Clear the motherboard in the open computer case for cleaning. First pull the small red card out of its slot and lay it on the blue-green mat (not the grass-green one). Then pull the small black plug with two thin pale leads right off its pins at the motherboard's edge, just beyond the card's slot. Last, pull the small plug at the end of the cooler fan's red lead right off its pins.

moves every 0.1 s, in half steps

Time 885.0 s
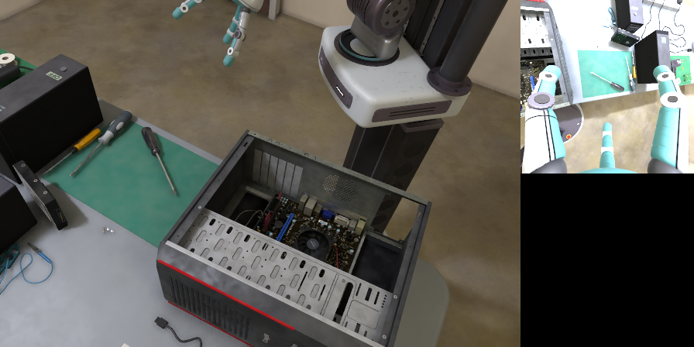C549 R488600419445580476454495588119t500431623i559534623m441534623e562522452

R499500502t500501500i499500500m501500500
R503508497499498498500t500512500i490494500m510494500
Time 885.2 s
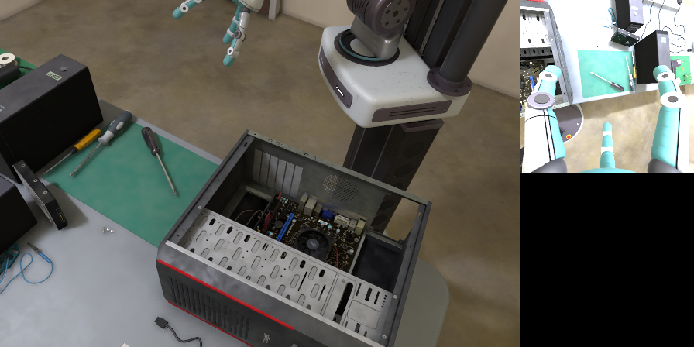C549 R488601419445580476454495588119t500433623i558534623m442534623e562522452

R510522491501494498500
R519544480505488494500t500510499i491495499m509495499
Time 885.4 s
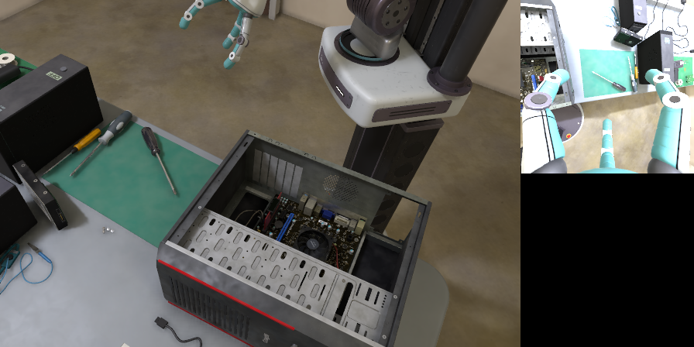C549 R489604417447581475451495587102t500442623i550529624m450529624e561523452

R530562468508482491500t500506499i491495499m509495499
R536576460507478490500t500506500i490494500m510494500
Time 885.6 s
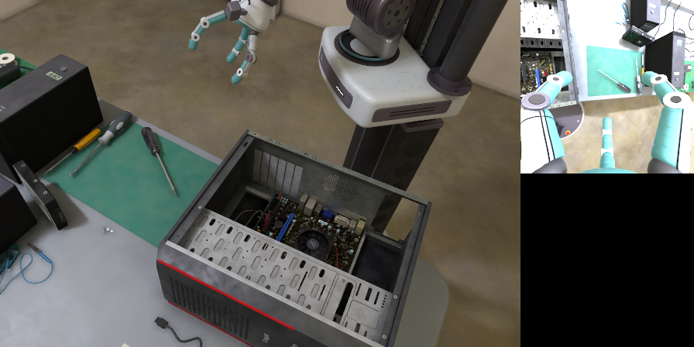C549 R493611413451583474445494583092t500446623i545526623m455526623e558523449

R541582455509478487500t500505500i489494500m511494500
R542586452509476487500t500506500i489494500m511494500
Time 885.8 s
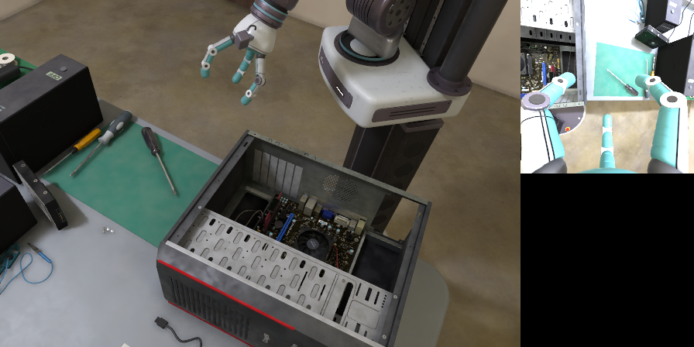C549 R497620409458586473438494578079t500450623i538522623m462522623e553525445

R544586452509476489500t500507500i490494500m510494500
R544584452509476489500t500508500i490494500m510494500
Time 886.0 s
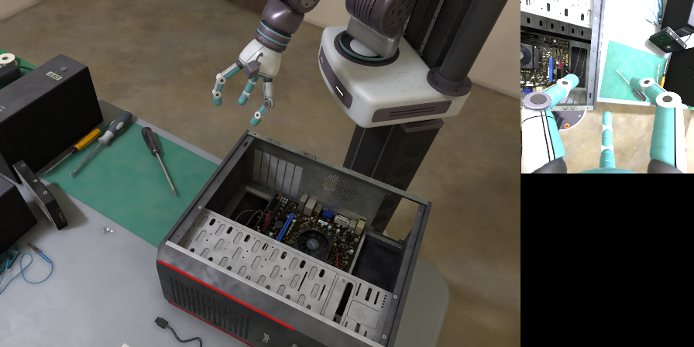C549 R501629404463589472431494572067t500454623i532519623m468519623e547527439

R544584452509476489500t500509500i490494500m510494500
R544586452509476489500t500509500i496497500m504497500
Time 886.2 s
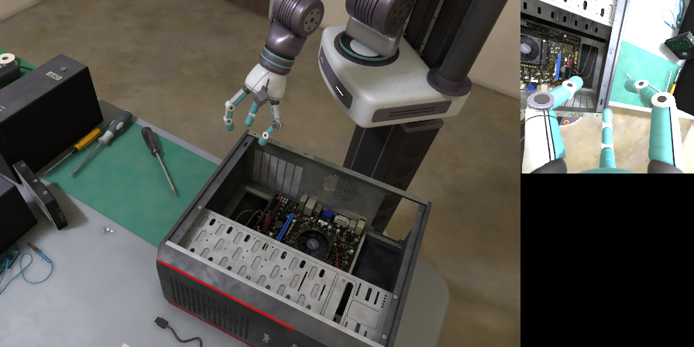C549 R506638399469591473425494566055t500460623i527515623m473515623e541531432

R547586453510476491500t500512500i495497500m505497500
R547584453510476491500t500512500
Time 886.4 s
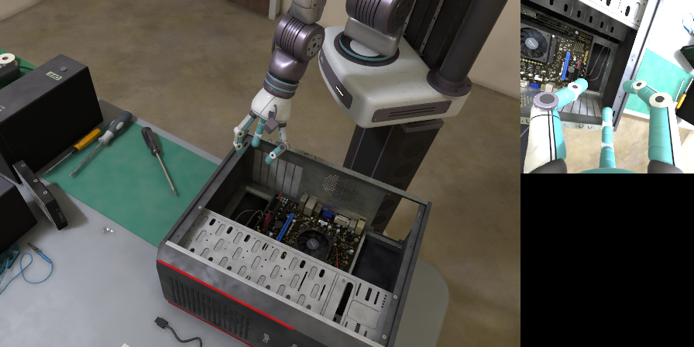C549 R511647394475593474419495559047t500467623i525514623m475514623e537537423

R547582453512476490500t500505499i491495498m509495498
R540586457512478490500t500517494i476486488m524486488
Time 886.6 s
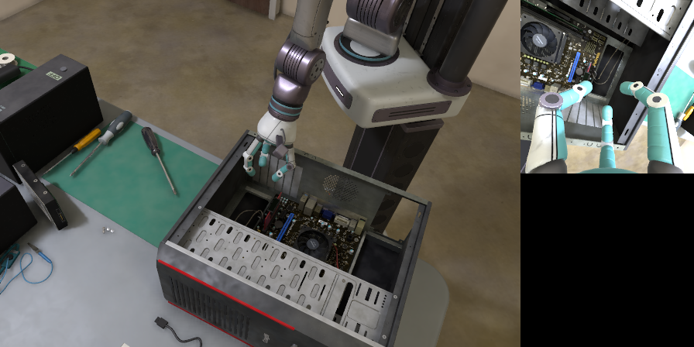C549 R515656389481595476414495551036t500472622i520511622m480511622e535544415

R529590464512484490500t500508498i491495497m509495497
R518580476512490490500t500499502i508505503m492505503
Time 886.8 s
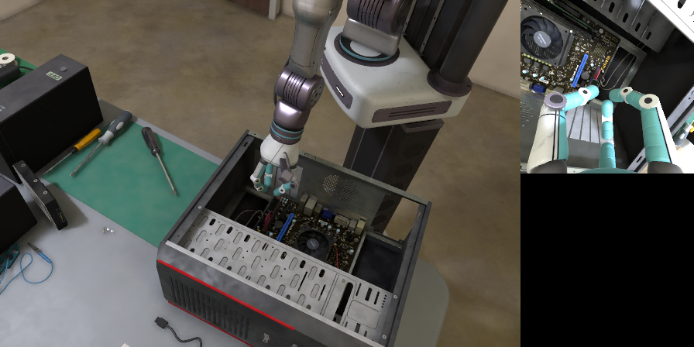C549 R518666386485597480412496547016t500480620i510506618m490506618e533552408

R507562490509496493500
R501538498505498496500
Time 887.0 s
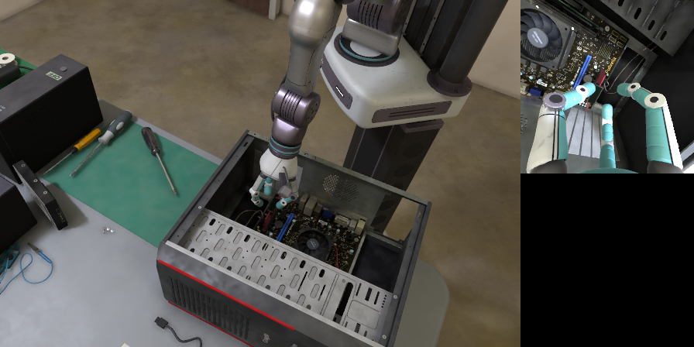C549 R518672385487598483411496545036t500474623i521512623m479512623e532558404

R501516502
R501502502t500499500
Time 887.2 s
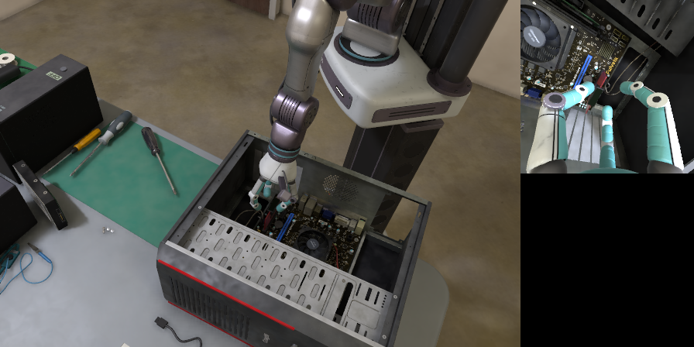C549 R518673385488598483411497545039t500474623i523513623m477513623e531560403

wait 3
R499498502
R497496505
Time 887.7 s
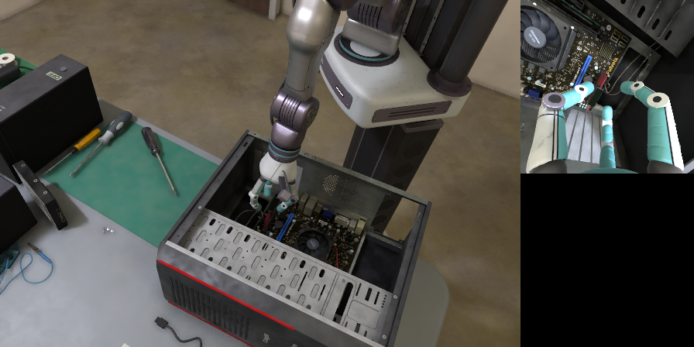C549 R518673385488598483411497545040t500473623i523513623m477513623e531560402

hold
hold
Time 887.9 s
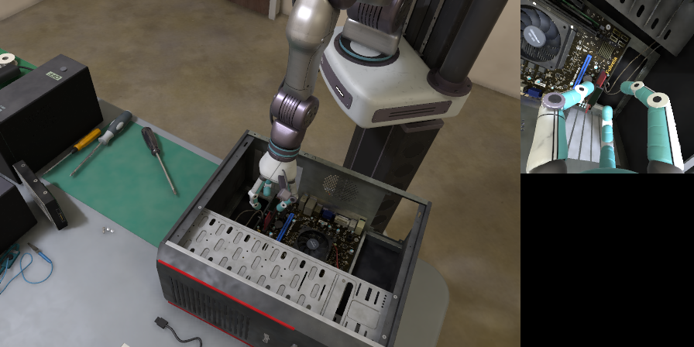C549 R518673385488598483411496545040t500473623i523513623m477513623e531560403

R499502502
R499516502
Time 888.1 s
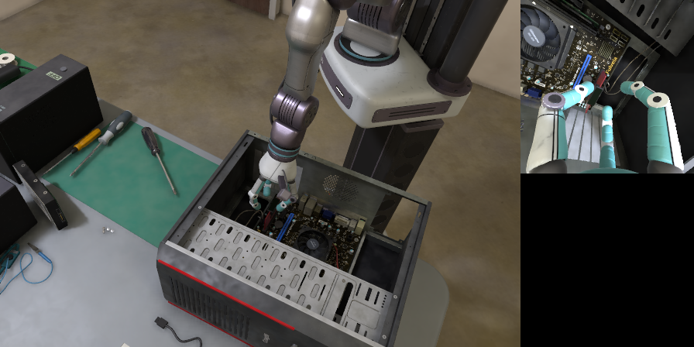C549 R518673385488598483411496545040t500473623i523513623m477513623e531560403

R496534501
R494544502
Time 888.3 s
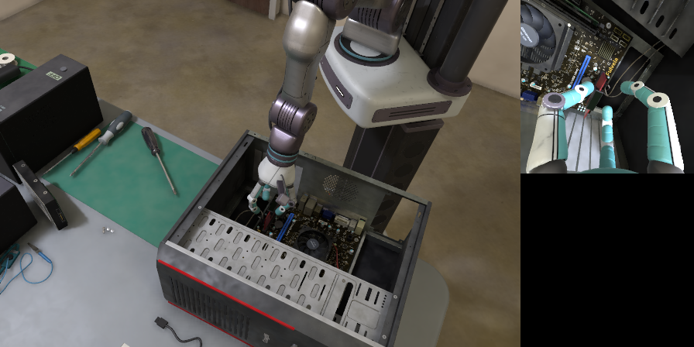C549 R518678385488598483411496545040t500473623i523513623m477513623e530563401

R494546502
R499540502
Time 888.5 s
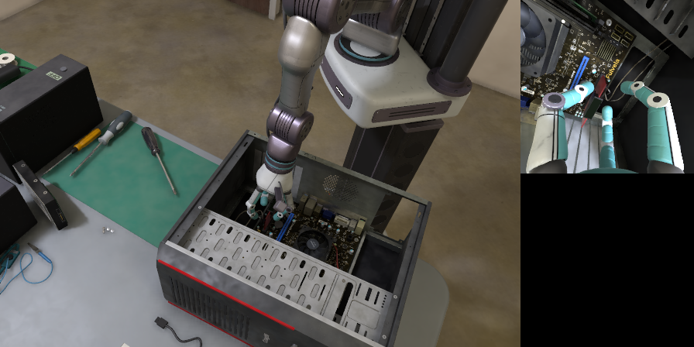C549 R517682385488598484411496545040t500473623i523513623m477513623e528568400

R504530501
R504516501
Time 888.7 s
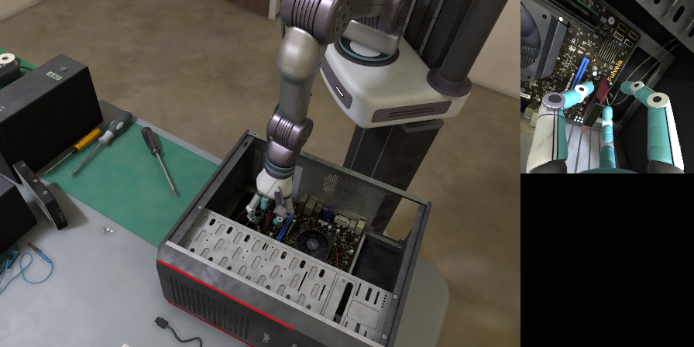C549 R518685385488598483411497545040t500473623i523513623m477513623e528571399

hold
R499500502
Rt500505500i495497500m505497500
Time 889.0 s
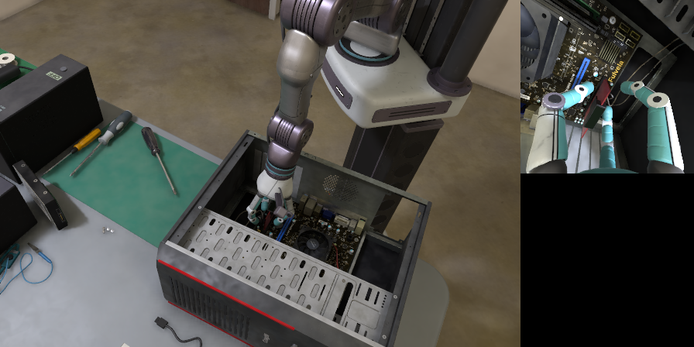C549 R518686385488598483411497545040t500473623i523513623m477513623e528572398

hold
Rt500505500i495497500m505497500
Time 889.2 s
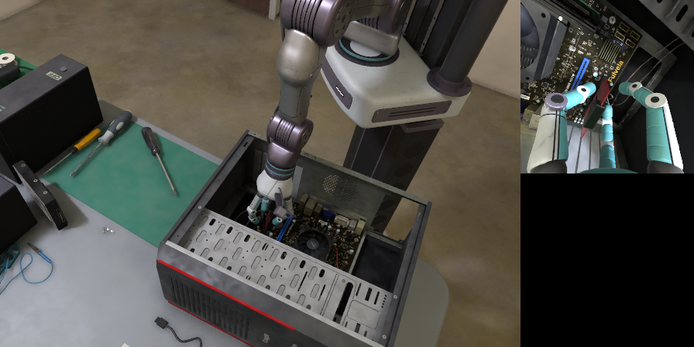C549 R518686385488598483411497545033t500477623i520512623m480512623e528572398

Rt500505500i495497500m505497500
Rt500505500i495497500m505497500
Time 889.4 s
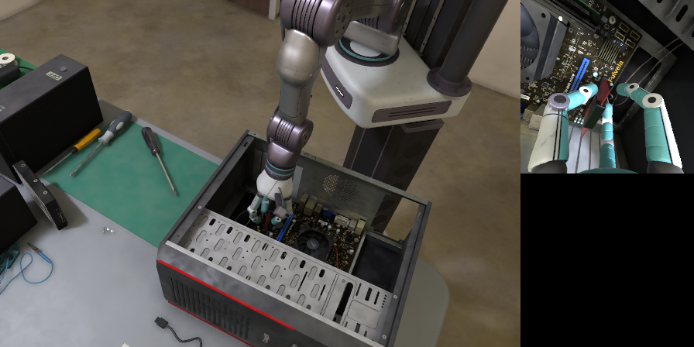C549 R518686385488598483411496545028t500479623i518510623m482510623e528572398

Rt500505500i495497500m505497500
Rt500505500i495497500m505497500
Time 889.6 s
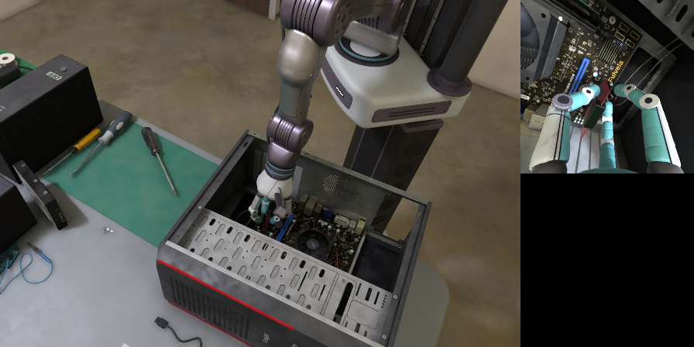C549 R518686385488598483411496545021t500483623i515508623m485508623e528572398

Rt500505500i495497500m505497500
Rt500505500i495497500m505497500
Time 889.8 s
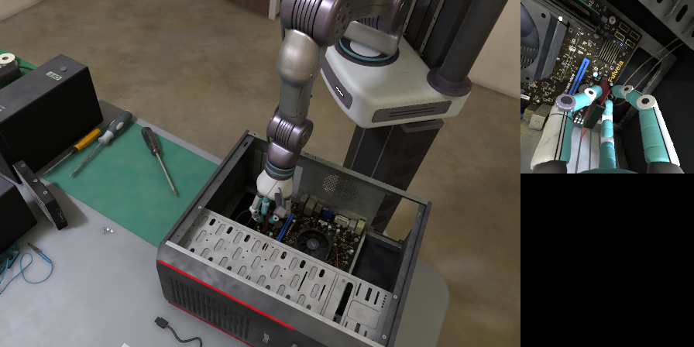C549 R518686385488598483411496545015t500486623i512507624m488507624e528572398

Rt500505500i495497500m505497500
R501500502t500505500i495497500
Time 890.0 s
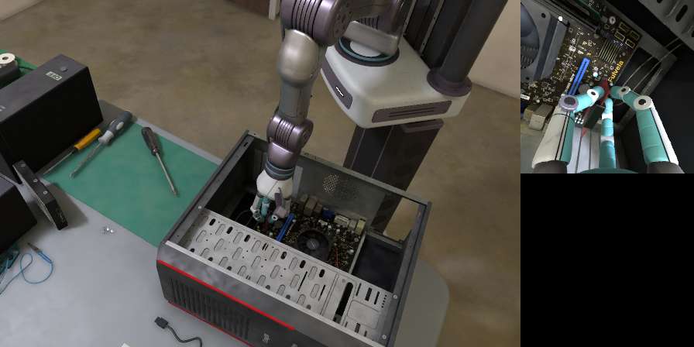C549 R518686385488598483411496545009t500488624i509505624m490506624e528572398

Rt500500499i495497499m501500499
R499500502t500502499m503498498
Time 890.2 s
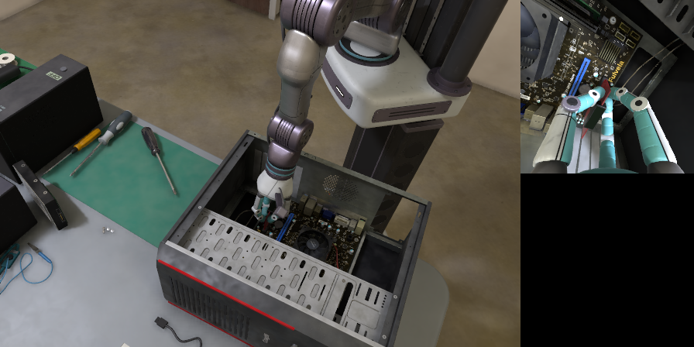C549 R518686385488598483411497545006t500489624i506504624m490506624e528572398

Rt500512494i487492491m517490490
Rt500522487i477487479m527484478
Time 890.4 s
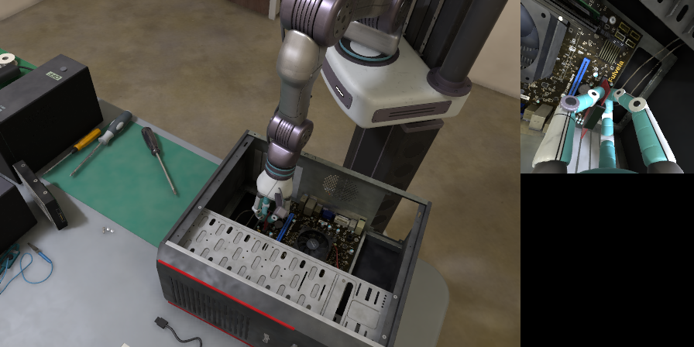C549 R518686385488598483411497545002t500490623i503502622m492505623e528572398

Rt500528479i473484470m533481467
Ri476486474
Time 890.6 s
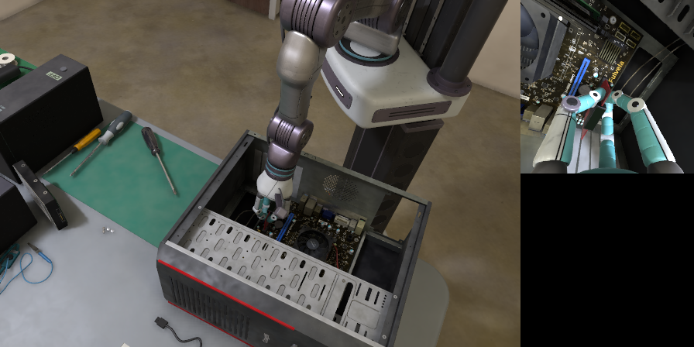C549 R518686385488598483411497545000t500491622i501500620m494504623e528572398

Rm531482469
Rt500526481i475486473
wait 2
R499494502
R499490502
R499488502
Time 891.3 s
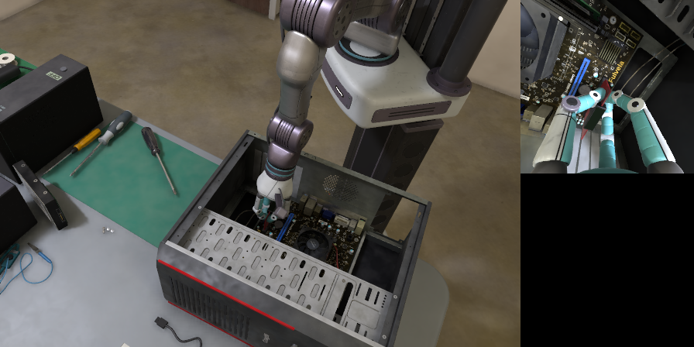C549 R518686384488598483411497545000t500491623i500500620m493504623e528572398

R499484502
R499480504
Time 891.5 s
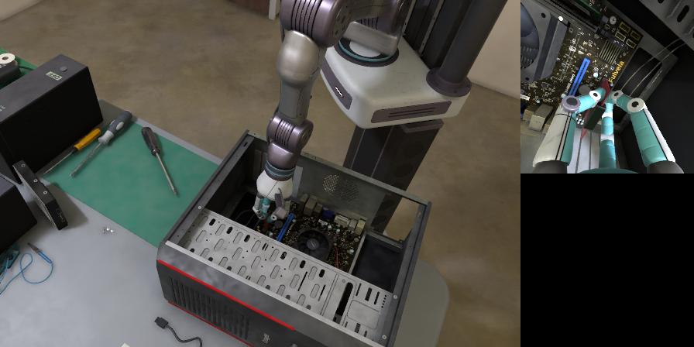C549 R518686384488598483411497545000t500491623i500500620m493504623e528572398

R499478504
R500476506
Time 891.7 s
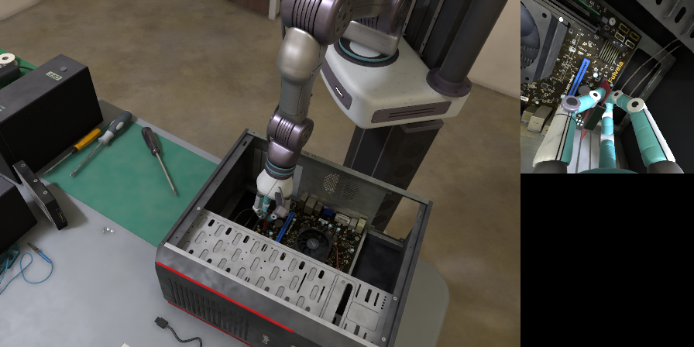C549 R518684384488598483411496545000t500491623i500500620m493504623e528571399

R500474506
R502480506t500527480m531482468
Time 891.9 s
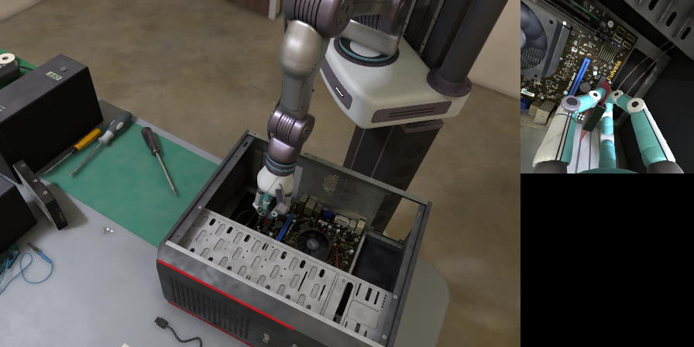C549 R518681384487598483411496545000t500491623i501500620m494503623e529568399

hold
R499500502
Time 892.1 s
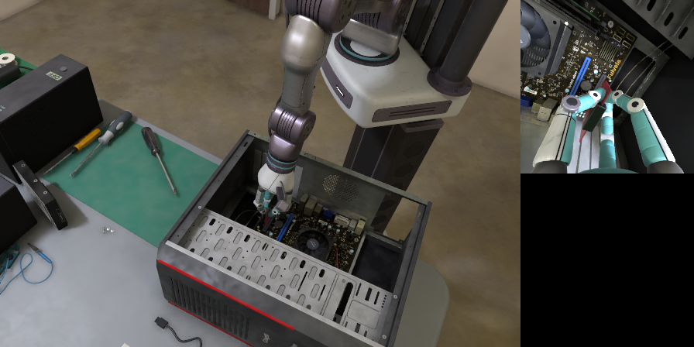C549 R518681385488598483411497545000t500491623i501500620m494503623e529567400

hold
hold
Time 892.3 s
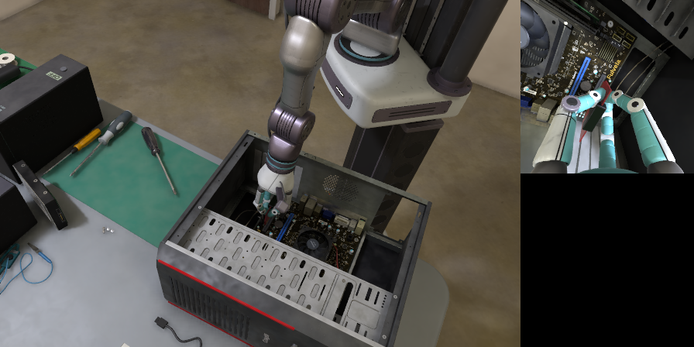C549 R518681385488598483411497545000t500491623i501500620m494503623e529568400

hold
R499478502498498501500t500524483i478487477m528484473
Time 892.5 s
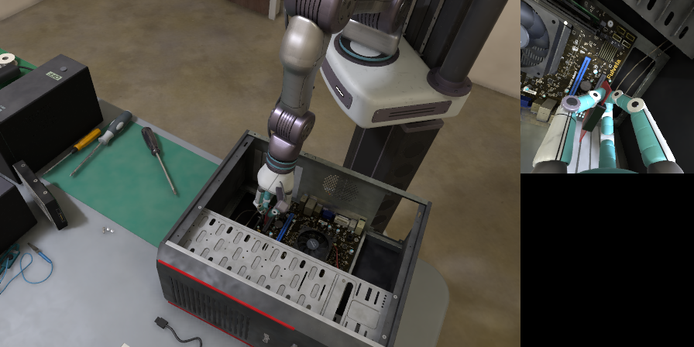C549 R518681385488598483411496545000t500491623i501500620m494503623e529568400

R499452504497494503500t500522485i480488480m526485476
R500424506495492506500t500521487i481489483m524486479
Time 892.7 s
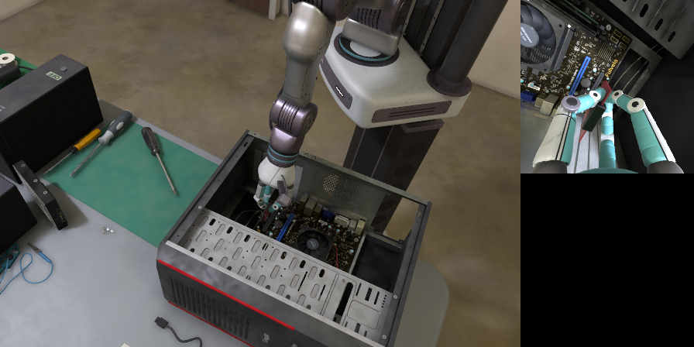C549 R518674385486597482410496543000t500491623i501500620m494503623e530563401

R499404504493490506500t500520488i483490484m523487481
R497392505494490508500t500519488i483490485
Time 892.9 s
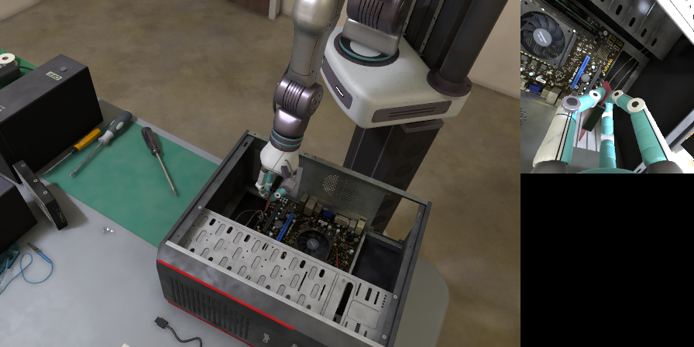C549 R518664385484596479408494540000t500491623i501500620m494503623e533554405

R493390506494488508500t500519489i484491486m522487483
R482392511496488509500t500518489m521488483
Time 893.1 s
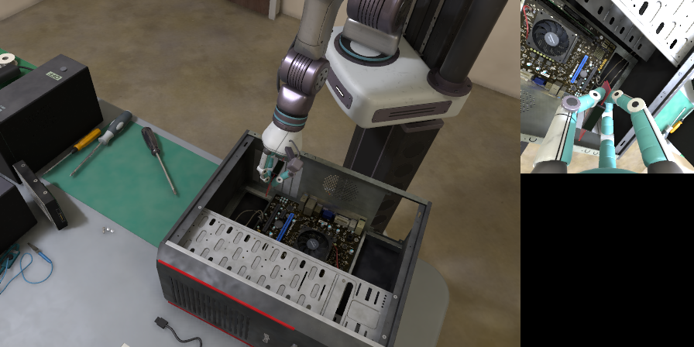C549 R517652385482595476407491536000t500491623i501500620m494504623e537545412

R467398516497486511500i485491487
R443418525500484515500
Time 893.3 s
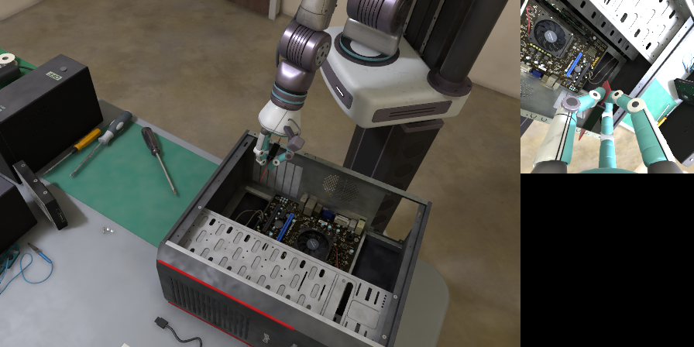C549 R513642386479594474406487531000t500491623i501500620m494504623e541537420

R420440532503482518500
R402466535506482519500m520488484
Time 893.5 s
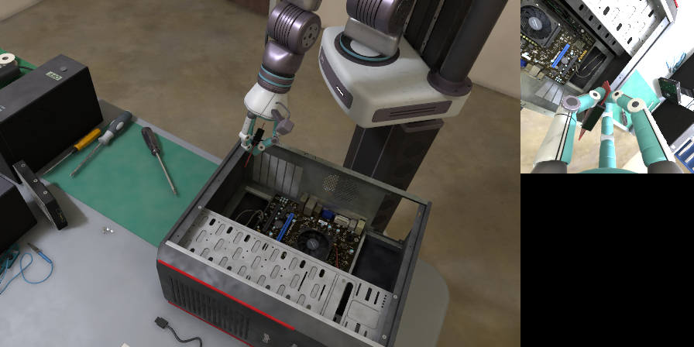C549 R504636389474593474405481524000t500491623i501500620m494504623e541534425

R395486539507484519500t500517490
R391498542509484518500
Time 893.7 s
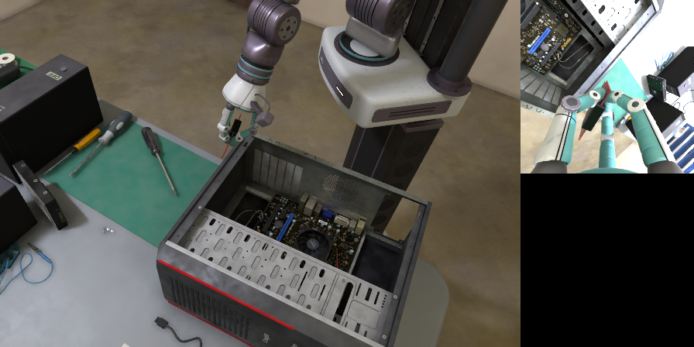C549 R494636393470592476405474518000t500491623i501500620m494504623e537535428

R389502542509484518500
R389504542511484518500i486492488
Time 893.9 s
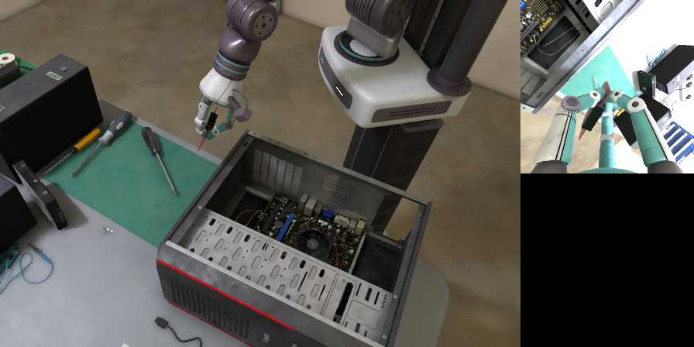C549 R482636396466591477406468511000t500491623i501500620m494504623e532537429

R392510544511484518500
R393520541510484520500
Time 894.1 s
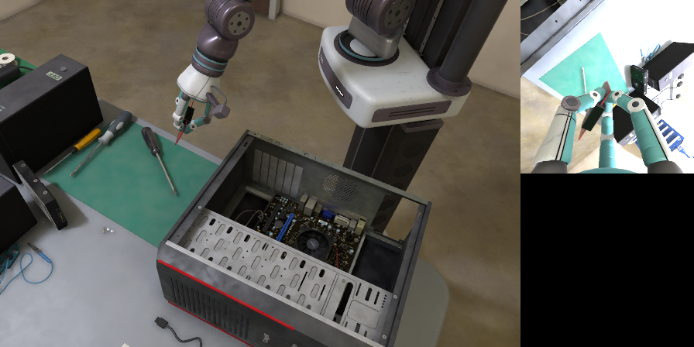C549 R471637400462590479408462504000t500491623i501501620m494504623e527540430

R397534538509486523500
R406552533507486523500
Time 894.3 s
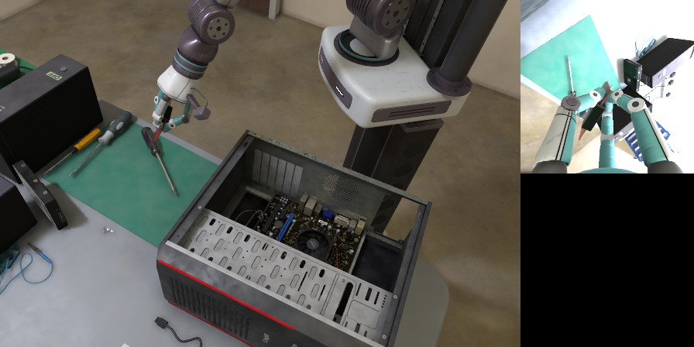C549 R461641404456587479411455498000t500491623i501501620m494504623e521545431

R417570528507484525500
R429584520506484527500
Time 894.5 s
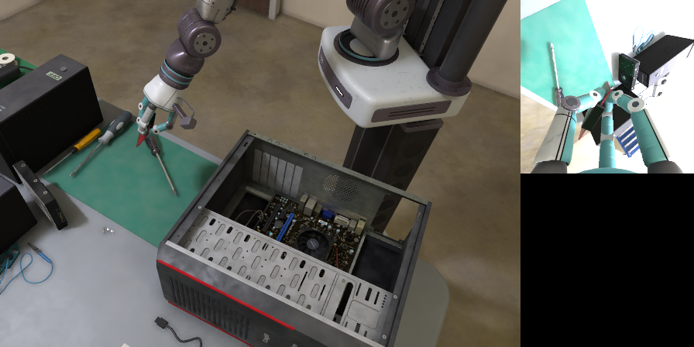C549 R452649406450584479415448491000t500491623i501501620m494504623e514552431

R442596515504486528500
R455604511502488529500
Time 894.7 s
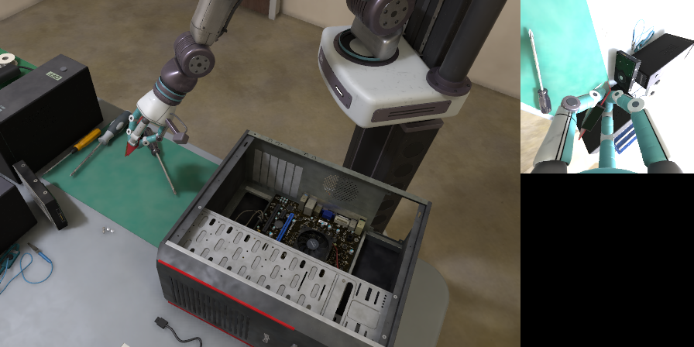C549 R446659407443579478421440486000t500491623i501501620m494504623e508561431

R464608506500490529500
R470610504500490529500
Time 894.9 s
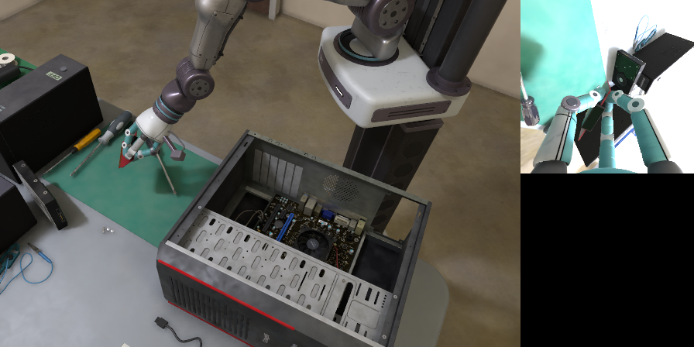C549 R443670407436573476428432483000t500491623i501501620m494504623e503572430

R473608501500492527500
R478598502501492525500
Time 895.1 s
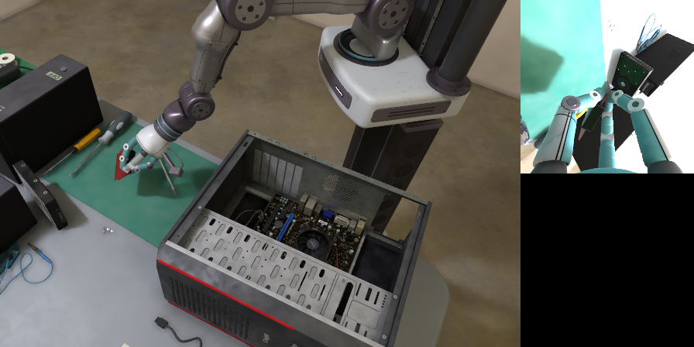C549 R439681407431567474435426481000t500491623i501501620m494504623e500585429

R484582503502494520500
R492562502499496513500
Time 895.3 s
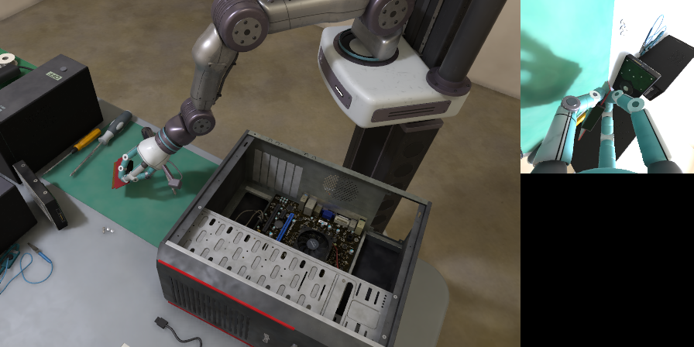C549 R438688407427563473441422479000t500491623i501501620m494504623e499596429

R499544502500498506500
R501534502
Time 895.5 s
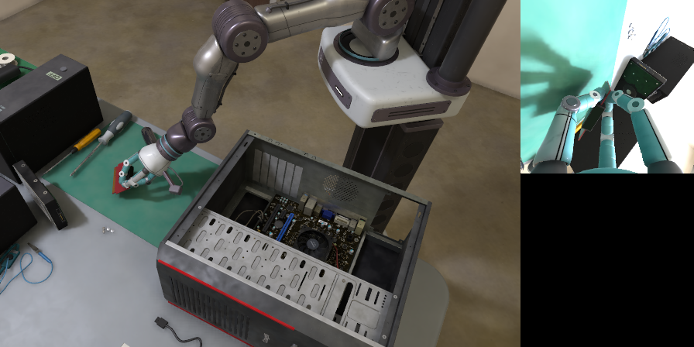C549 R437692407426562473442421478000t500491623i501501620m494504623e499602430

R501530502t500513493i489493491m516491489
R502520501t500505498i496498497m506497497
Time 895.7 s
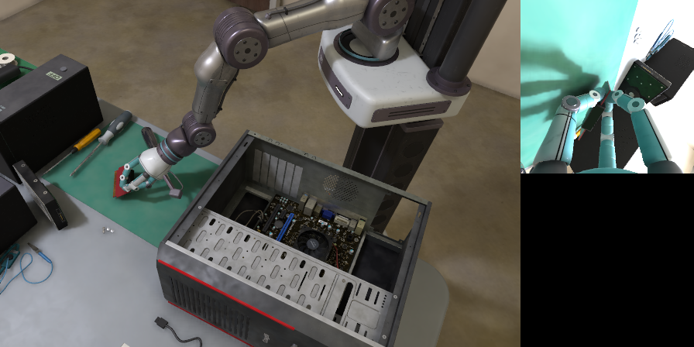C549 R437696407426562473442421478000t500490623i501501620m494504623e500606430

Rt500499500i501501500m499500500
Rt500497500i503502500m498501500
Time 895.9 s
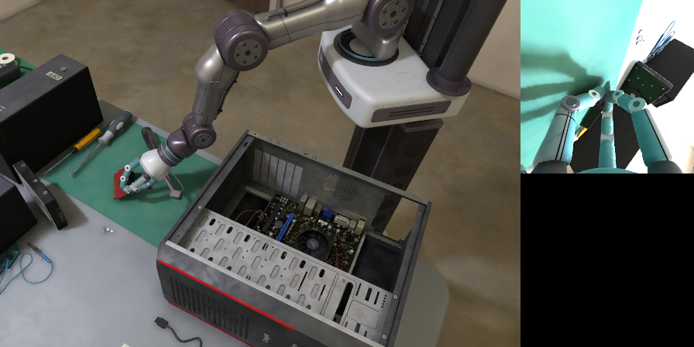C549 R437696407426562473442421478002t500489624i502501620m492505624e500607430

R501498504t500495499i504503500m496502499
Rt500491499i512507502m492504499
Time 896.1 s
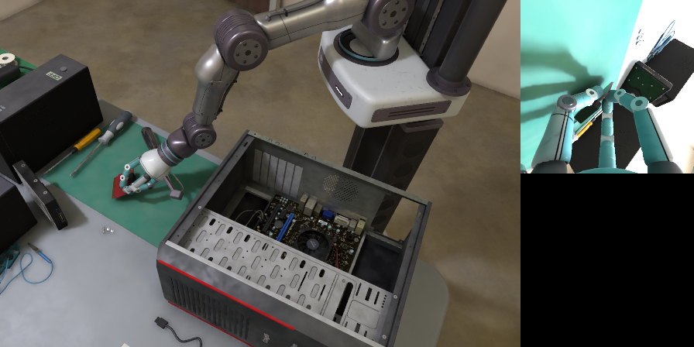C549 R437696407426562473442421478007t500486623i504503620m490506623e500607430

Rt500491500m493504500
Rt500495500i509505502
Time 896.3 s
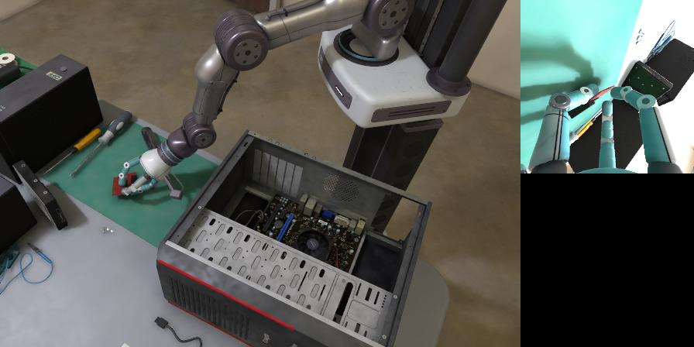C549 R437696407426562473442421478021t500479623i512507622m486508623e500607430

Rt500499500
Rt500501500i503502501
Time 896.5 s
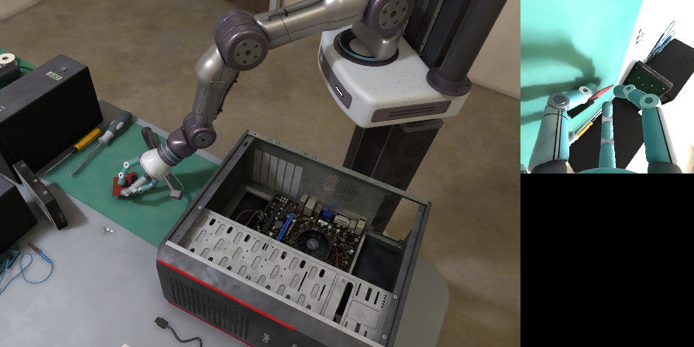C549 R437696407426562473442421478024t500479623i515508622m484509623e500607430

hold
hold
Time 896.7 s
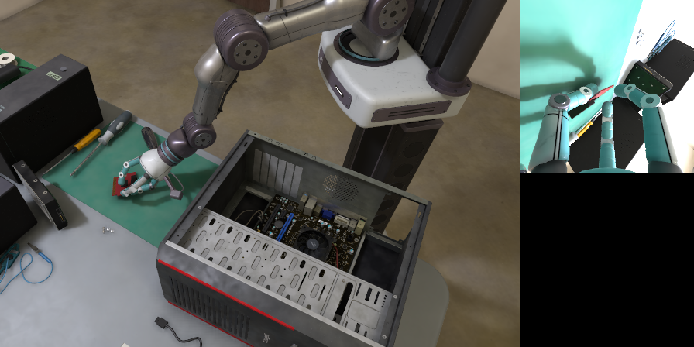C549 R437696407426562473442421478025t500479623i516509623m484509623e500607430

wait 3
R503498503
hold
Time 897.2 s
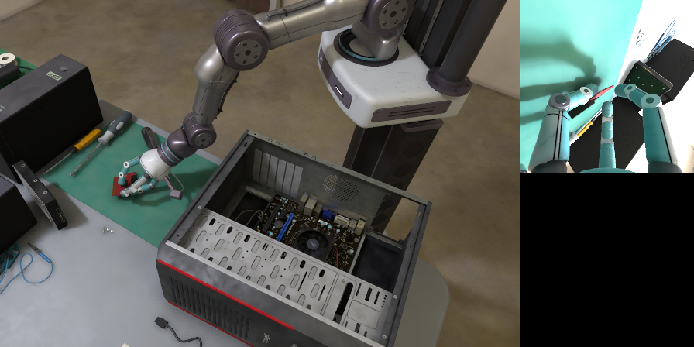C549 R438696407426562473442421478025t500479623i516509623m484509623e500607430

hold
hold
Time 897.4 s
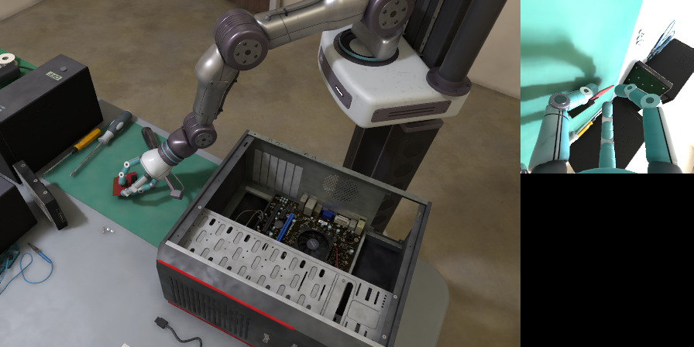C549 R438696407426562473442421478025t500479623i516509623m484509623e500607430

R515486508501500496500
R531472512502500491500t500501500m501500500
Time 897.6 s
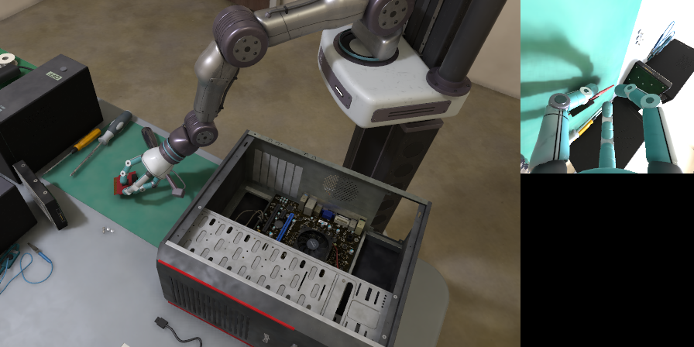C549 R440694408427563474441423478025t500479623i516509623m484509623e500605430

R537452512505498488500t500505498i494497498m506496497
R534436509508496485500t500511495i487493493m513492493
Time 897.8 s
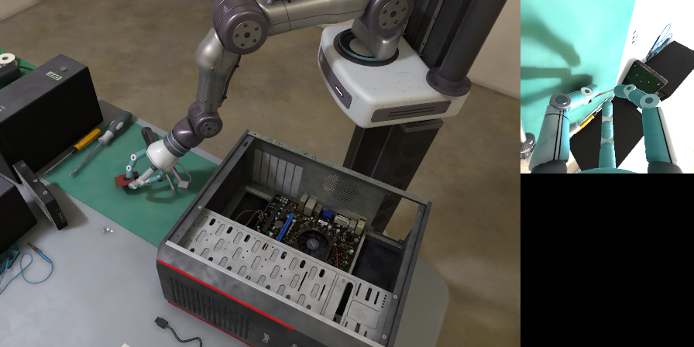C549 R444689409430567474437426476018t500482622i513508622m488507622e499598429

R532416503509496481500t500501500i501500500m500500501
R531400499510494478500t500503500i496498499m503498499
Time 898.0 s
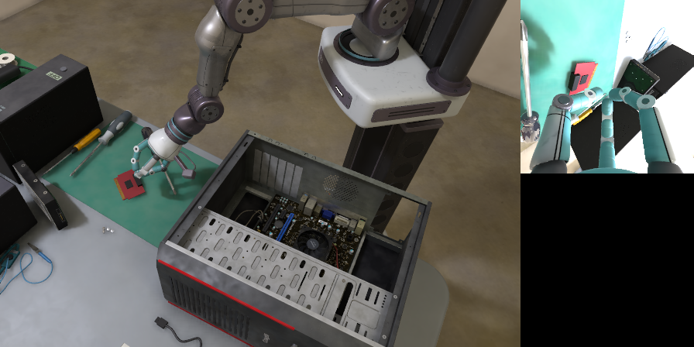C549 R447680409436573476433431473012t500485621i510506620m491505621e500587429

R532392497512494476500t500496503i507504504m493504504
R536392496512492476500m495503502
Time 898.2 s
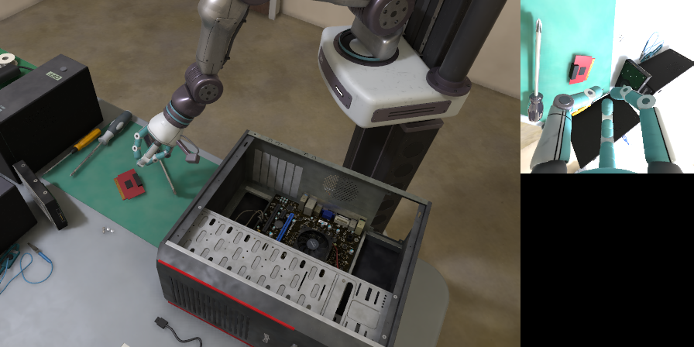C549 R450669408443579478428439468015t500484623i512507622m489507622e503574429

R546396493512492476500
R555402490512492476500
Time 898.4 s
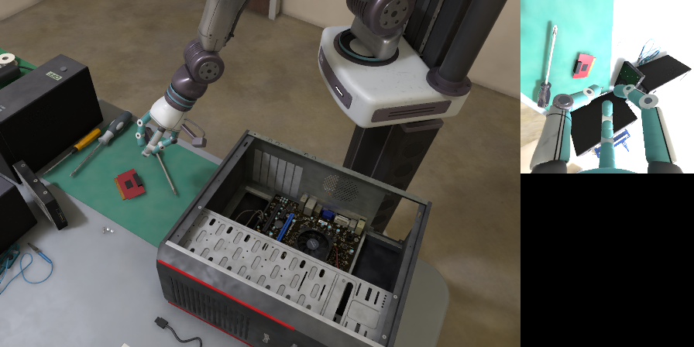C549 R455658407450584479424446464020t500483623i515509623m486508623e508562430

R569416486510492476500
R584432480507492479500
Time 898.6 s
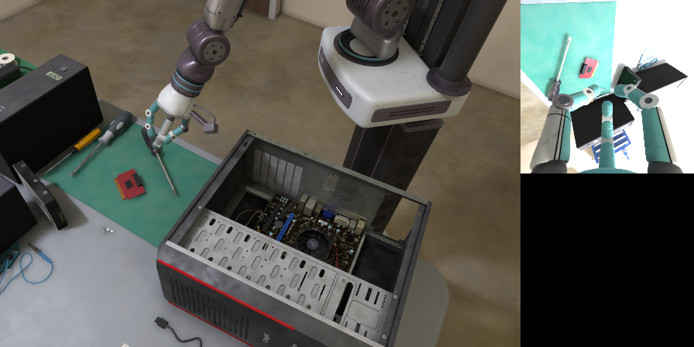C549 R463650406458588480421453460021t500483623i515509623m486508623e514553430

R595452475505492482500
R602470471503490482500
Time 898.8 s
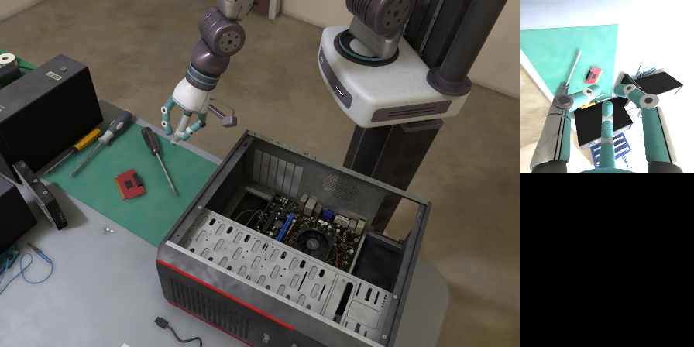C549 R473646403464591480420459457021t500483623i515509623m485508623e520547429

R606486470502492485500
R608494469500492485500
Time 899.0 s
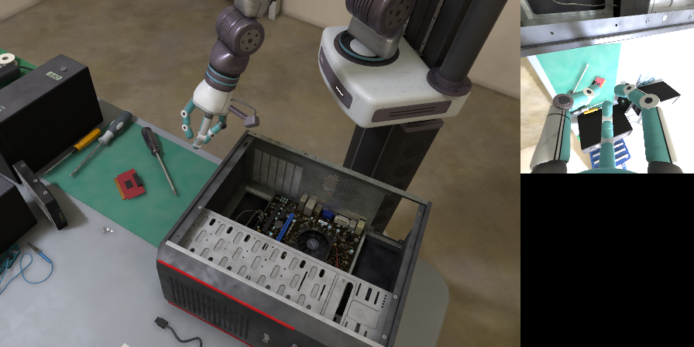C549 R484645400469593480419463454021t500483623i515509623m485508623e525543428

R609498467501492487500
R611502466501492487500
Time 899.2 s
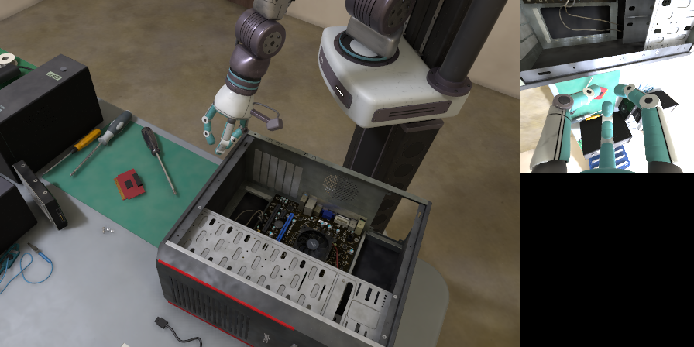C549 R495645396473594479419466452021t500483623i515509623m485508623e530540426

R609512467500492485500
R603526466502494485500
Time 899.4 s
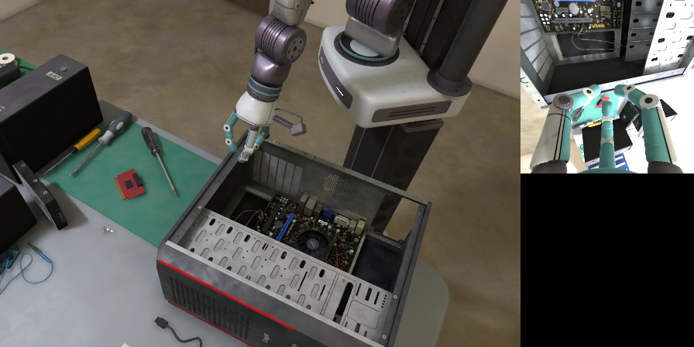C549 R506646393478595479419470450021t500483623i515509623m485508623e534539423

R583554470504494486500
R560582477509496487500
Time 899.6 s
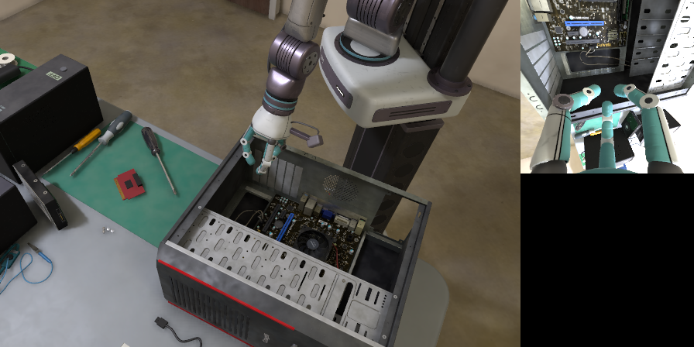C549 R514653390483597480418475448021t500483623i515509623m485508623e536542418

R531600485509498489500
R509606493510498491500
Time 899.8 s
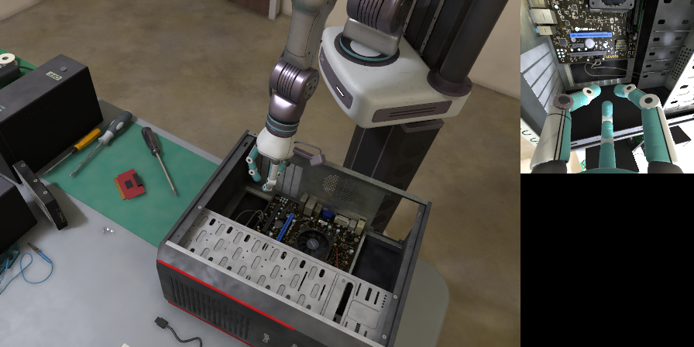C549 R516664389487598484418480447021t500483623i515509623m485508623e533549410

R498606499510500493500
R494600500509500493500
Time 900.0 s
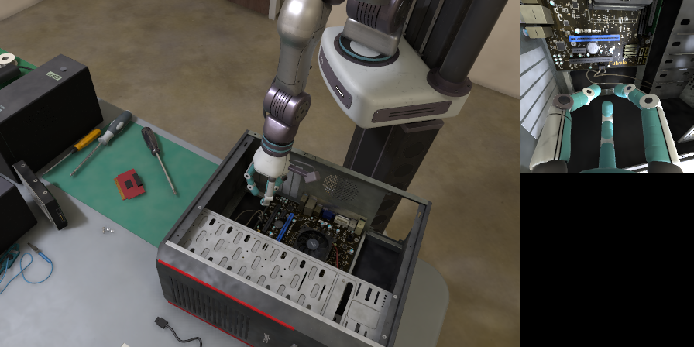C549 R515675389490599488417485446021t500483623i515509623m485508623e528559405

R494580502507500494500
R497556503
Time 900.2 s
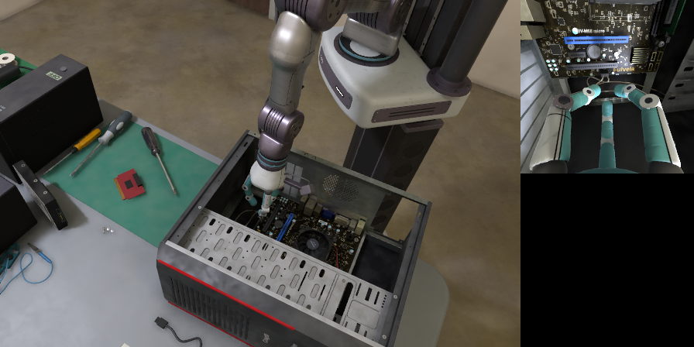C549 R515683389492599490417488446021t500483623i515509623m485508623e526568402

R499528502502500499500
R499508502500500500500
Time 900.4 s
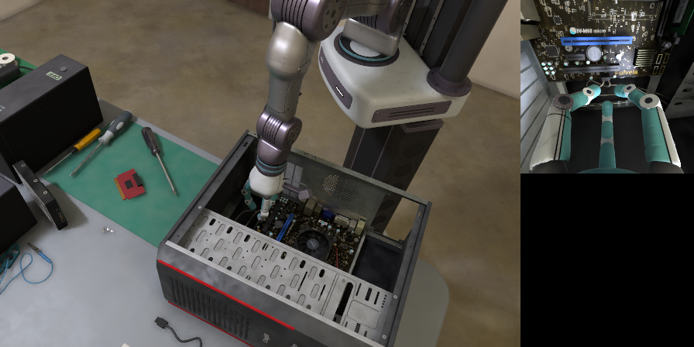C549 R515686389492599491417488445021t500483623i515509623m485508623e525571401

hold
hold
R500516500
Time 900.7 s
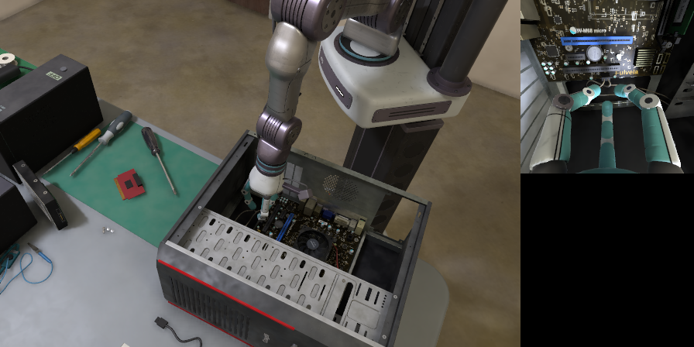C549 R515686389492599491417488446021t500483623i515509623m485508623e525572401

R500532500
R498534499
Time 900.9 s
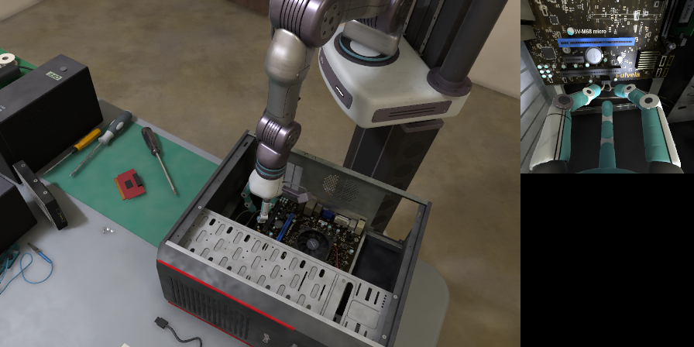C549 R515689389492599491417488445021t500483623i515509623m485508623e524575400

R498528501
R501522502
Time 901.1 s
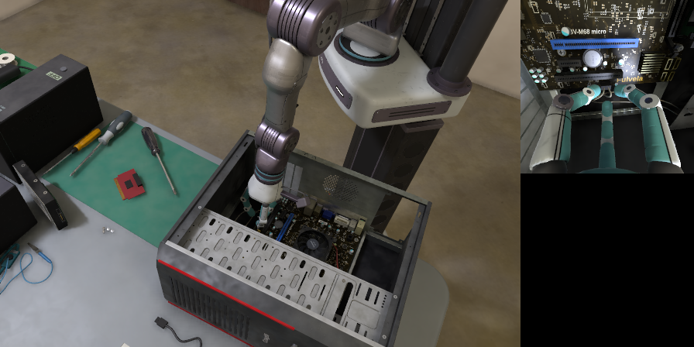C549 R515692389492599491417488445021t500483623i515509623m485508623e523578399

R501518502
hold
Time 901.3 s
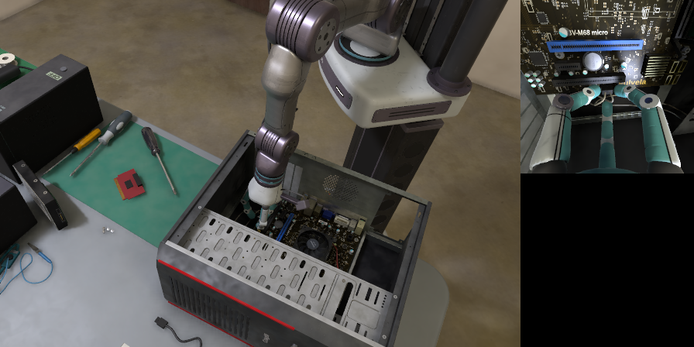C549 R515694388492599490417488446021t500483623i515509623m485508623e523580399

hold
R499504504t500506500i497498501m504497500
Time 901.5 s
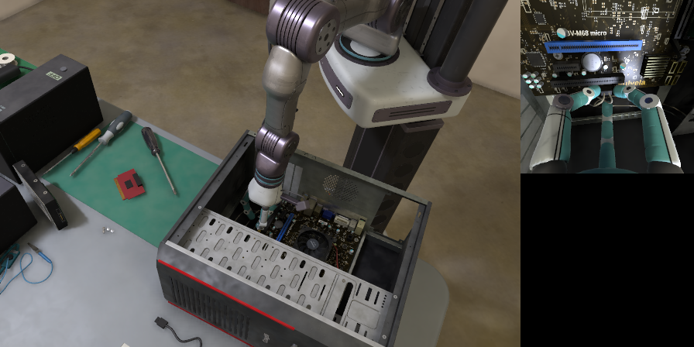C549 R515694388492599490417488446021t500483623i514508622m485508623e523580399

hold
Rt500501500m505497500
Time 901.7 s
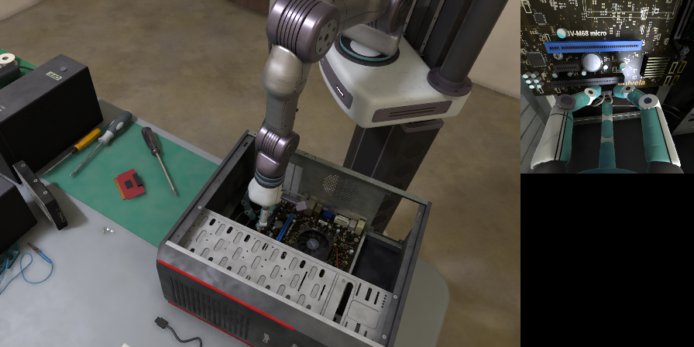C549 R515694388492599490417488446017t500485624i514508623m488507623e523580399

R499506504i496498500m505497500
Rt500499499i501501500m505497500
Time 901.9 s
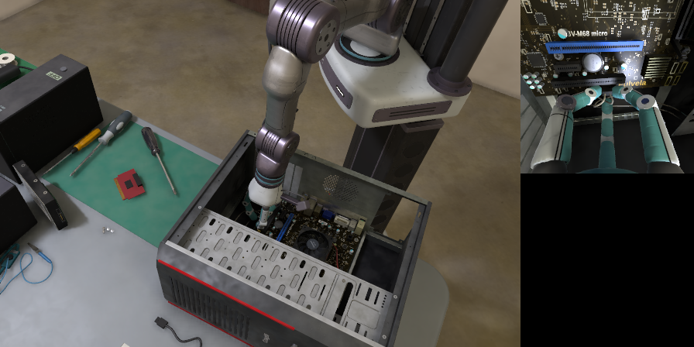C549 R515694388492599490417488446013t500484624i511507623m490506623e523580399

Rm505497499
Rm505497500
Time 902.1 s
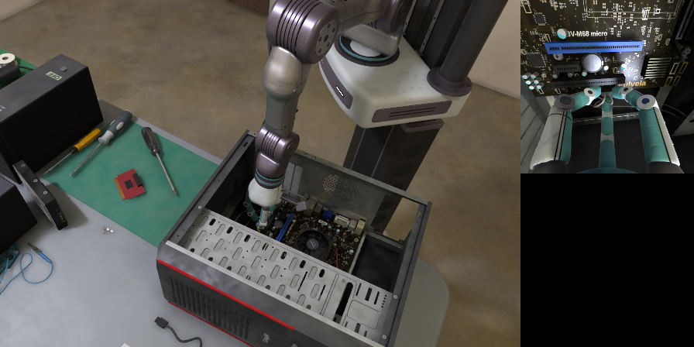C549 R515694388492599490417488446011t500484623i511507622m493504623e523580399

Rm505497500
Ri502501501m505497500
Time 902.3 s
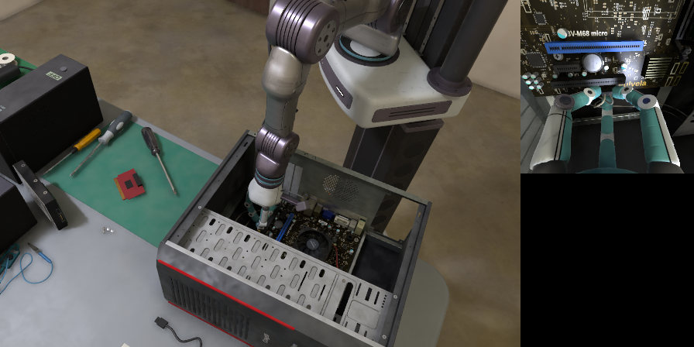C549 R515695388492599490417488446010t500484623i512507622m496502624e523580399

Rm506496502
Rt500506497i495497498m508495496
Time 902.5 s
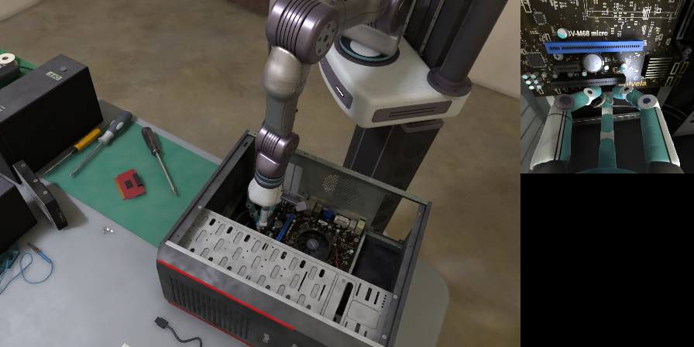C549 R515695388492599490417488446008t500484623i512507622m498501625e523580399

Rt500513494i488493493m514492487
Rt500517492i482490489m519489480
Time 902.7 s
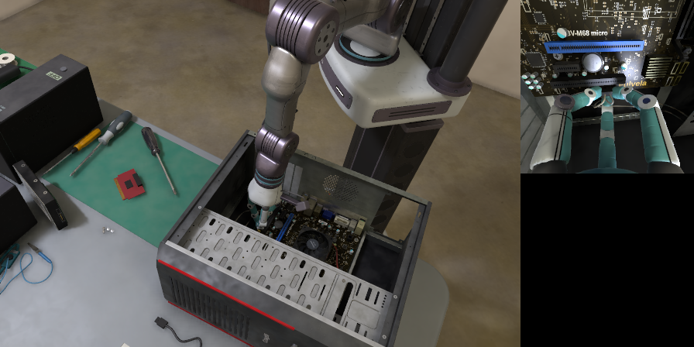C549 R515695389492599490417488446005t500486622i511506621m500500624e523581399

Rt500513494i485492492m515491485
Rt500510495i488493494m511493490
hold
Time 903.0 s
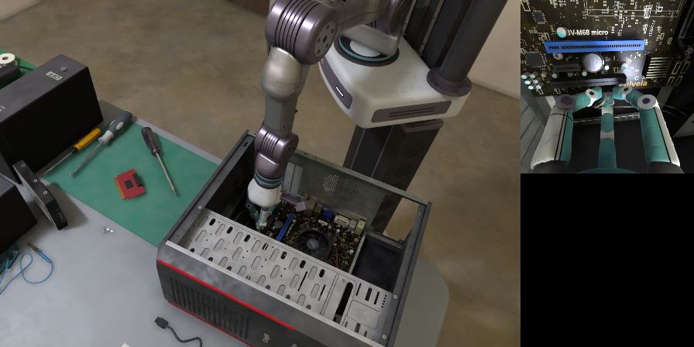C549 R515695389492599490417488446004t500487622i511506621m500500622e523581399

hold
R501496502
R501492502
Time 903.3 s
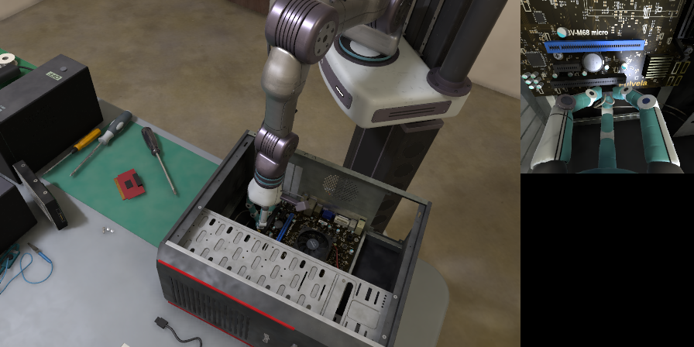C549 R515695389492599491417488446004t500487622i511506622m500500622e523580399

R501488502t500511495i487493493m513493490
R501486502t500512494i485491491m514492488
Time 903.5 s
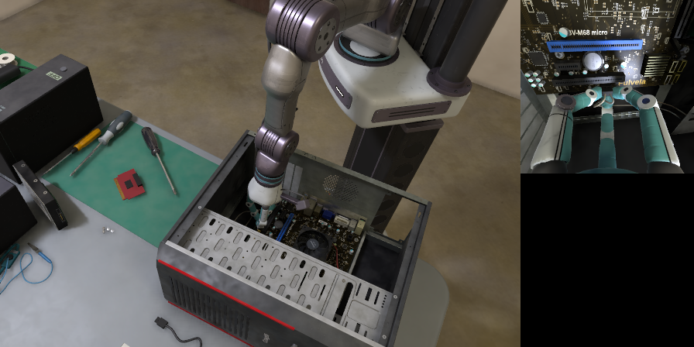C549 R515693389492599491417488445005t500487622i511506622m501500622e523579399

R501482502t500510495i488493493m511494491
R499480502
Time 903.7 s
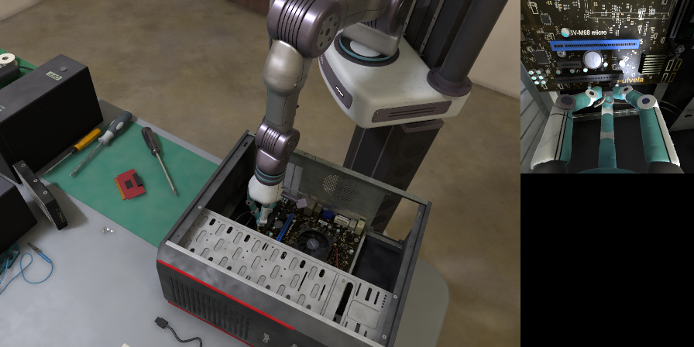C549 R515691388492599490417488446005t500487622i511506622m501500622e524578399

R499486502
hold
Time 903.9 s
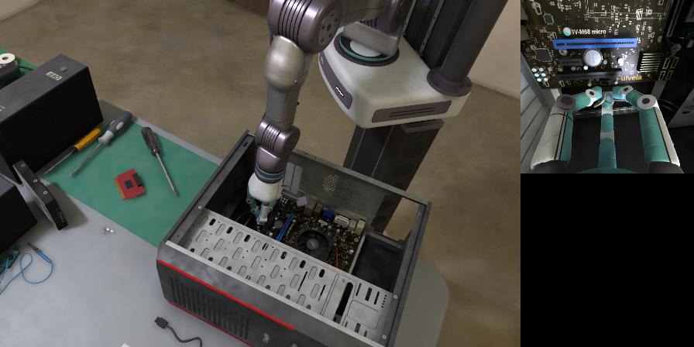C549 R515690389492599491417488446005t500487622i511506622m501500622e524576400

R501498502
hold
R497500505
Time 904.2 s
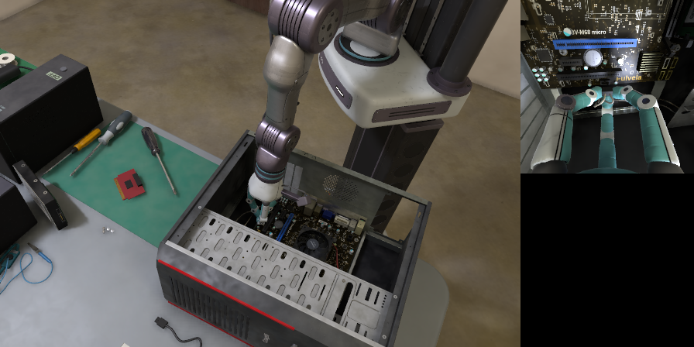C549 R515690389492599491417488445005t500487622i511506622m501500622e524576400

R484500511
R472504518
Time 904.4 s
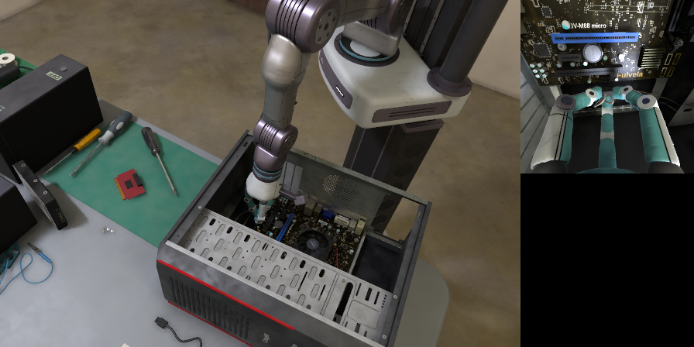C549 R513691390492599491417488446005t500487622i511506622m501500622e523576400

R472518518
R481532514500500500500
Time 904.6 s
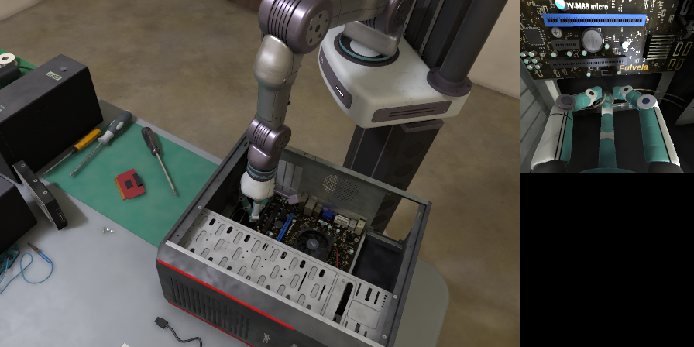C549 R510693391492599491417488446005t500487622i511506622m501500622e520578402

R491538507
R497536503i488493494
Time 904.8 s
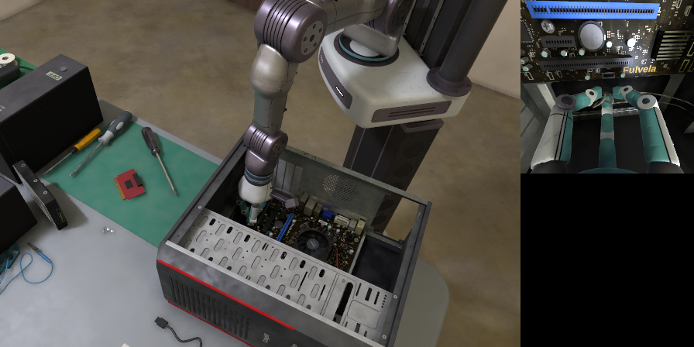C549 R510697392492599491417488445005t500487622i511506622m501500622e519582402

R499524502t500506497i492495496m505497495
Rt500500499i499499500m493504500
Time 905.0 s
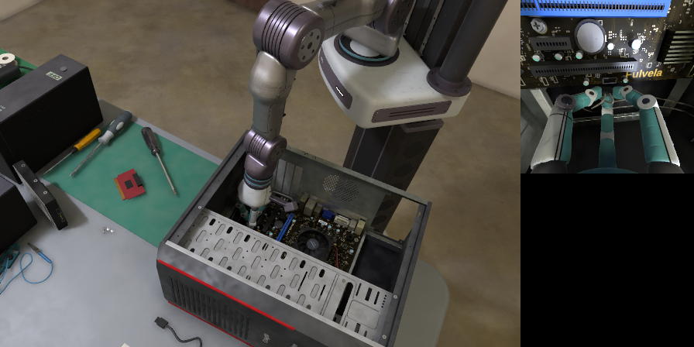C549 R509699392492599491417488445005t500486622i511506622m500500622e519585402

Rt500496501i504502501m485509501
Rt500496501i505503501m484509502
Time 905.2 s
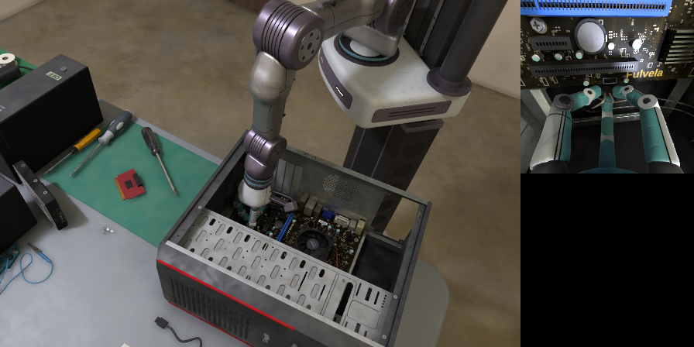C549 R509699392492599491417488446014t500484623i513508623m492505622e519585402

Rt500496501m489507502
Rt500498500m495503501
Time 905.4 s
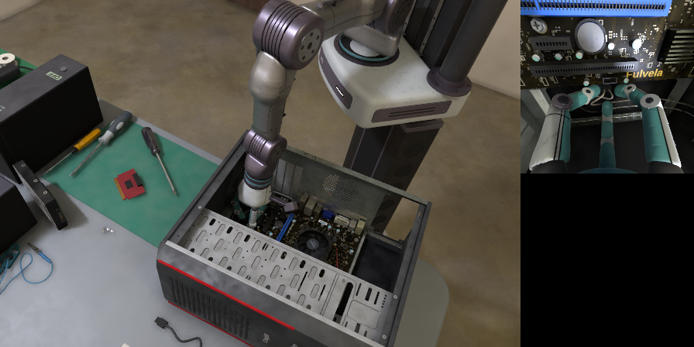C549 R509699392492599491417488446023t500481623i516509623m485509623e519585402

hold
hold
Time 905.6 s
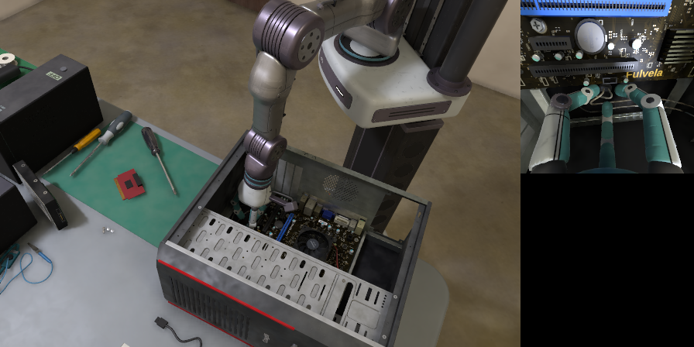C549 R509699392492599491417488446024t500481623i516509623m484509623e519585402

hold
hold
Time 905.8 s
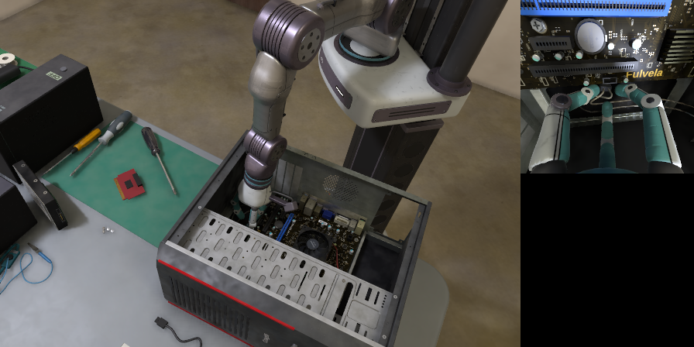C549 R509699392492599491417488446024t500481623i516509623m484509623e519585402

R502476501
R508450500498498501500t500501500i499499500m501500500
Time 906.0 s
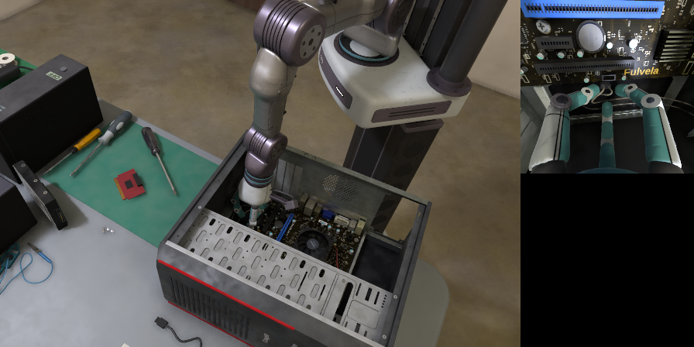C549 R510696391491599491417488445024t500481623i516509623m484509623e519583402

R520428490495494504500t500504499i494497498m506497498
R534416480493490504500t500503500i497499500m502499500
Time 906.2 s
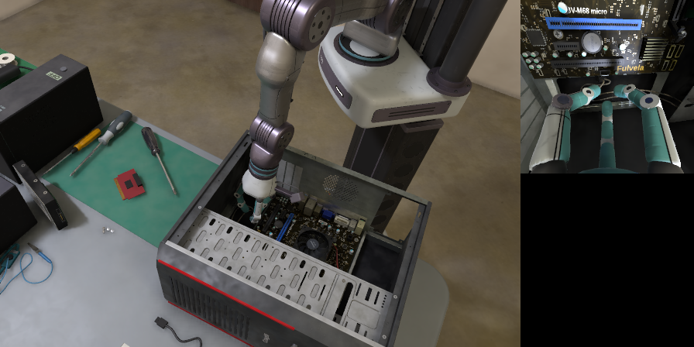C549 R512688390490599489419485443018t500484623i514508622m487508622e521576402

R553418466493486504500t500505498i494496497m507496497
R566432454493480504500t500499500i501501500m499500500
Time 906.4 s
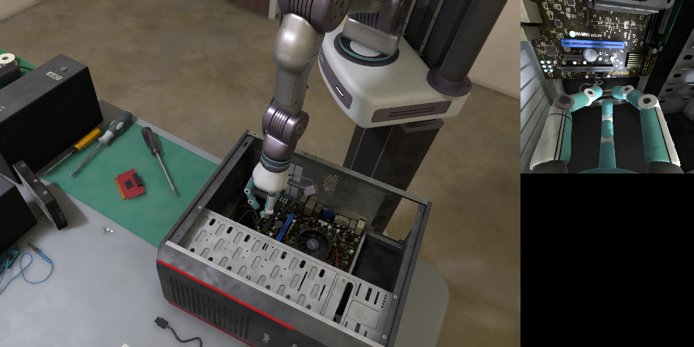C549 R518680386489598485422482439013t500486622i511507621m489506622e527568401

R577456442494474502500t500499501i501501501m498501501
R585478434498470499500
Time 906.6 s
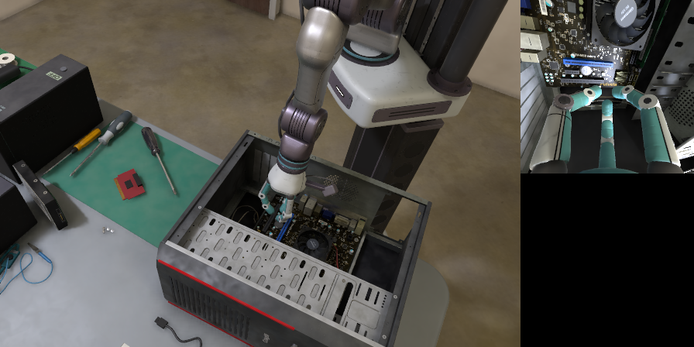C549 R526676379490598483429481432017t500484623i513508622m487507623e534563398

R588492431501468498500
R589498433503468497500
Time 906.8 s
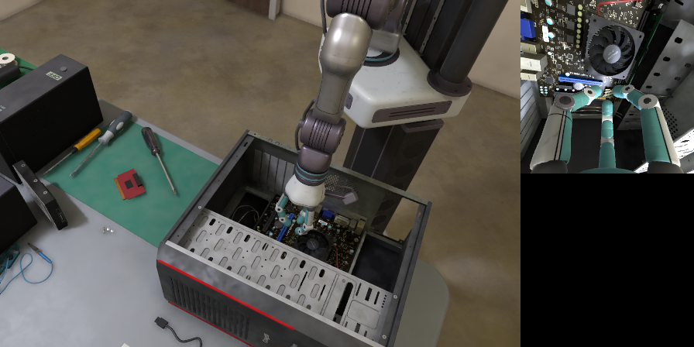C549 R534676372493598483437482424018t500484623i514508623m487508623e542563395

R591498432504468499500
R589500433504468499500
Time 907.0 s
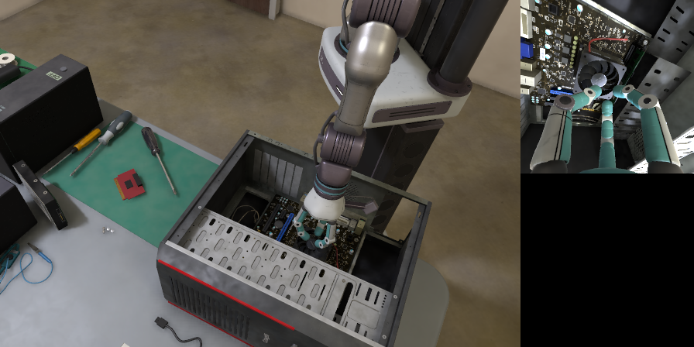C549 R543676364495599484447484417018t500484623i514508623m486508623e549564392

R582514437504468499500
R567530445506472500500
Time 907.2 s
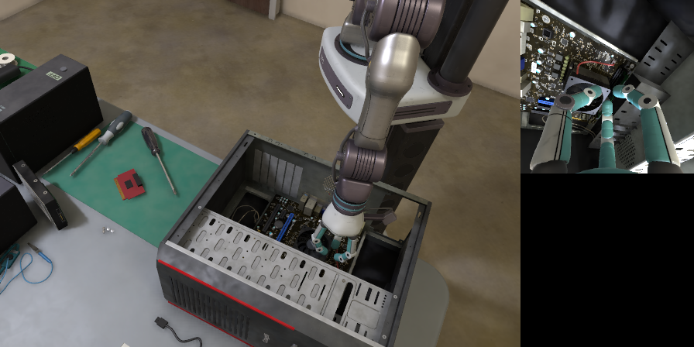C549 R551678358497599485456486411018t500484623i514508623m486508623e555566389

R542542465508480500500
R516544485506488500500
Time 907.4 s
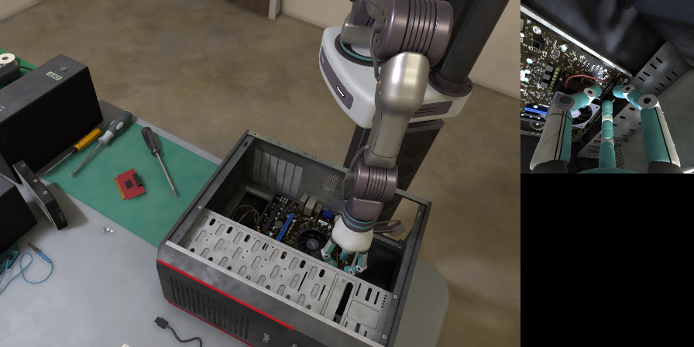C549 R555683354498599489462489408018t500484623i514508623m486508623e559572386

R503530497504494499500
hold
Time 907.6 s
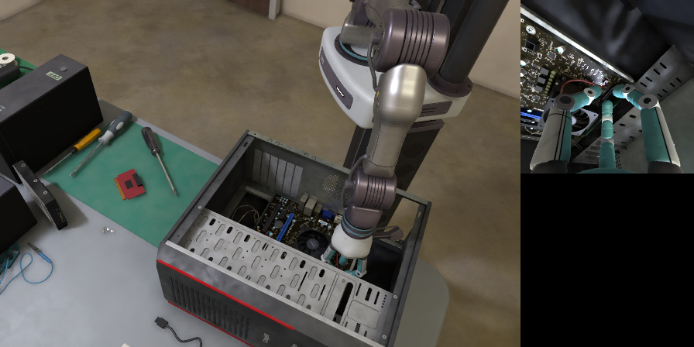C549 R555685354499600490463490407018t500484623i514508623m486508623e559575385

hold
hold
hold
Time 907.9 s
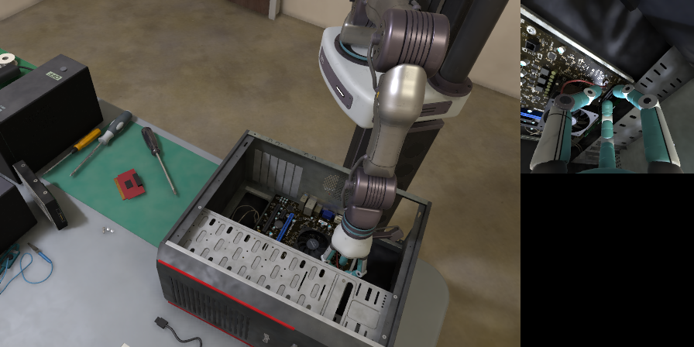C549 R555685354498599490463490407018t500484623i514508623m486508623e559576385

hold
R496500499
hold
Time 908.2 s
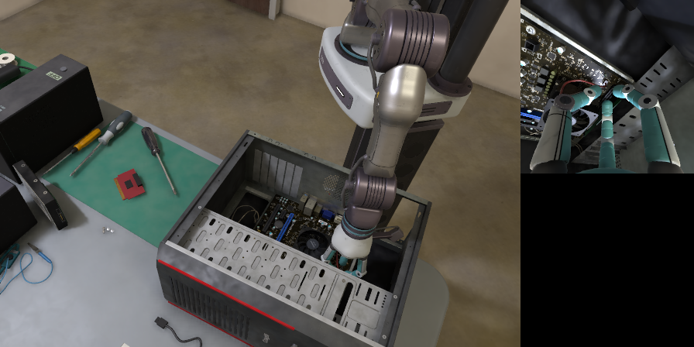C549 R555685354498599490463490407018t500484623i514508623m486508623e559576385

hold
hold
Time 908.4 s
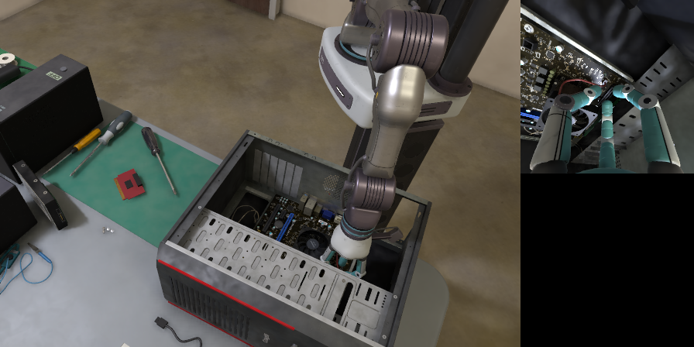C549 R555685354498599490463490407018t500484623i514508623m486508623e559576385

R496518501
R496536499
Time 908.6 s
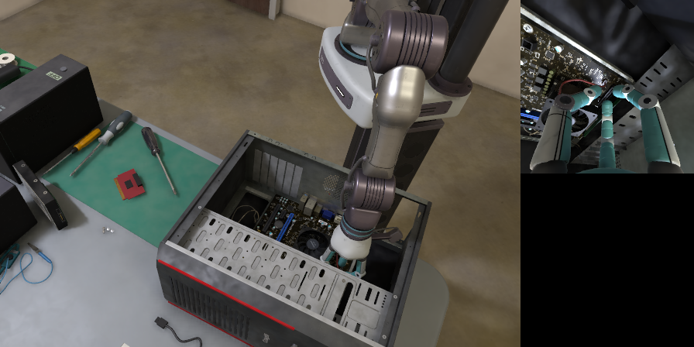C549 R554687354498599490463490407018t500484623i514508623m486508623e559577384

R496538499
R496532501
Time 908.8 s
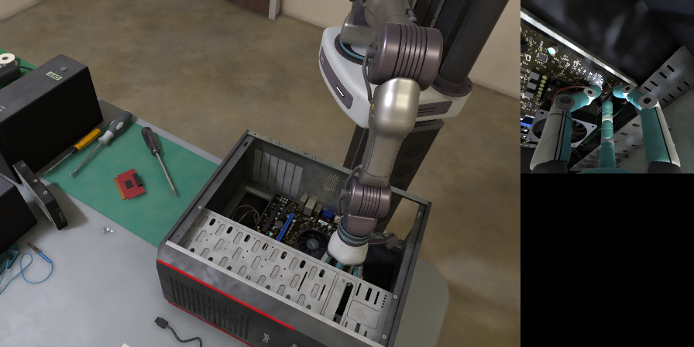C549 R554691354498600490463490407019t500484623i514508623m486508623e558581383

R496524501
R498520501
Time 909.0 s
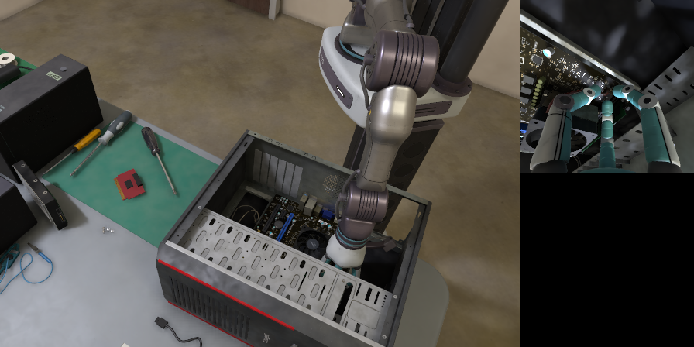C549 R554694354498599490463490407019t500483623i514508623m486508623e558584383

R498512501
R498506501t500501500
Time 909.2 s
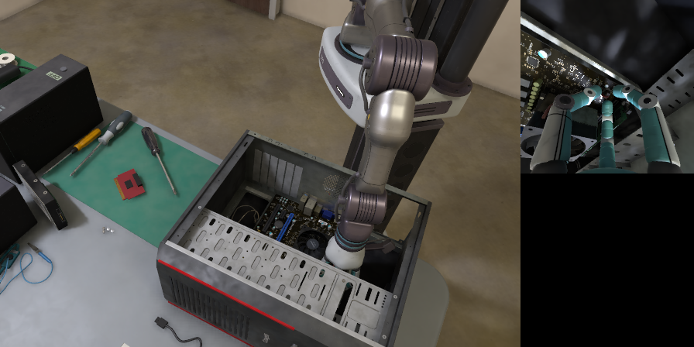C549 R554695354498599490463490407018t500484623i514508623m486508623e558585383

hold
Rt500505500i496498500m504498500
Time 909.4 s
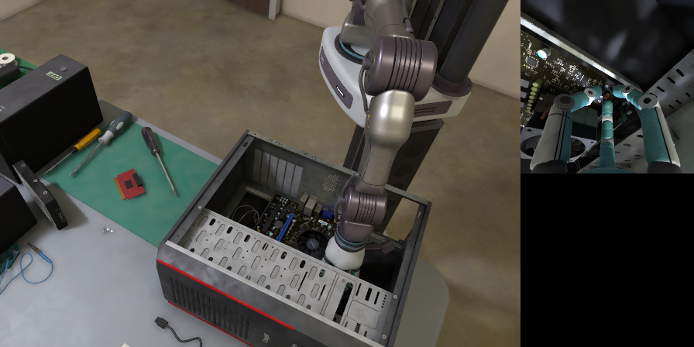C549 R554695354498599490463490407017t500485623i513508623m486508623e558585383

hold
Rt500502500i496498500m504497500
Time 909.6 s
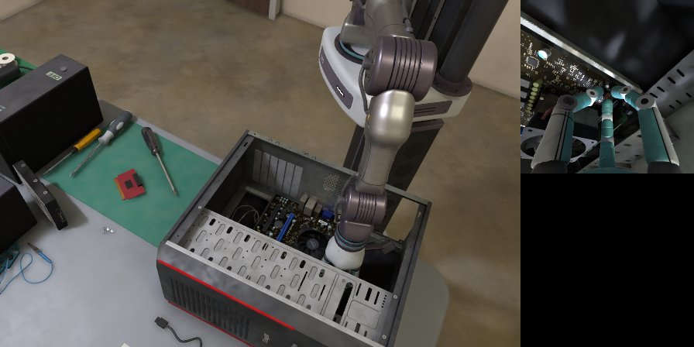C549 R554695354498599490463490407012t500487623i511506623m489506623e558585383

R498502501t500499500i496498500m505497500
Ri500500499
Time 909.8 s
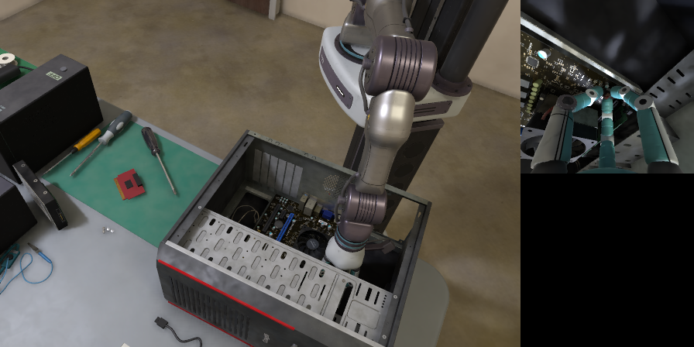C549 R554695354498599490463490407010t500486623i510506624m492505623e558585383

Rt500499500i500500499m505497500
hold
Rt500504499i494496498m505497497
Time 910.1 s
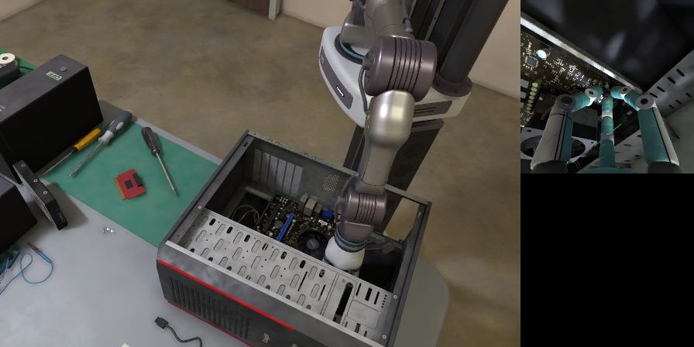C549 R554695354498599490463490407010t500486623i511506623m493504624e558585383

Rt500509496i487493494m511494492
Rt500514493i482490489m517490487
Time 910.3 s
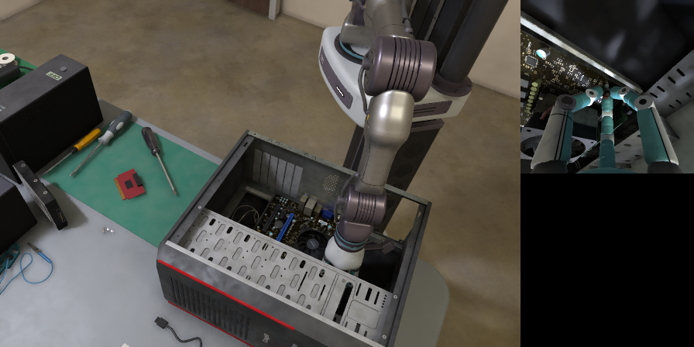C549 R554695354498599490463490408007t500487623i509505623m494503623e558585383

Rt500515492i482489487m518490486
Rt500514493i483490488
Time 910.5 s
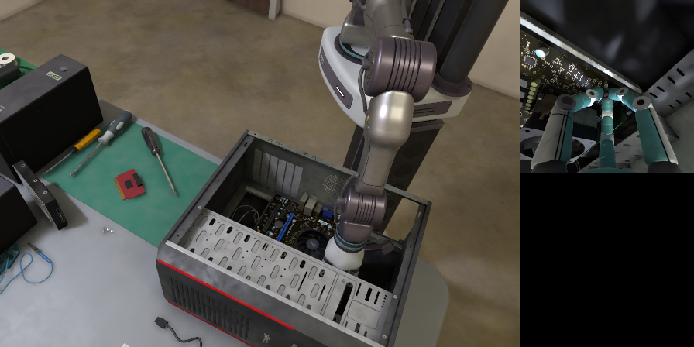C549 R554695353498599490463490408004t500487622i507504622m495503622e558585383

hold
hold
R501496504
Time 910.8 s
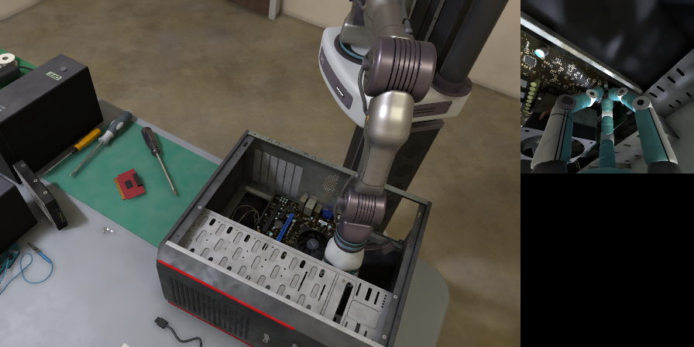C549 R554695353498599490463490408004t500487622i507504622m495503622e558585383

R501492504
R499490502m515491488
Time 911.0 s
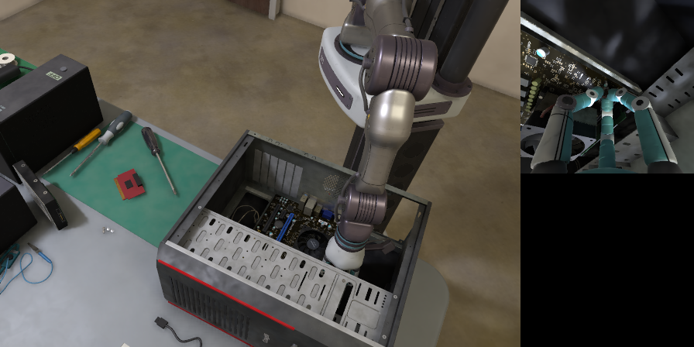C549 R554694353498599490463490408002t500488622i505503621m496502622e558585383

R499488502
R499484502i486492490
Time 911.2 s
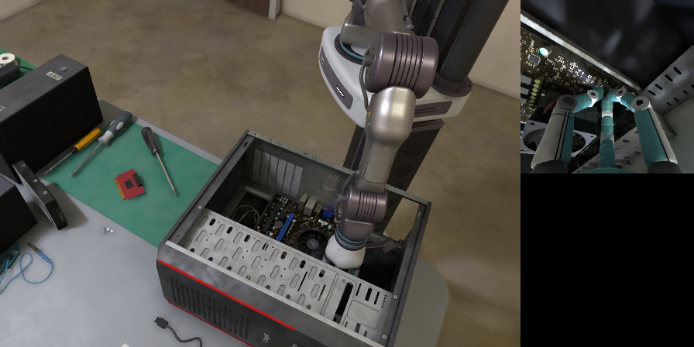C549 R554693354498599490463490408001t500489622i505503621m496502621e558584383

R501480502
R499486502t500508496i491495494m510494493
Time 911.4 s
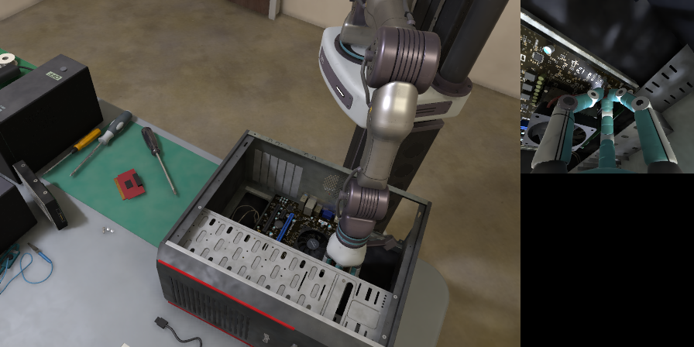C549 R554691354498599490463490408001t500489622i505503621m497502621e558582383

R499494502
hold
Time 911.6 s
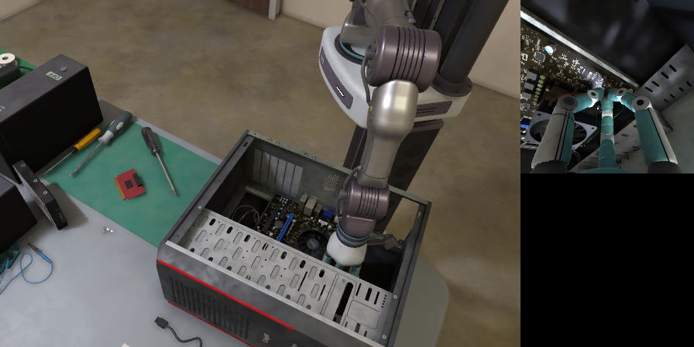C549 R554691354498599490463490408001t500489622i506503621m497502621e558581383

Ri490494494
R501498502500498500500
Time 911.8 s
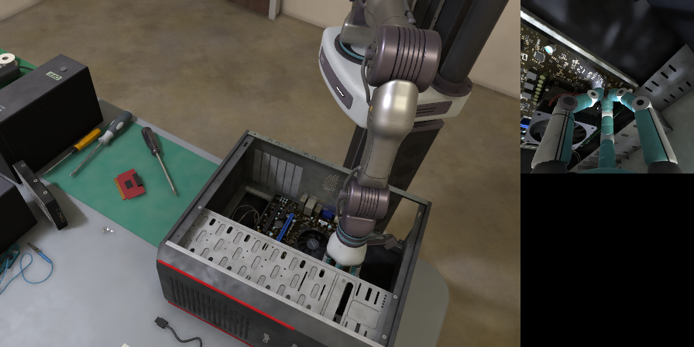C549 R554691354498599490463490407001t500489622i506503621m497502621e558581383

R508500506500486500500
R517500510499474502500
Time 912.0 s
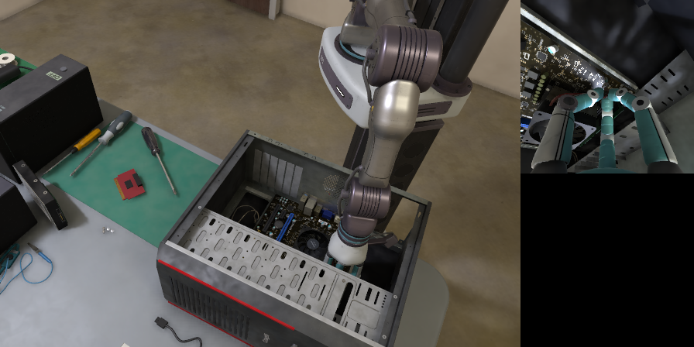C549 R555691354499599490470490405001t500489622i506503621m497502621e559581383

R524500512499466502500
R525500514501466502500
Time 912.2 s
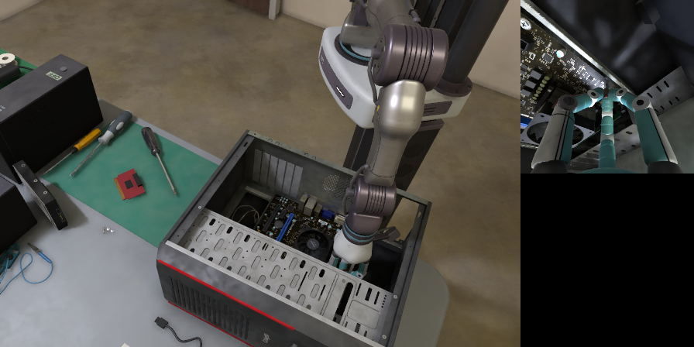C549 R558691355499599489482489402001t500489622i506503621m497502621e560580383

R523500514501466502500
R524500512501466502500
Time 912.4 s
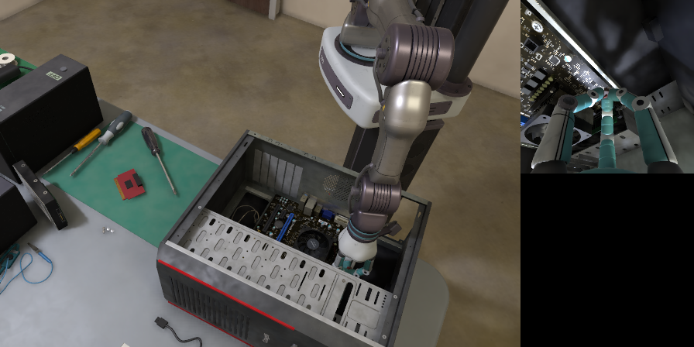C549 R560691356499599489494489401001t500489622i506503621m497502621e562580383

R524504512501466502500
R522510512501468502500
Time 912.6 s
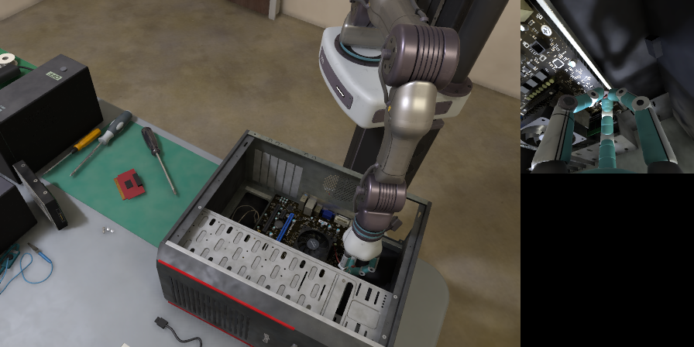C549 R563692357499599490506490401001t500489622i506503621m497502621e564580383

R517518510501474502500
R511522509501480502500
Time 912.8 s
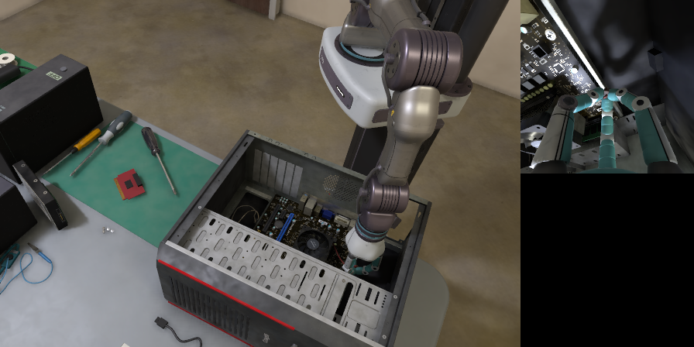C549 R564694358499599490515490402001t500489622i506503621m497502621e565581383

R506516505t500504497i495497496m505497496
Rt500497500i503502500m495503500
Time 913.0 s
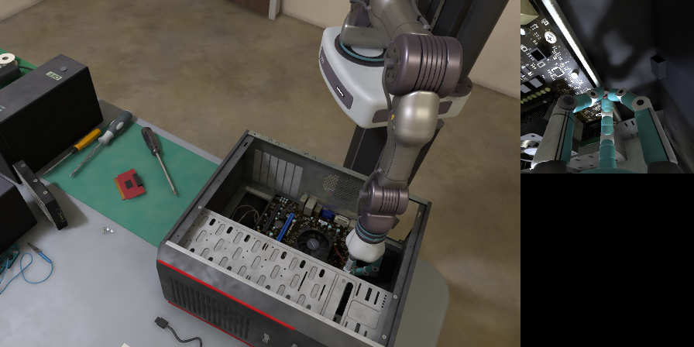C549 R565695358499599490518490402002t500488622i506504621m496502621e566583382

Rt500493501i510505502m488507502
Rt500493502i510506502
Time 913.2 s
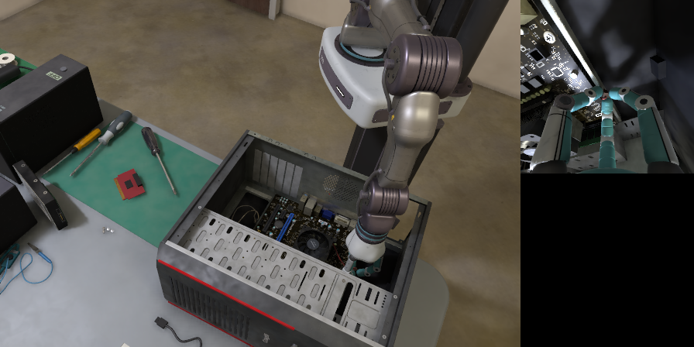C549 R565695358500599490518490402014t500484622i511506622m490506622e566583382

Rt500495501
R499500502
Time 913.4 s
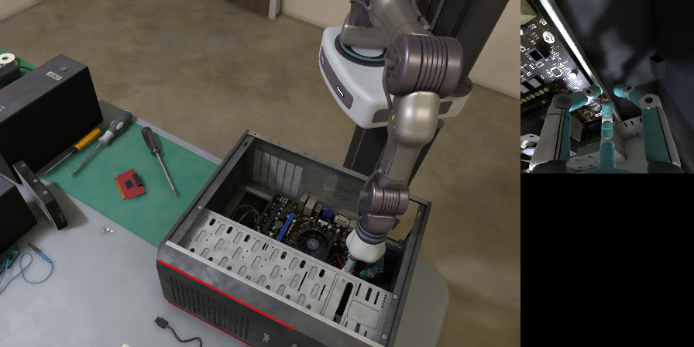C549 R565695358499599490518490402022t500483623i516509623m485509623e566583382

Rt500497501i501501500m498501500
Rt500497501
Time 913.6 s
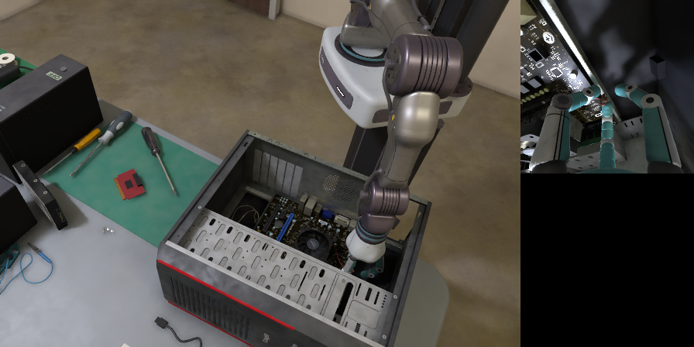C549 R565695358499599490518490402023t500483622i516509623m484509623e566583382

hold
Rt500496501
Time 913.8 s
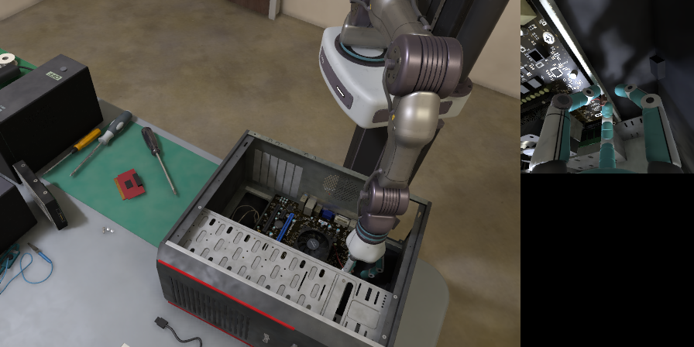C549 R565695358499599490518490402023t500483622i516509623m484509623e566583382

hold
hold
R494476502t500495502
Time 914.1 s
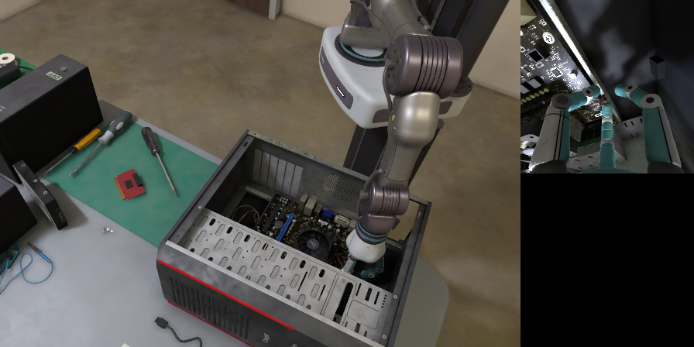C549 R565695358499599490518490402023t500483622i516509623m484509623e566583382

R492448500498502501500
R488420501496504499500t500499500
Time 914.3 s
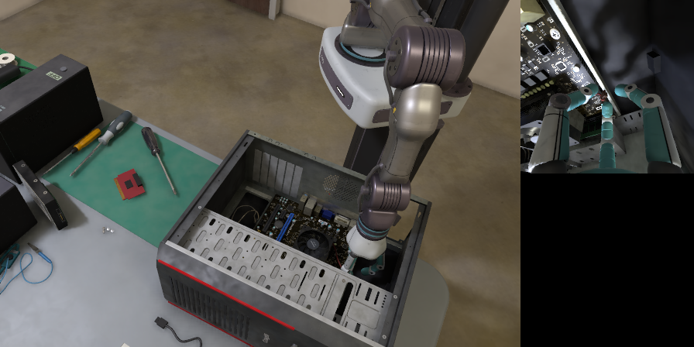C549 R564690358499599489517490402026t500479624i516509623m484509623e566579383

R485404504494504500500t500502499
R482394509492502500500
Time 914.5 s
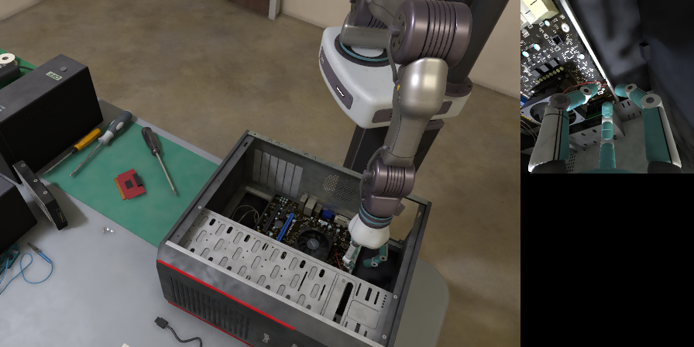C549 R563681358499599487516487402026t500479623i516509623m484509623e565569386

R480392516490498501500t500502500
R481394526486496502500
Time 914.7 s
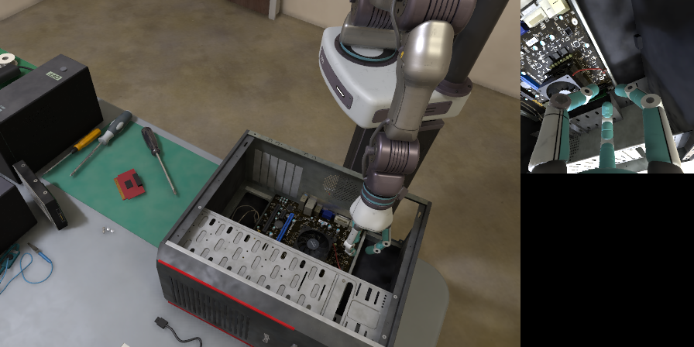C549 R561669360499599483516484403025t500481623i516509623m484509623e564559391

R483398536487494504500
R487404548487490504500
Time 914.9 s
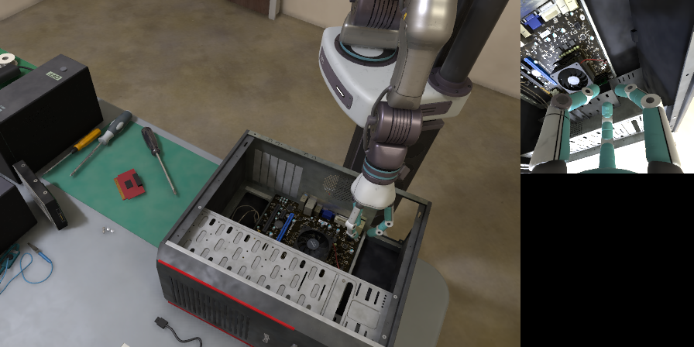C549 R560658363498597478519479404024t500481623i516509623m484509623e563549398

R491412555487488506500
R494432550489488505500
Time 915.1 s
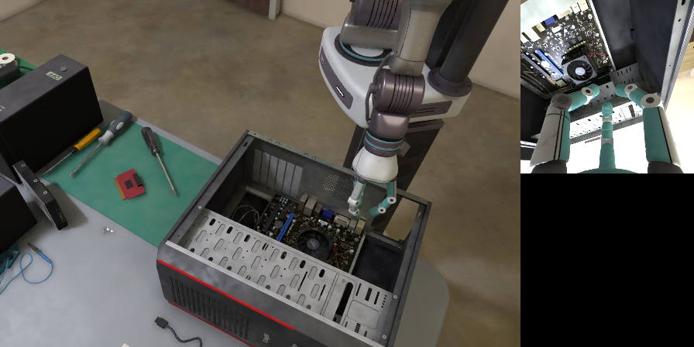C549 R559649368497596473523474406024t500481623i516509623m484509623e563540407

R494452537493492504500
R495476520
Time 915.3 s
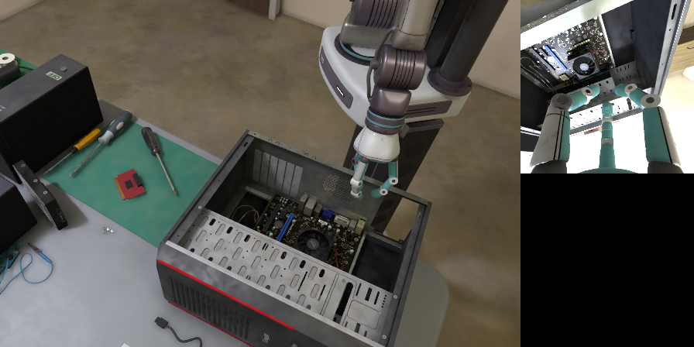C549 R559643372496595469527472408024t500481623i516509623m484509623e564536413

R496492507
R496500501500500500500
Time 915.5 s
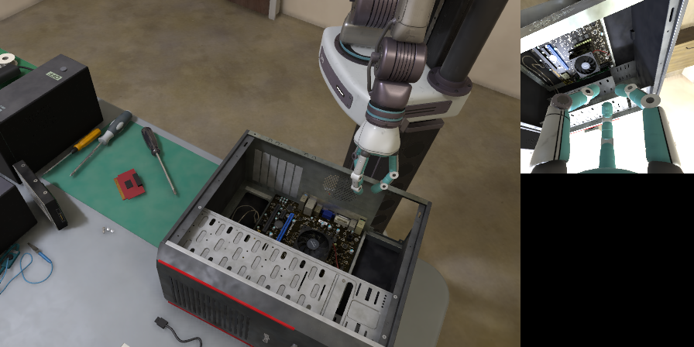C549 R559642373496595469527471408024t500481623i516509623m484509623e564535414

hold
hold
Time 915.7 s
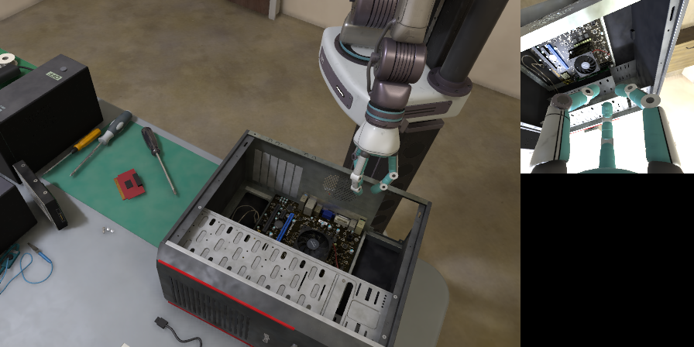C549 R559642373496595469527471408024t500481623i516509623m484509623e564535414

hold
hold
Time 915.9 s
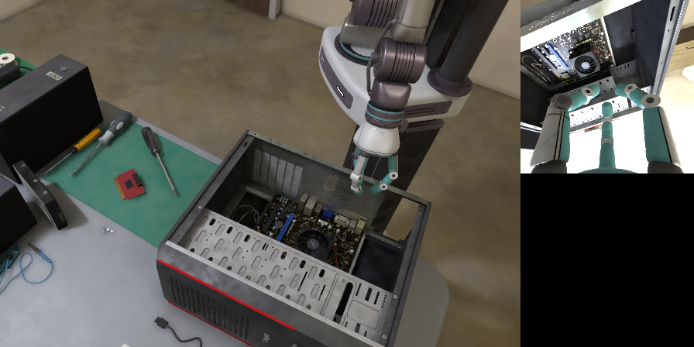C549 R559642373496595469527471408024t500481623i516509623m484509623e564535414

hold
hold
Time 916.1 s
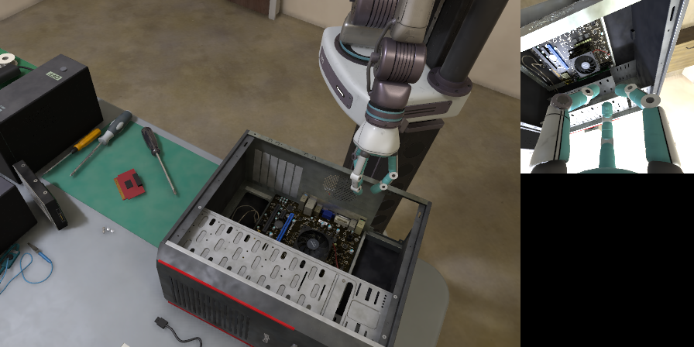C549 R559642373496595469527471408024t500481623i516509623m484509623e564535414

hold
hold
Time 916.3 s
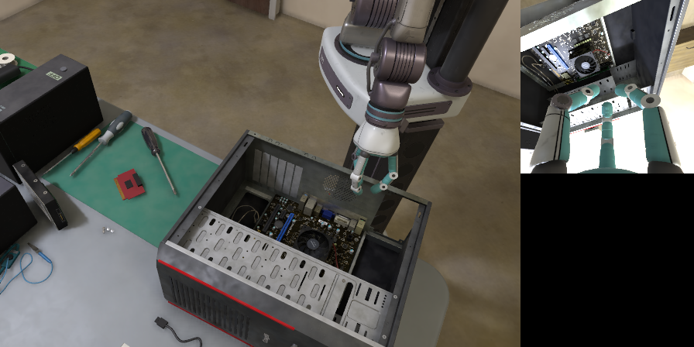C549 R559642373496595469527471408024t500481623i516509623m484509623e564535414

hold
hold
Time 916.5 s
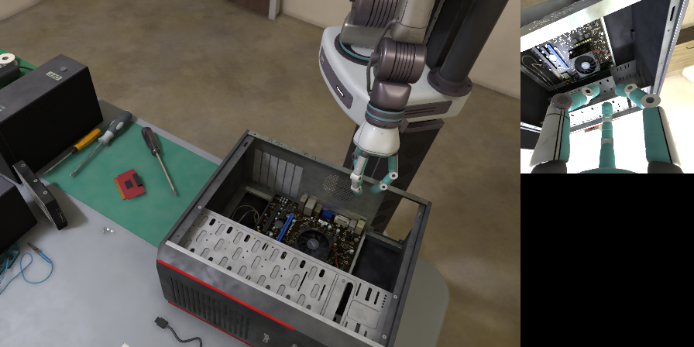C549 R559642373496595469527471408024t500481623i516509623m484509623e564535414

done
